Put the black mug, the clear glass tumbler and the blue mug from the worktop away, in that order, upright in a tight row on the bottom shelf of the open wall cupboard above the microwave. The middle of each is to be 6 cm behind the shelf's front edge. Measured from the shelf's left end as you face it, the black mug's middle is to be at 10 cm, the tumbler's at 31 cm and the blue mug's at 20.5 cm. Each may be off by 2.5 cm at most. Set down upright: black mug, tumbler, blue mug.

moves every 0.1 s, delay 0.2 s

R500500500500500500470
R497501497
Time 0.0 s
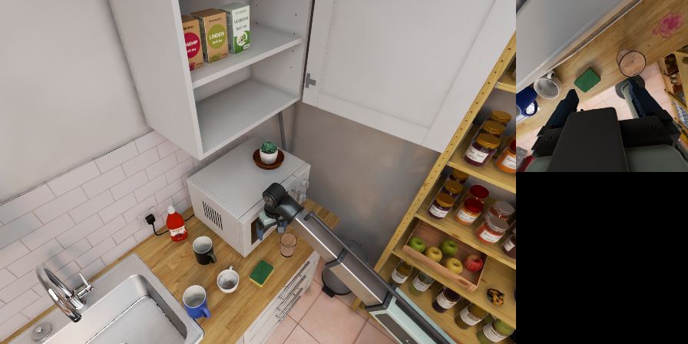C544 R515738410500600500591500541094e533690395

R493504494502499501500
R485509488504497503500
R478513481507495505500
R471516476510493507500
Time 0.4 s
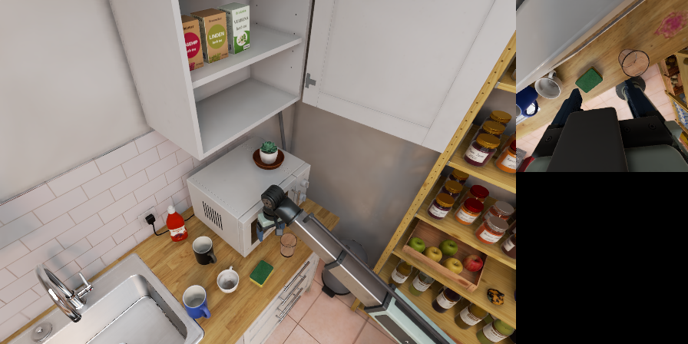C544 R513739408499600502591500542076e532691394

R467518475512492509500
R465518477513491510500
R465517480513490510500
R466516485512491510500
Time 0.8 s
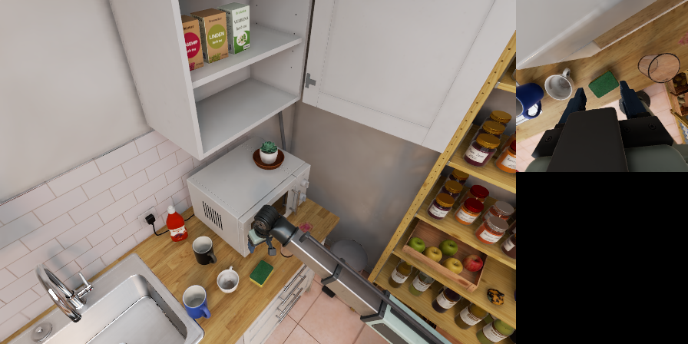C544 R500746398487598516586502551064e527698379

R465516487512491510500
R462516490513491511500
R460517492513491510500
R461517495512492509500
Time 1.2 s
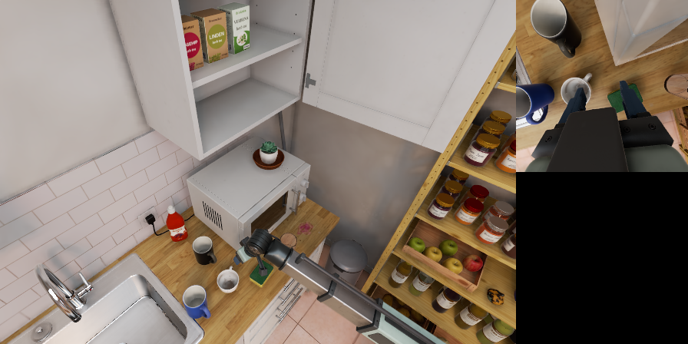C544 R485753392471590532578503563064e523708364

R465515498509493507500
R472512500506495506500
R480508501504497504500
R489504501503498502500
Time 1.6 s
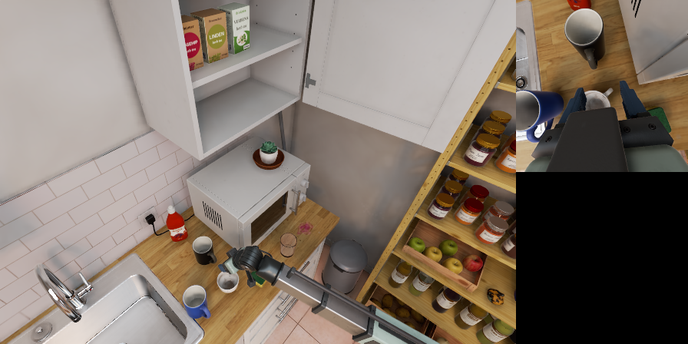C544 R469760391457580541570501572064e517719357

R493503501
hold
hold
hold
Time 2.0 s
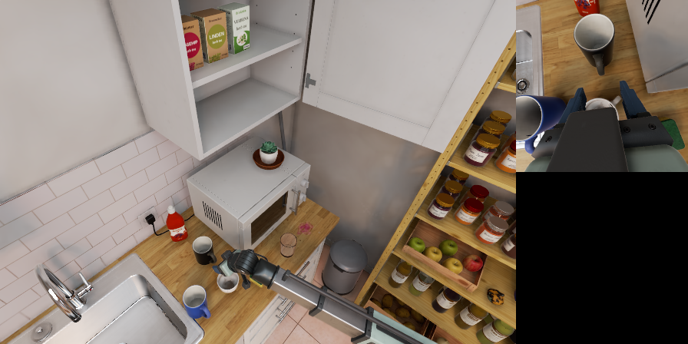C544 R464762391454578543568500573064e513723357

R499501500500500500478
R497503503
R493507507
R487513512
R483518516
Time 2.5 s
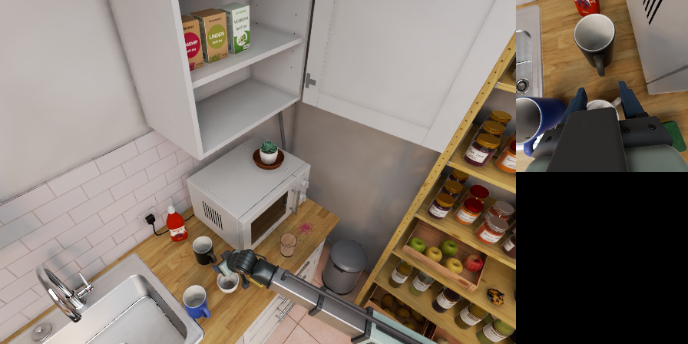C544 R464762392454578543568500573055e512723357

R481519517
R482519517
R484515514
R488510510
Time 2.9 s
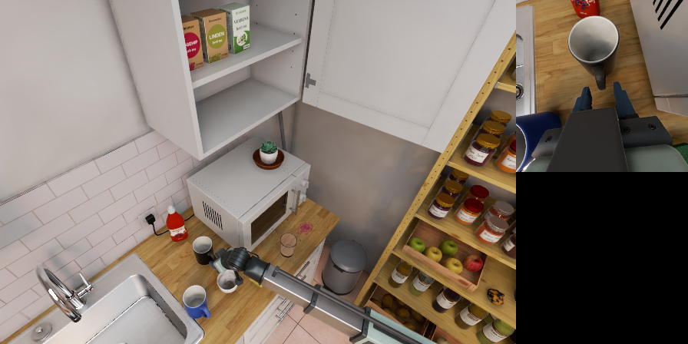C544 R456770399454578543568500573042e506729363

R491506508
R493503507
hold
hold
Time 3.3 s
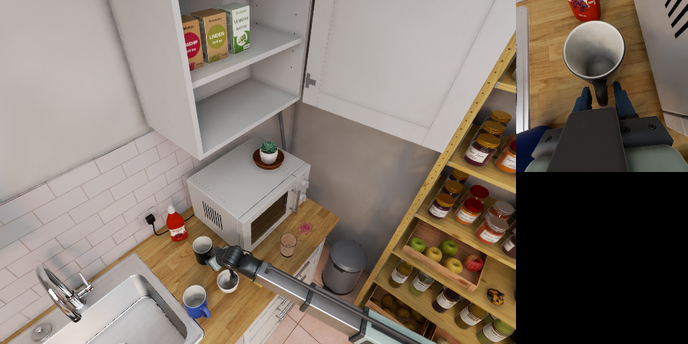C544 R452774404454578543568500573042e501733368

R500500500500500500460
R500500500500500500460
R500500500500500500460
R500500500500500500490
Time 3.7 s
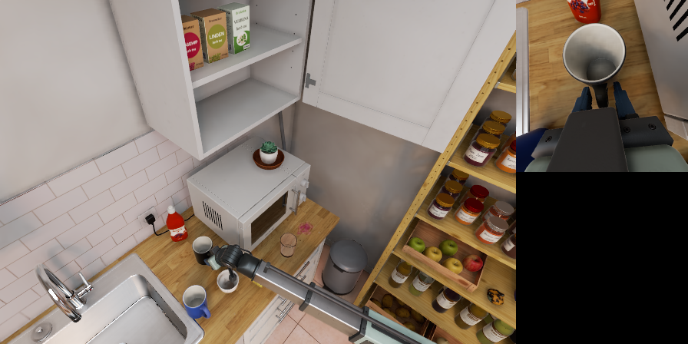C544 R451774404454578543568500573041e500734369

R500500500500500500472
hold
hold
hold
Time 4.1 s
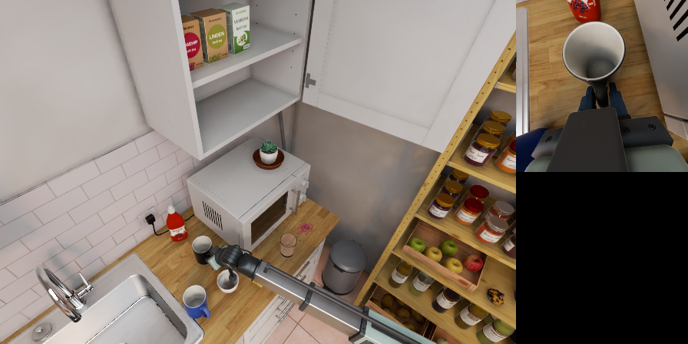C544 R451774404454578543568500573027e500734369

hold
hold
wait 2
R500494500
R500485500
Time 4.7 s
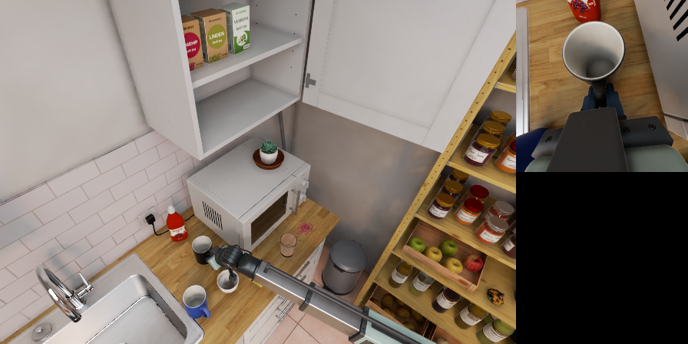C544 R451774404454578543568500573019e500734369

R500470500
R502458500
R506449499
R510445498
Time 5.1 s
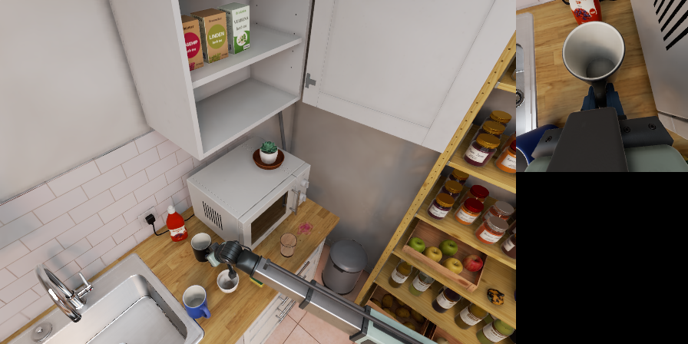C544 R451766404455579542568500573019e499728369

R514442496
R516445495
R518445495
R518446497
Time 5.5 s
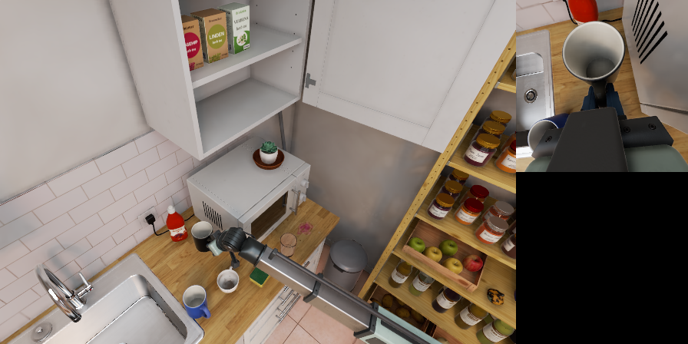C544 R456743403455579542568500573019e502709368

R519445498
R518446499
R518447500
R519446502
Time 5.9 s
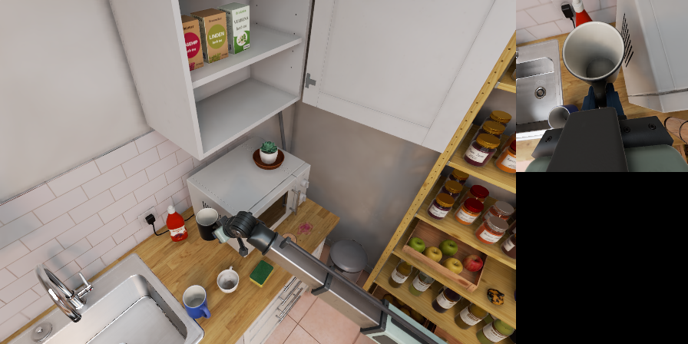C544 R464720401455579542568500573019e510688367

R520445503
R519447505
R519446507
R519445508
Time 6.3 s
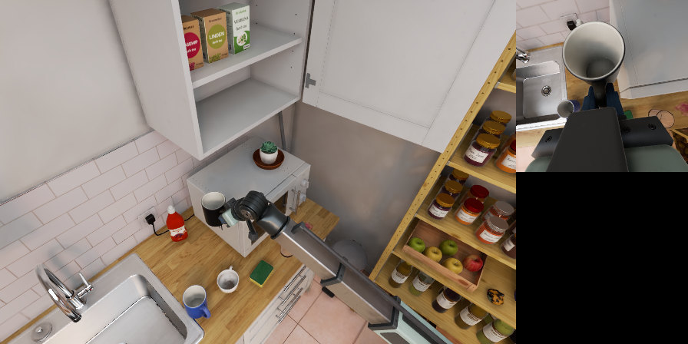C544 R472698402455579542568500573019e516668367

R519448509
R520447512
R520446513
R519447513
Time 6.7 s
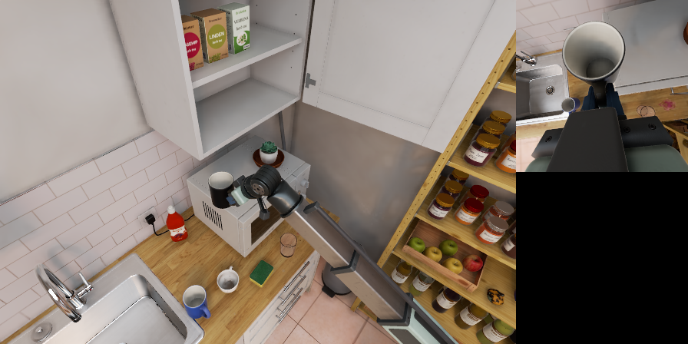C544 R481676405455579542568500573019e523648370

R520447516
R520448517
R520448517
R517450516
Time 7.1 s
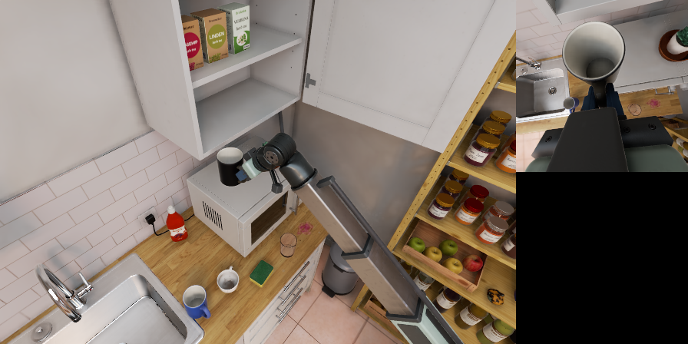C544 R489654411455579542568500573019e530628376

R512453516
R505459515
R499470511
R497480507
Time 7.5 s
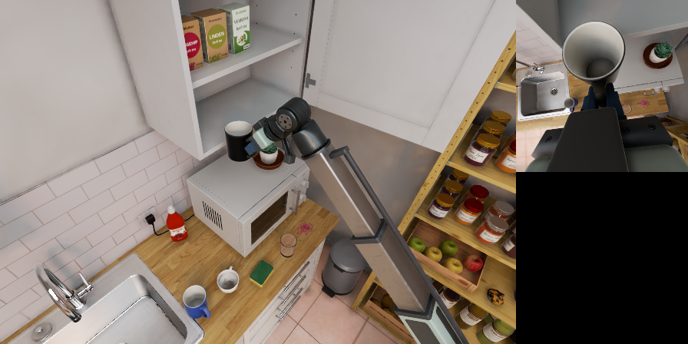C544 R496633418455579542568500573019e536608382

R497490503
hold
hold
hold
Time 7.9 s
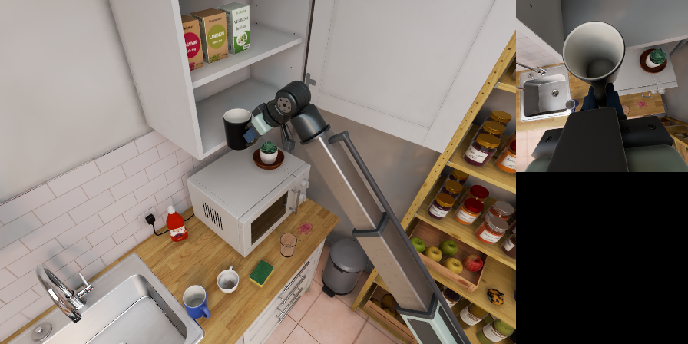C544 R495627421455578542568500573019e535599386

R496499503501500502500
R491499508
R483500516
R478500520
R473501524
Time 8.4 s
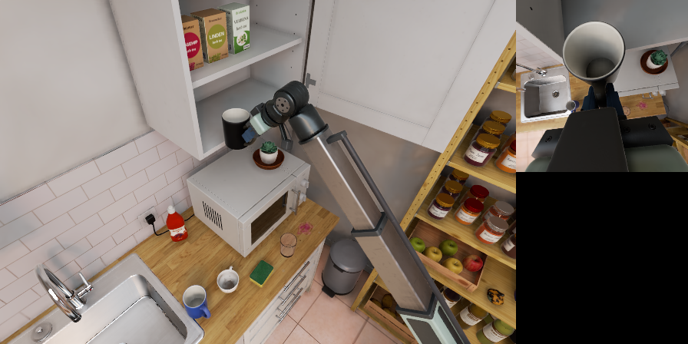C544 R493627423454578542568500573019e533600387

R472500525
R471500526
R473500524
R474501523
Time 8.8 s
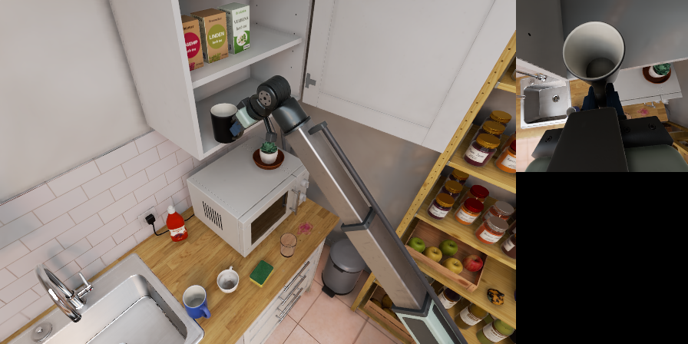C544 R482628433454578542568500573019e523600397

R477500521
R484503514
R491505508
R497506503
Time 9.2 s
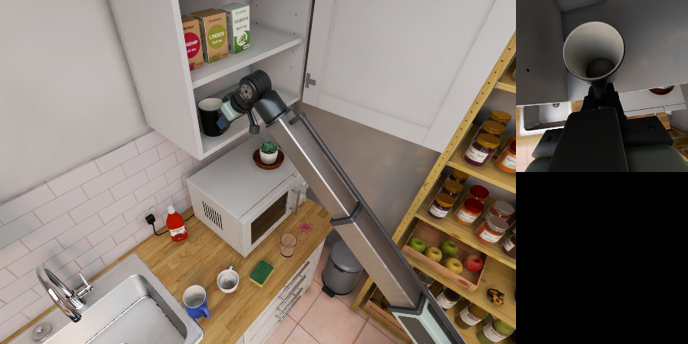C544 R471629443454578542568500573019e513600407

R500507501
hold
R501501499501500501500
hold
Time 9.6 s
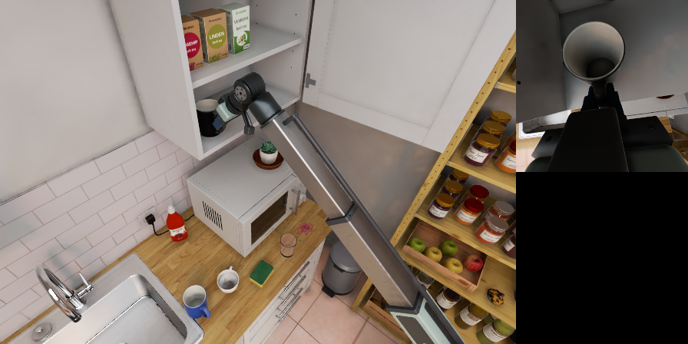C544 R469632445454578543568500573019e510603409

hold
R499502500499500499521
hold
hold
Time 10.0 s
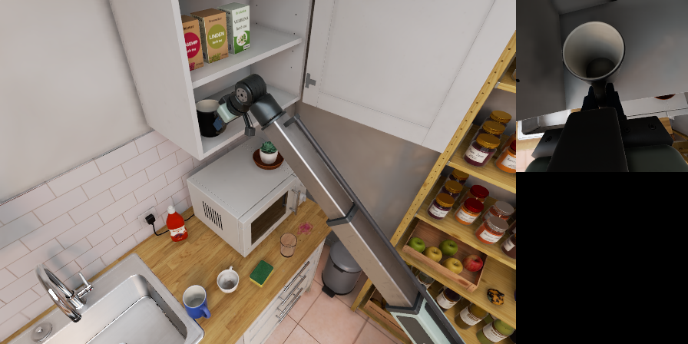C544 R469632445453577543568500573019e511604408

hold
hold
hold
hold
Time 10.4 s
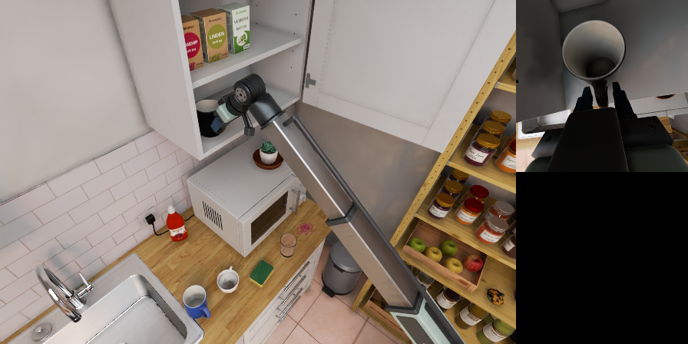C544 R469633445454578543568500573040e510604409

hold
R505500496
R511500491
R521499482
R528500475
R536502468
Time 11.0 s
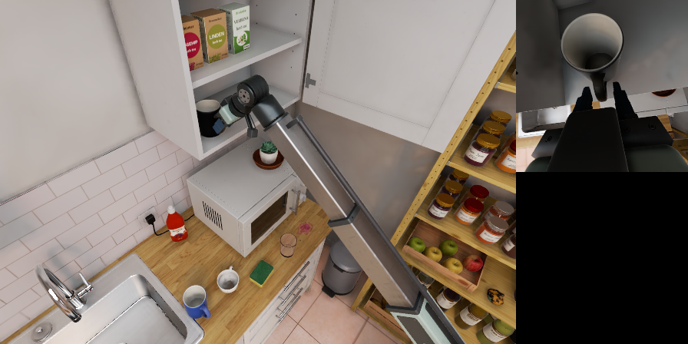C544 R472633443454578543568500573040e512604407

R539509468500500500540
R540520470500500500540
R536532476500500500540
R530542484501500500540
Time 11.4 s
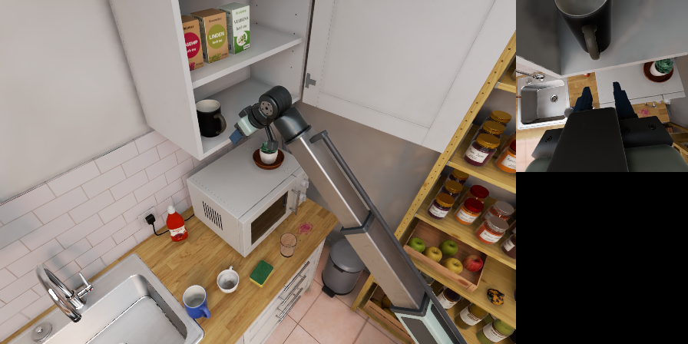C544 R487635429454578543568500573040e526606395

R524547491501500501540
R520550495500500501540
R521552495500500500540
R521551495500500500540
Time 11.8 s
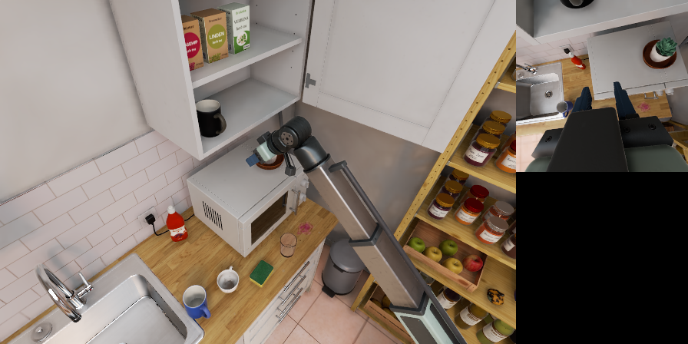C544 R499654423453577544568500573047e539623386

R521552495500500500533
R521552495501500501500
R521551494
R522550494
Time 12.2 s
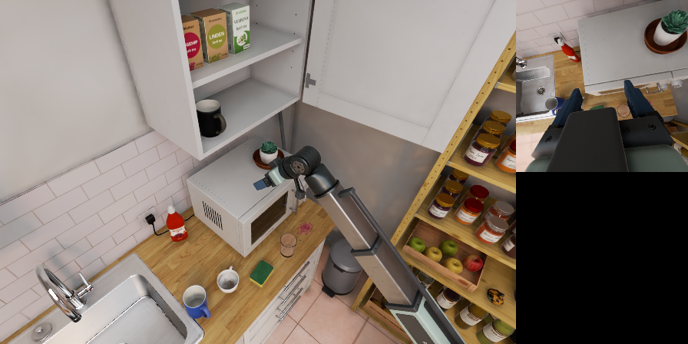C544 R508676420453576544568500573083e549645383

R522550494
R522549494501500501500
R523551493
R523550492
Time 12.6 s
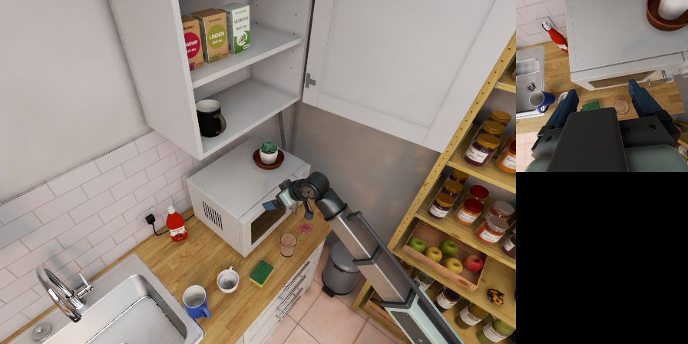C544 R517697418452576544568500573094e559666379

R523549492
R524549492501501501500
R524550492
R524549491
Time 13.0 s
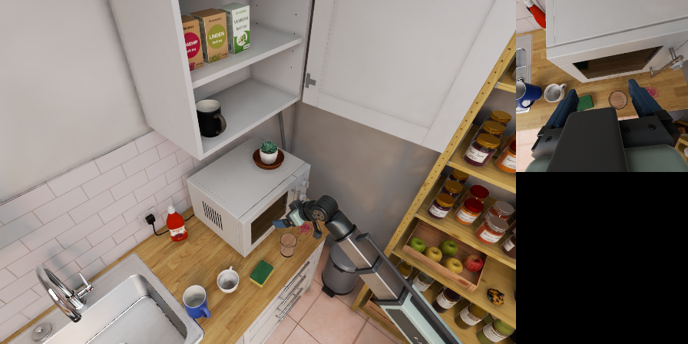C544 R527719414451575545568500573094e569686374

R524549491
R525549491
R524547491500500501500
R522541492
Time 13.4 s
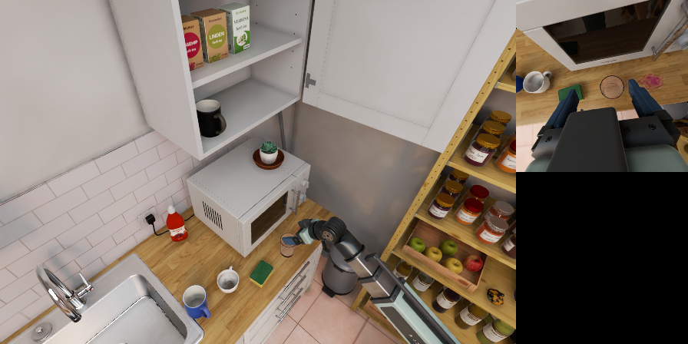C544 R537740410451574546569500573094e580707369

R518533493501500500500
R512523495
R508514497
R504508499
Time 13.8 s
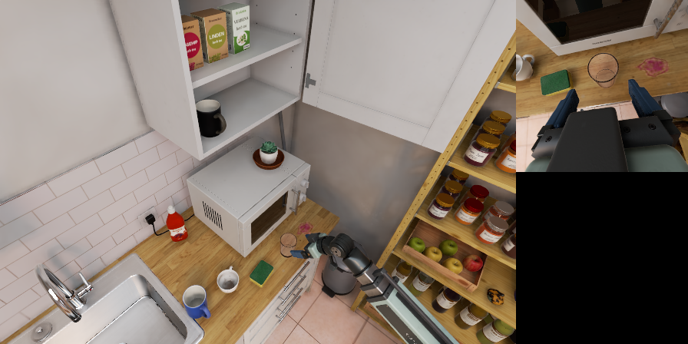C544 R546757407450573547568500573094e590723364

R502505499
hold
hold
hold
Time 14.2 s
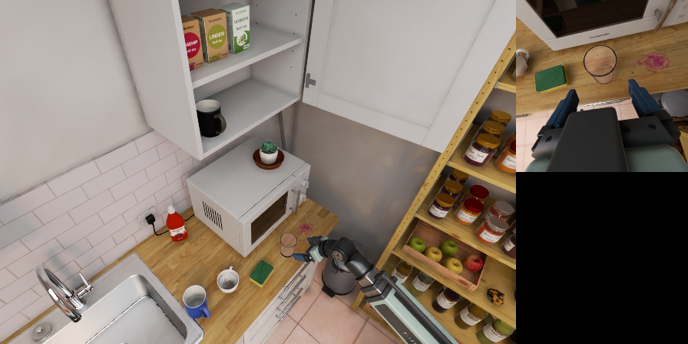C544 R547760406450573547569500573094e592727362

R496503504500500501500
R491508509501500502500
R484514516503500503500
R479518520505500505500
R476520522506500506500
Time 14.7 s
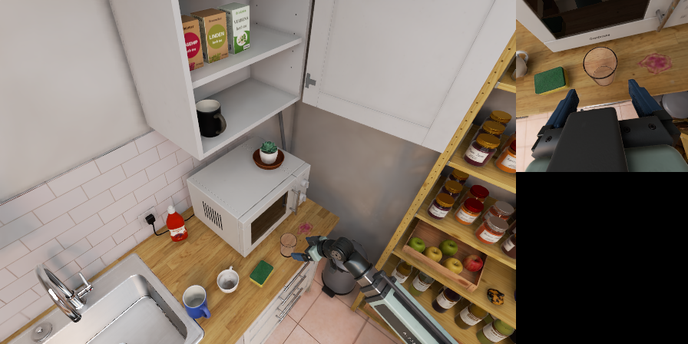C544 R546762408449572547569500573094e591729364

R477519521505500506500
R479516519504500504500
R483513515503500503500
R487510512
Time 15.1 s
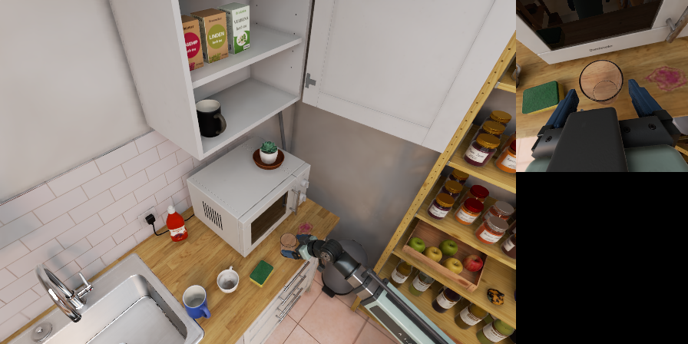C544 R536770417444564552569500573094e585739369

R491507509
R495503505
hold
R500500500500500500492
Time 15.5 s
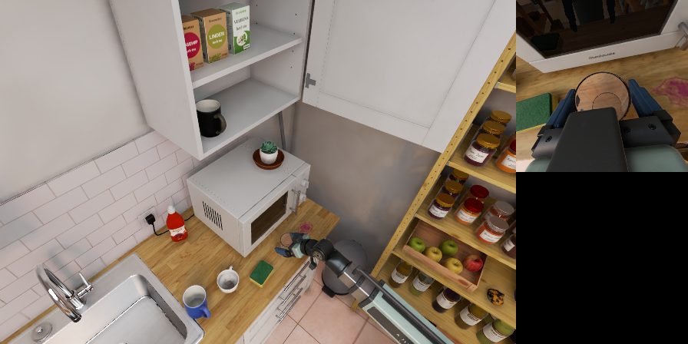C544 R530774423442561554569500573094e581744374

hold
hold
hold
hold
R500500500500500500492
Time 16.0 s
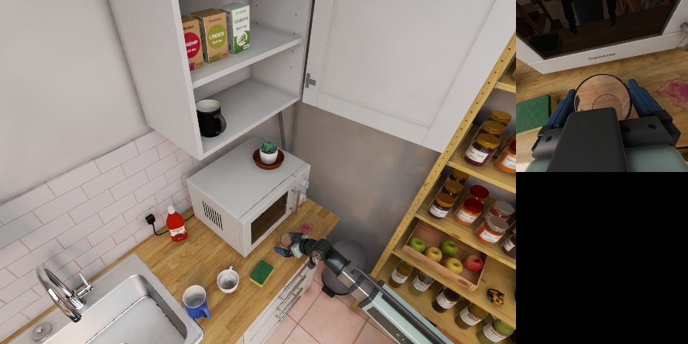C544 R530775423442561554569500573091e580744374

hold
R500500500500500500492
hold
hold
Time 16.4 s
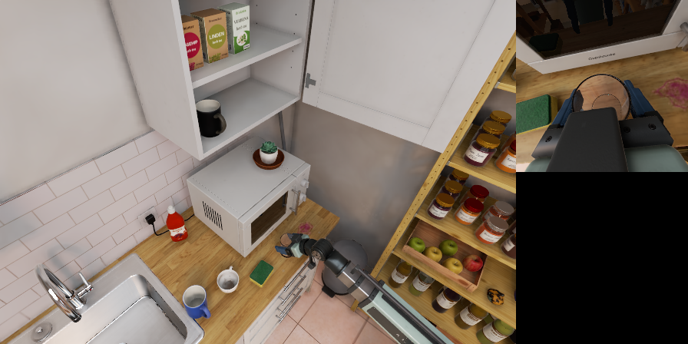C544 R530775423442561554569500573078e580744374

hold
R500500500500500500492
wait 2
R500493500
R500485500
R500471501
R500460502
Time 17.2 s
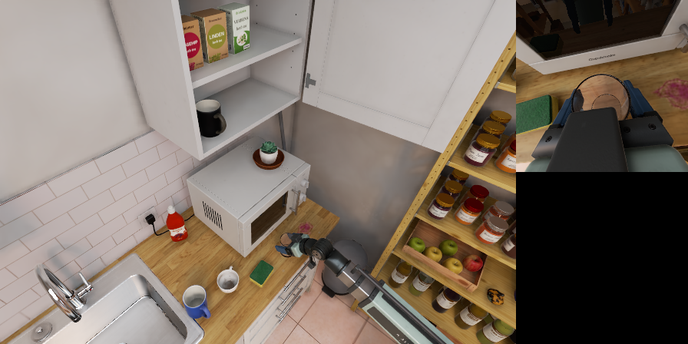C544 R530773423442561554569500573077e580743374

R500451505
R499445508500500500500
R499444512
R498446514
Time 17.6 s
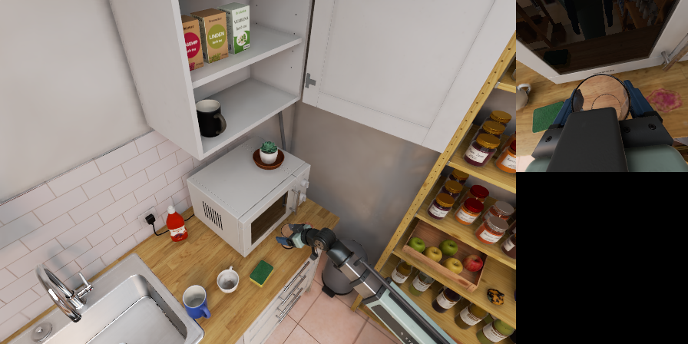C544 R530755425443562554569500573077e580730376

R498446516
R498445517
R499446517
R499447517
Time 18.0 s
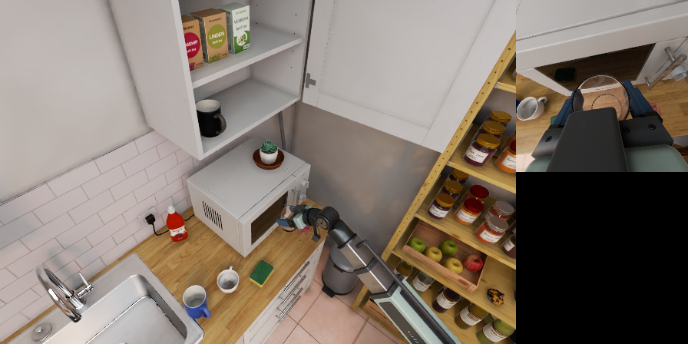C544 R530732431443562554568500573077e578709382

R498446518
R497446518
R496447518
R496447519
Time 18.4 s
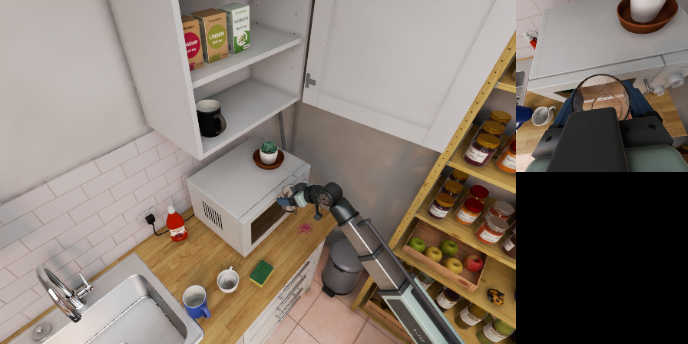C544 R529709438443562554568500573077e576689390

R495448520
R495446521
R494448521
R494447521
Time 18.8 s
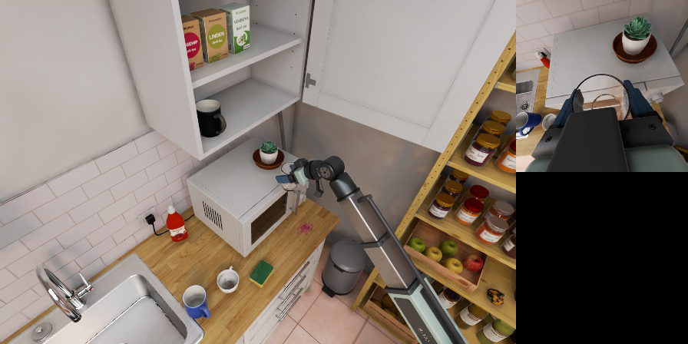C544 R527686447443562554568500573077e574668399

R493448522
R492447523
R491450523
R491449523
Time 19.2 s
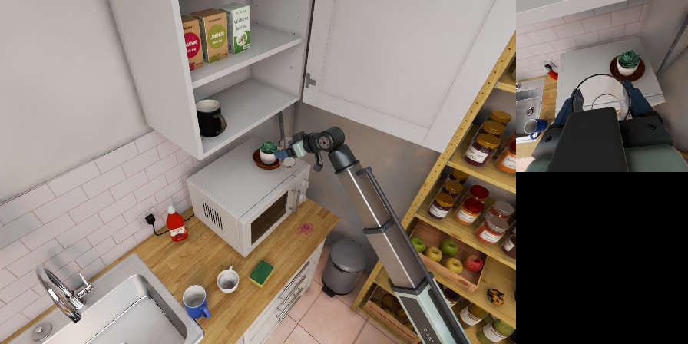C544 R525664456443562554568500573077e570647408

R491451524
R490451523
R489454521
R489460518
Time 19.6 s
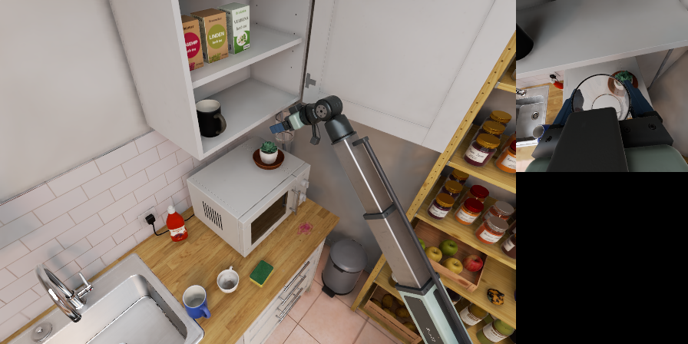C544 R521643466443562554568500573077e566626419

R491472512
R494481507
R497491503
hold
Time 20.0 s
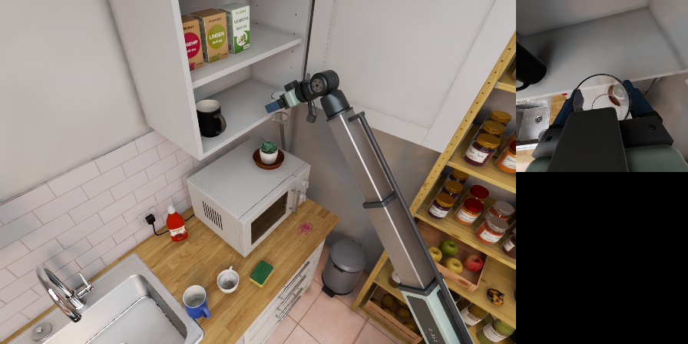C544 R517628473443562554568500573077e561610427

hold
R496500503
R491500507
R485501513
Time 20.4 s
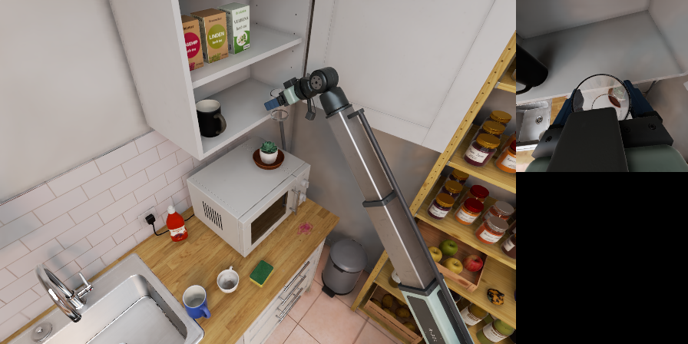C544 R516627474442561554569500573077e560609428

R480501518
R475502523
R474501524
R474501523
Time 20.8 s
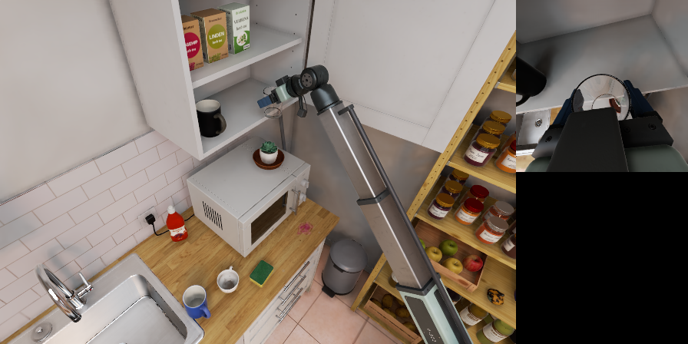C544 R509628480442561554568500573077e555609433

R474501522
R476502521
R480502518
R487504511
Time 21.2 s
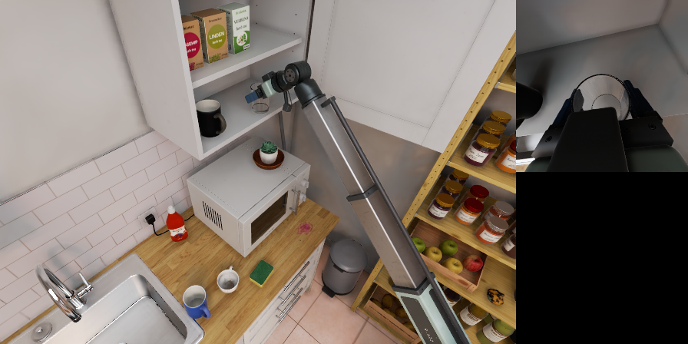C544 R498629491443562554569500573077e544609443

R492507506
R498507502
R499507501
R500504500
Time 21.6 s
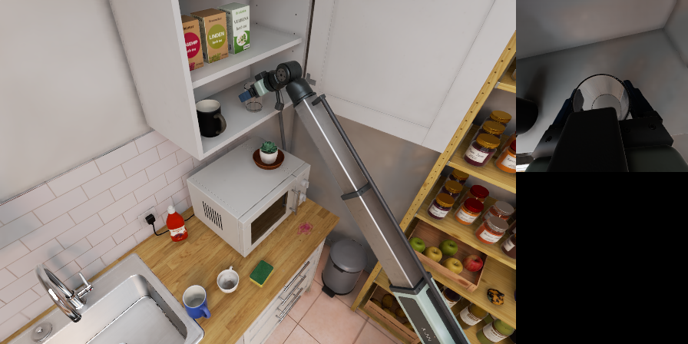C544 R493631495443561554569500573077e538611448

hold
hold
R500502500500500500517
hold
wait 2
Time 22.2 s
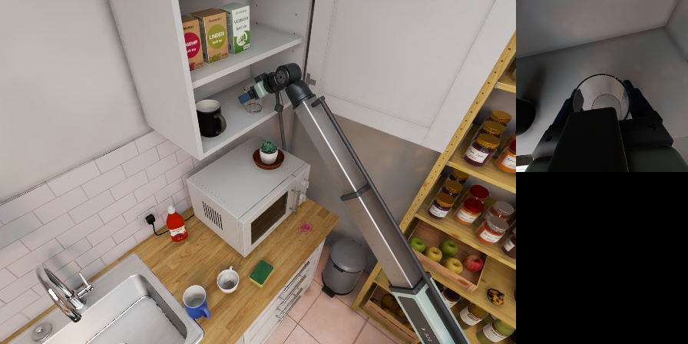C544 R493633496442561554569500573077e538613449

hold
hold
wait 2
R505499495
R512499489
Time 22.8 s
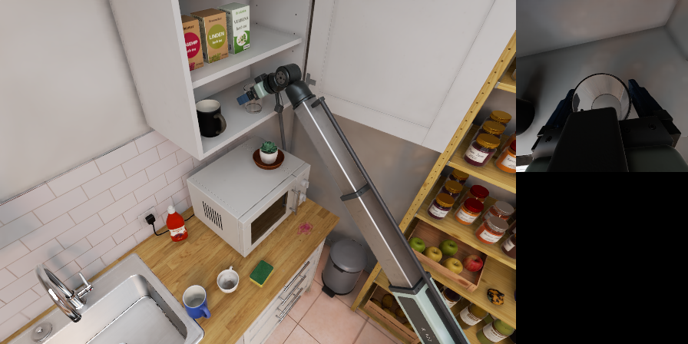C544 R493633496442561554569500573094e538613449

R522498481
R528498475
R536497467
R540498463
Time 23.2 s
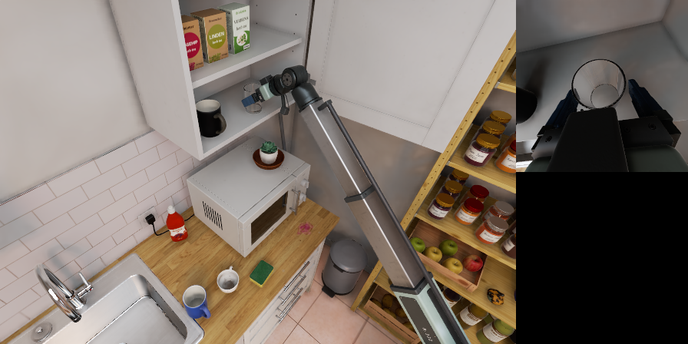C544 R499633490442561554569500573094e542613444

R541499462
R537503460500500499492
R529511456
R516521454499500500500
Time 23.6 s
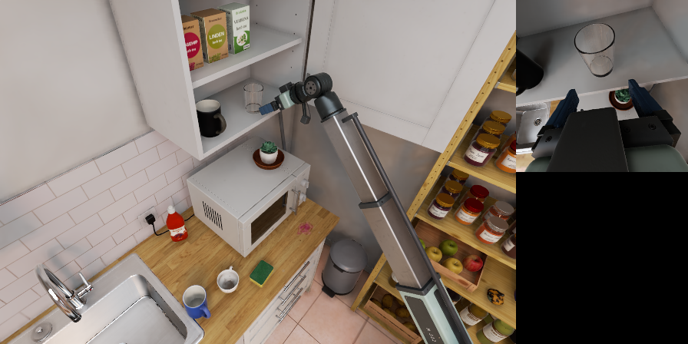C544 R515632473442561554568500573094e558613429

R503529455498500500500
R491535458
R483538461499500499492
R482538463499500499500
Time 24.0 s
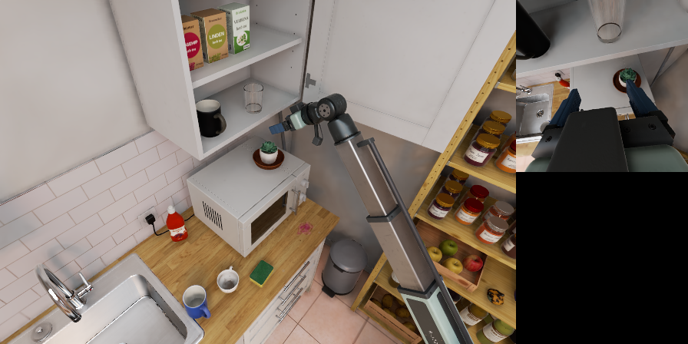C544 R520642454443562553568501573086e565621411

R480539463499500499492
R481539463498499499500
R480539463498499499494
R481538463498500499500
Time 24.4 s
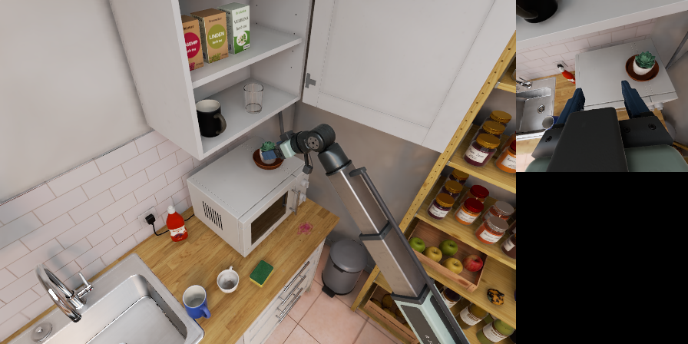C544 R512658438443563553569501573070e559636396

R481539463
R481539462499500499500
R481539462498500498500
R481539463
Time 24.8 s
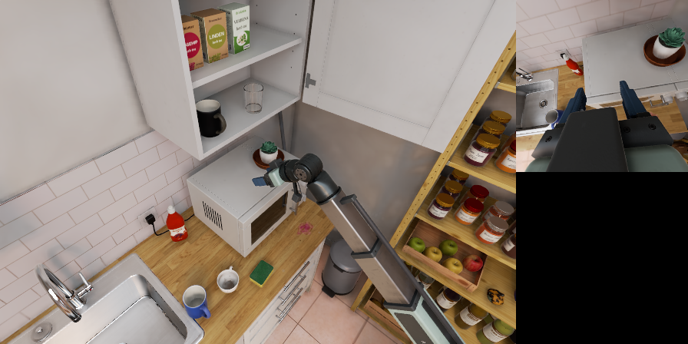C544 R503675422444565551569502573064e551651382

R482538463498499499500
R482539461498499499500
R483537463
R482539461499500499500
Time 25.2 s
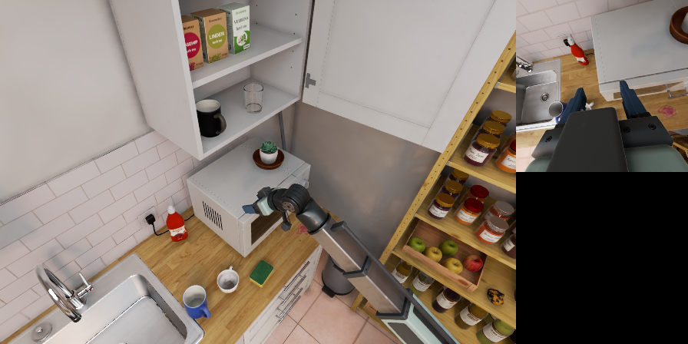C544 R495692406445568549568502573064e544665368

R483538463498500499500
R482539461498500499500
R483538461498500499500
R483538461498499499500
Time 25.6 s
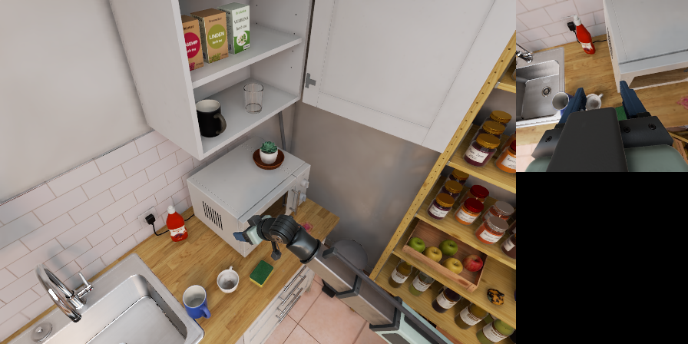C544 R487708390446569548569502573064e538679354

R484538461498499499500
R484539460
R484538461499500499500
R484538460498500499500
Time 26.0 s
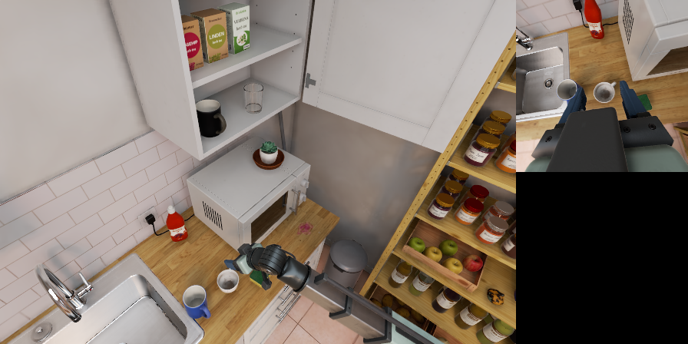C544 R480725374447571546568503573064e531693341

R485537461498500499500
R485538460
R485537461499500499500
R486536461498499499500
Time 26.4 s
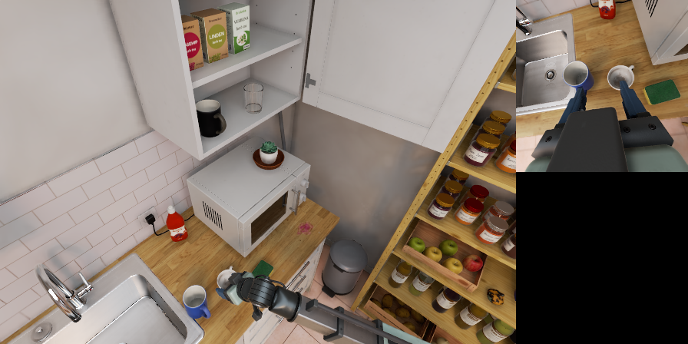C544 R472741357448572545569503573064e525707327

R487533465
R490526472499500499500
R493519480
R496512487
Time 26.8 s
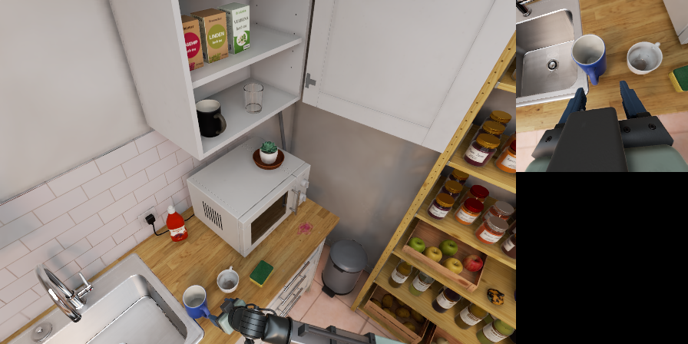C544 R466756341449574544568504573064e520720314

R498507494
R498503496
R499501498
hold
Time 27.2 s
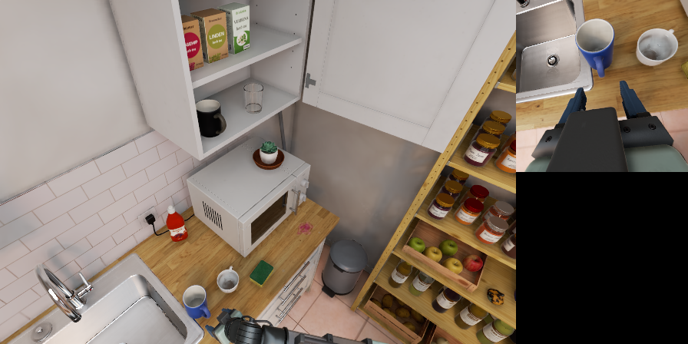C544 R464761337449574544568504573064e517725308

hold
R497503503500500500478
R493508507
R487514512499499500500
R482519515
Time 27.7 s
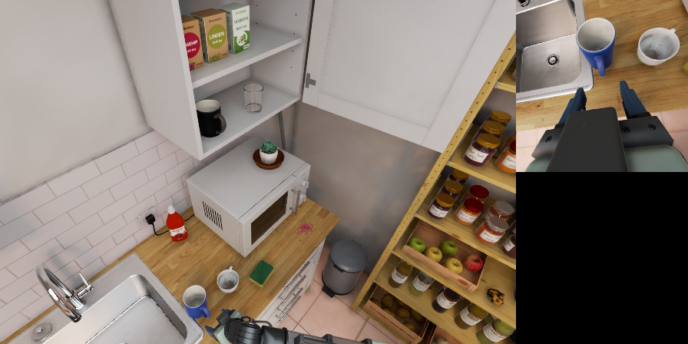C544 R464761337449574544568504573064e517725308

R480521518
R482520517
R485516514
R488510511
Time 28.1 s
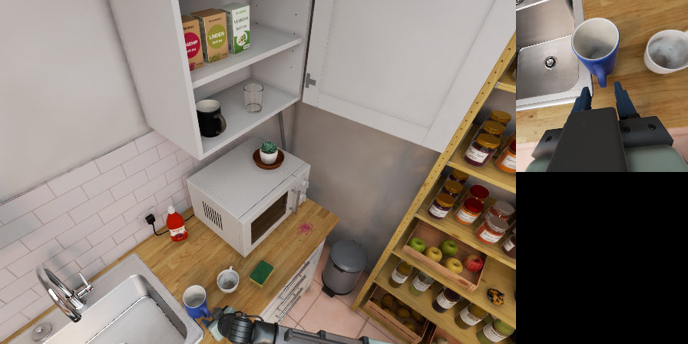C544 R457769343449574543568504573041e510731314

R490506508
R492503506
R496501504
hold
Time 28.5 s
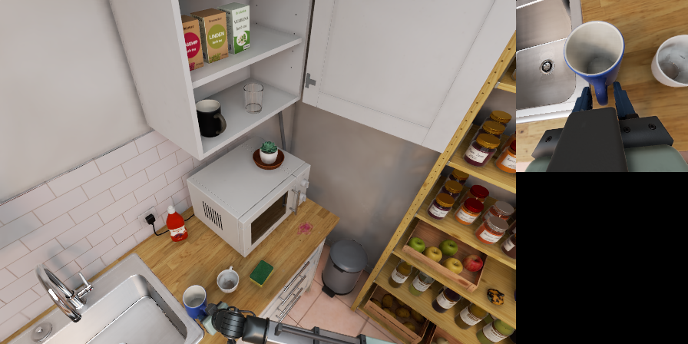C544 R451774348449574543568504573042e505735319

hold
R500500499500499500460
R500500499500499500460
R500500500500500500460
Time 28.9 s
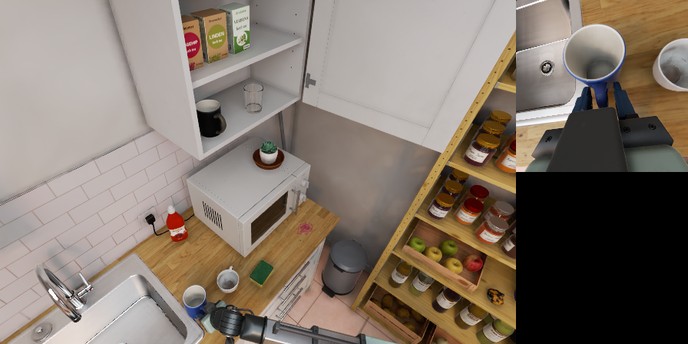C544 R450774349449574543568504573042e504736320

hold
hold
R500500500500500500467
hold
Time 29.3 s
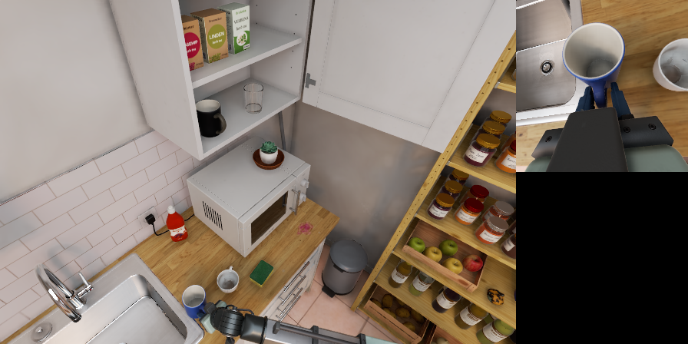C544 R450774349449575543567504574028e504736320

hold
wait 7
R500494500
R500486500
R500472501501500501500
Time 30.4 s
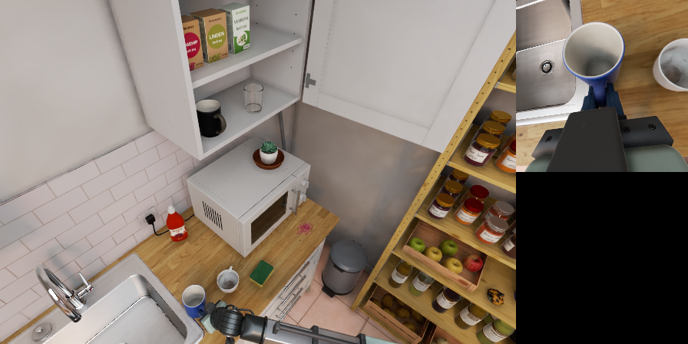C544 R450774349449575543567504574019e504736320

R502459503
R506450508
R509449513
R513448519
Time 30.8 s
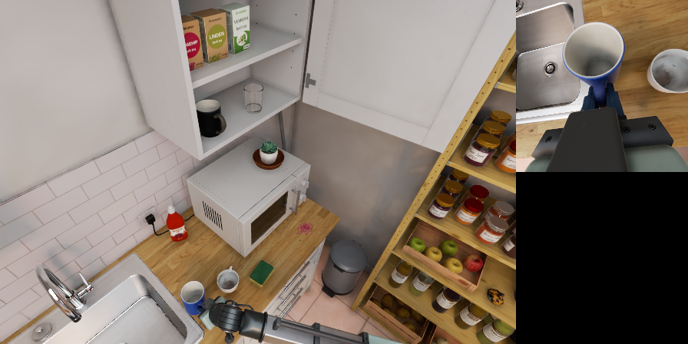C544 R451764350450575542568504574019e504726321

R516450523
R517452525
R517453526
R518454526502500501500
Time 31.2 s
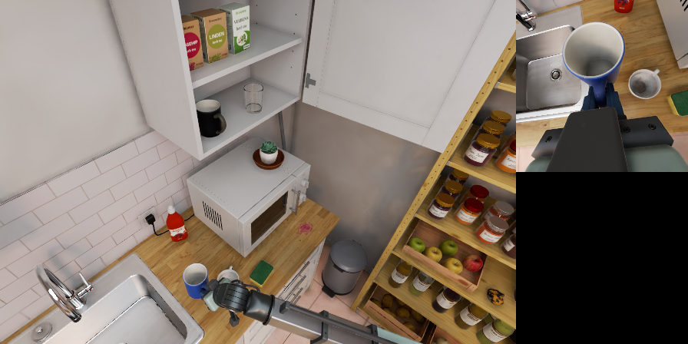C544 R456743357449575542567504574019e508708327

R518455526
R518454527
R518455528502501501500
R519455527
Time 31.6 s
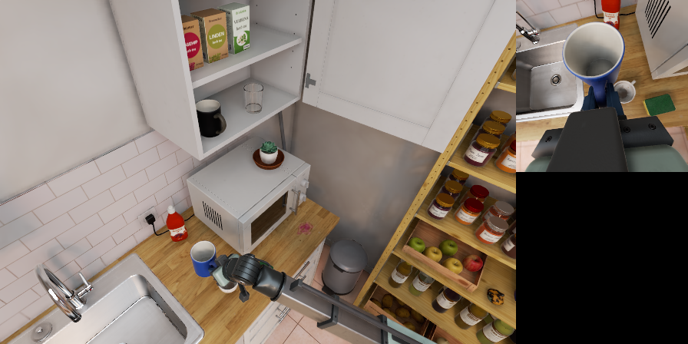C544 R464724368449575542567504574019e515691336

R519456527
R520456528
R520456529
R521456531502500500500
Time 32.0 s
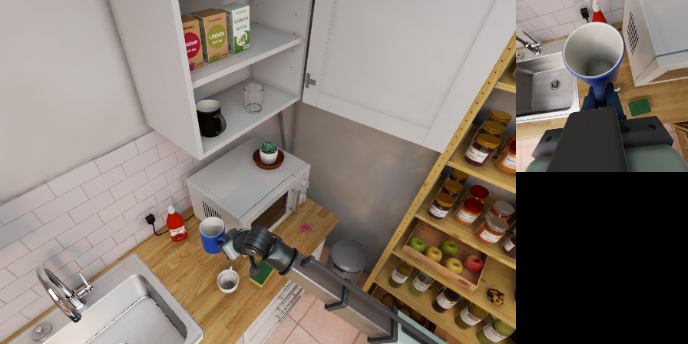C544 R473705379450575543568503574019e521675346

R521457531
R521459530
R522459531
R522460531
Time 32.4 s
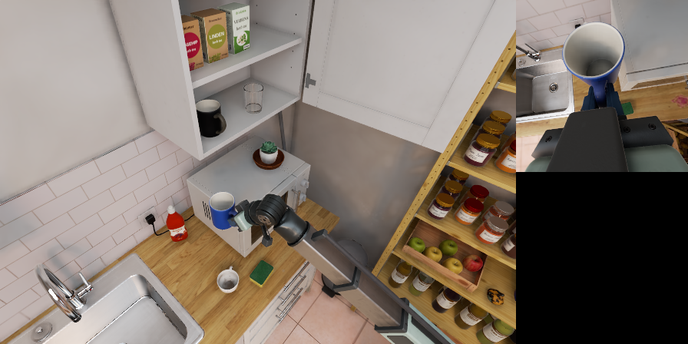C544 R482687392450575543567502574019e528658358

R523458532502501501500
R523460532
R524460533
R523461533
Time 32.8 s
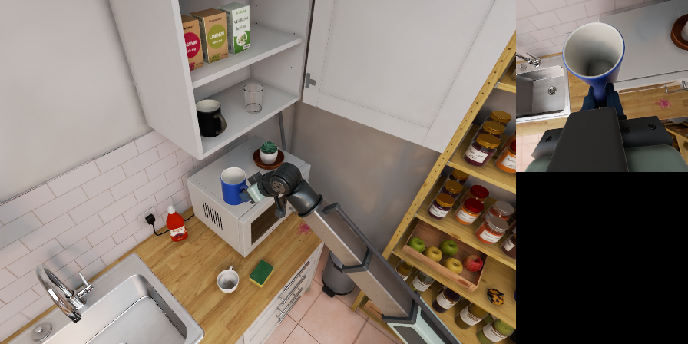C544 R491671405451575544568502574019e536643369

R524460534
R523462533
R524462533502500500500
R523462533
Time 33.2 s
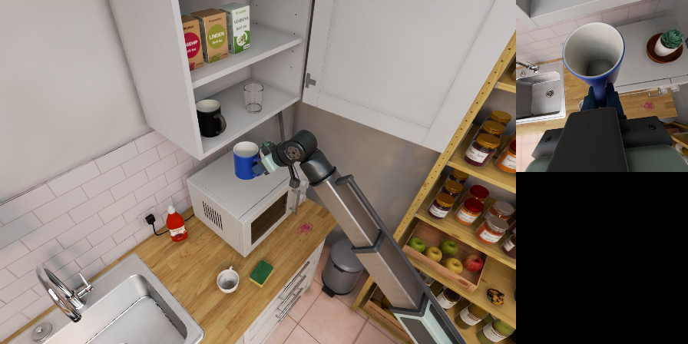C544 R502654419451575544568502573019e545628382

R522462532
R515462528
R507465523
R500473515
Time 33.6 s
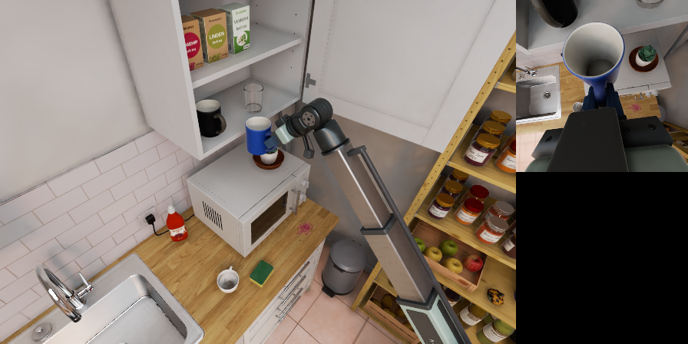C544 R512639433451575544568500574019e553613395

R497481508
R497491503
R500496501
hold
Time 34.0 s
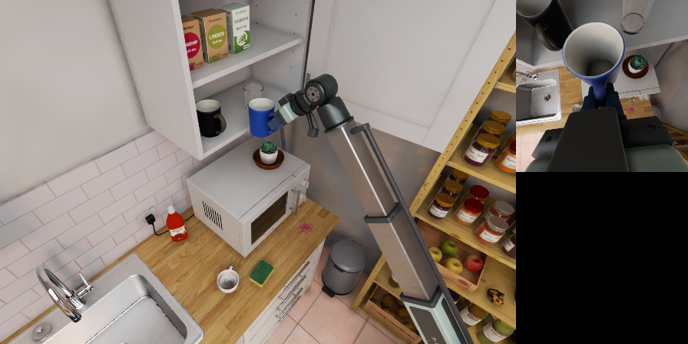C544 R513628440451575545568500573019e553602402

hold
R496498503502501502500
R490499508
R482500515
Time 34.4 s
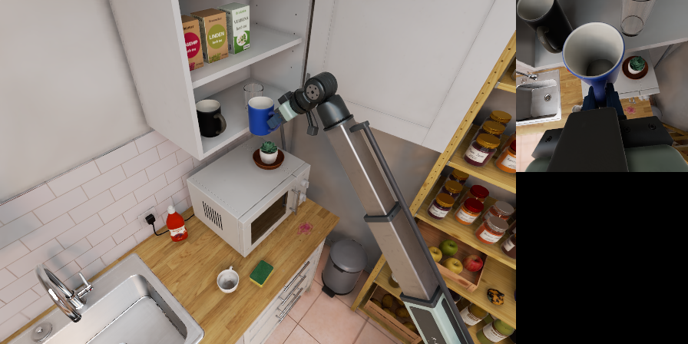C544 R513627440451575545568500573019e553602402

R477500521
R473500524
R472501525
R473500525
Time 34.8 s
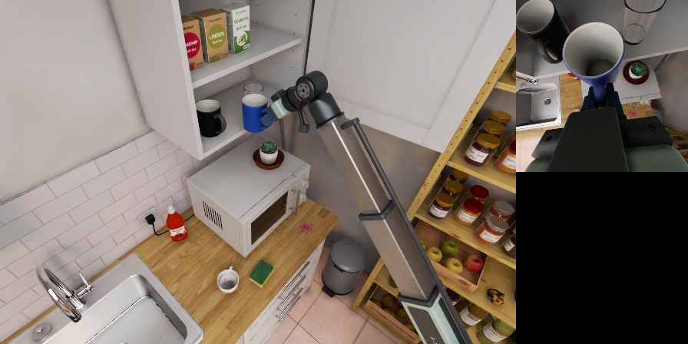C544 R506628446451574546569500573019e547602407

R473500525
R473500524
R477500520
R484503514
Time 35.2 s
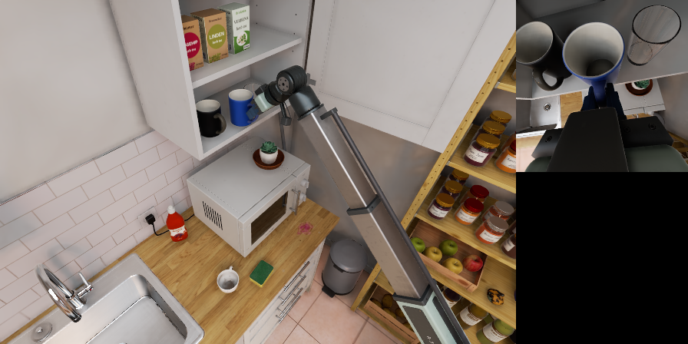C544 R494629458451575546569500573019e535603418

R491506508
R497506502
R499506501
R501503499
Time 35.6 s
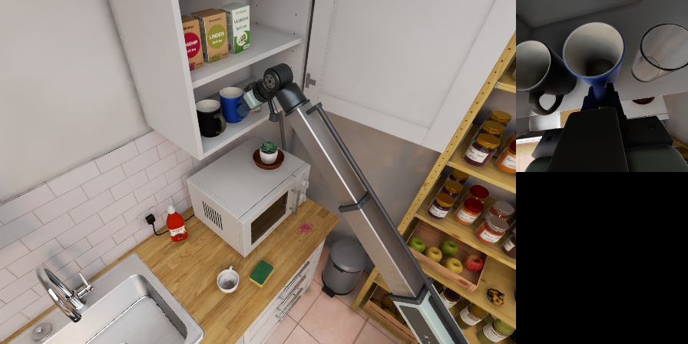C544 R487631464451574546569500573019e528604425

hold
hold
hold
R500502501499500499521
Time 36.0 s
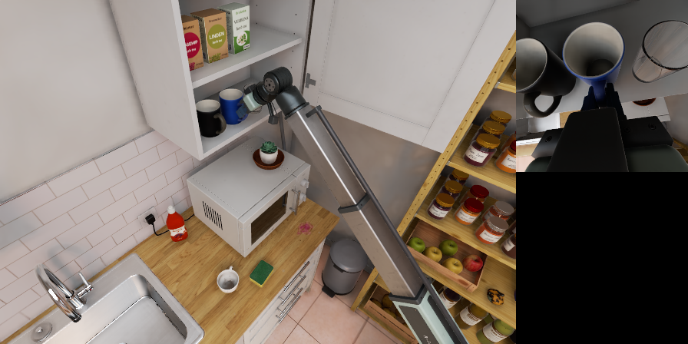C544 R487633465451574546569500573019e529606424

hold
hold
hold
hold
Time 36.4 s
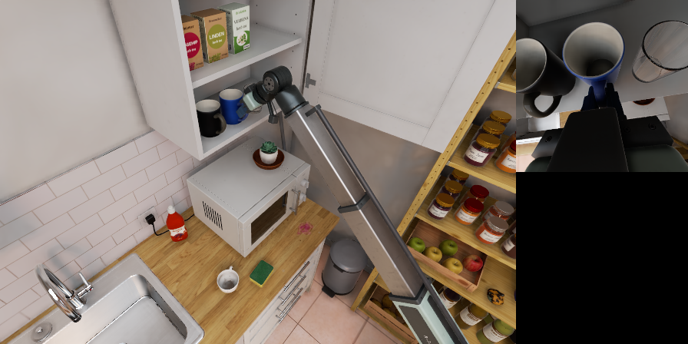C544 R487632465451574546569500573019e528606425

hold
hold
hold
R504500496
R509500491
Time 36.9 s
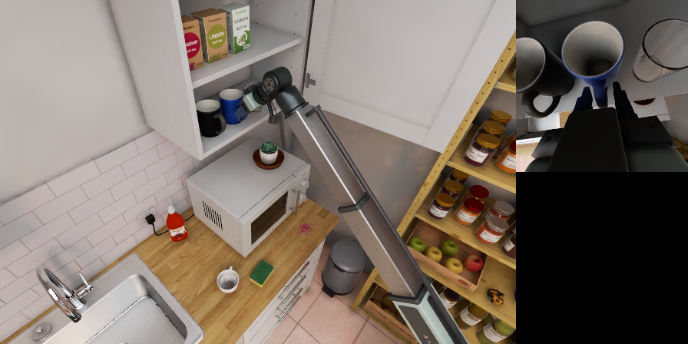C544 R487633465451574546569500573040e528606425

R517500484
R524500478
R533499471
R536500468
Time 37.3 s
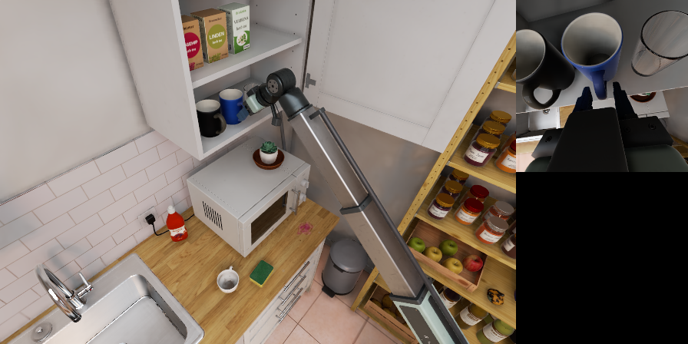C544 R491633461451575546569500573040e532607421

R533500470
R528500475
R520501482
R513500489
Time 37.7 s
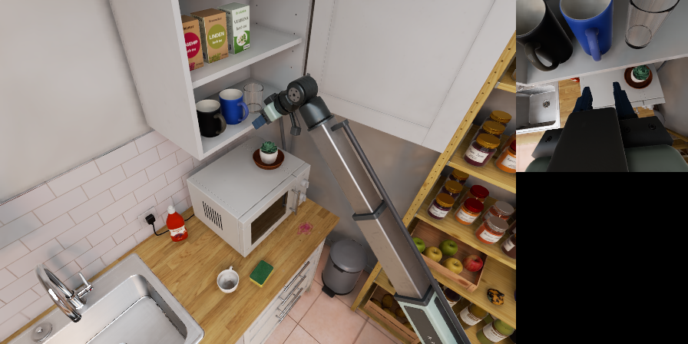C544 R504633448451574546569500573040e545607409

R506500495
hold
hold
R500500500
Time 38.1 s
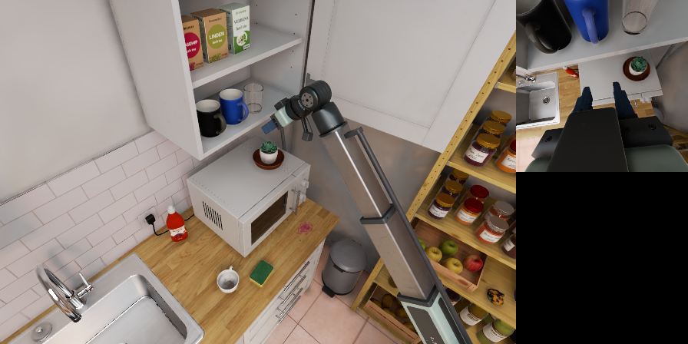C544 R511633443451574546569500573040e551608403

hold
hold
hold
hold
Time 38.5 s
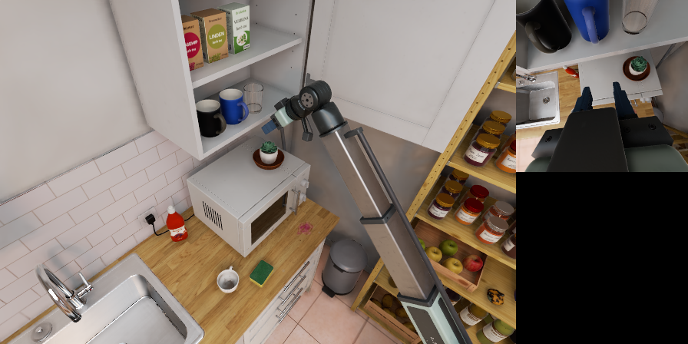C544 R511633443451574546569500573040e551608403

hold
hold
hold
hold
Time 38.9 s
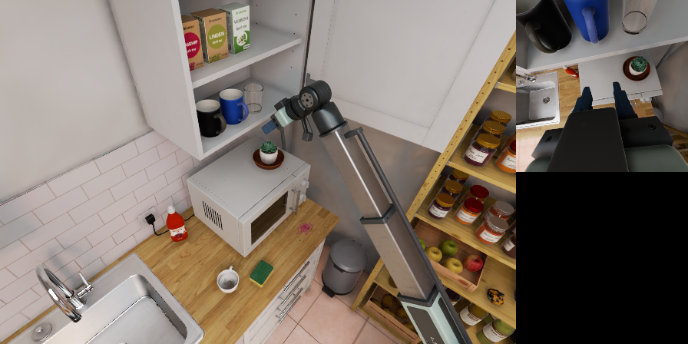C544 R511633443451574546569500573040e551608403

done
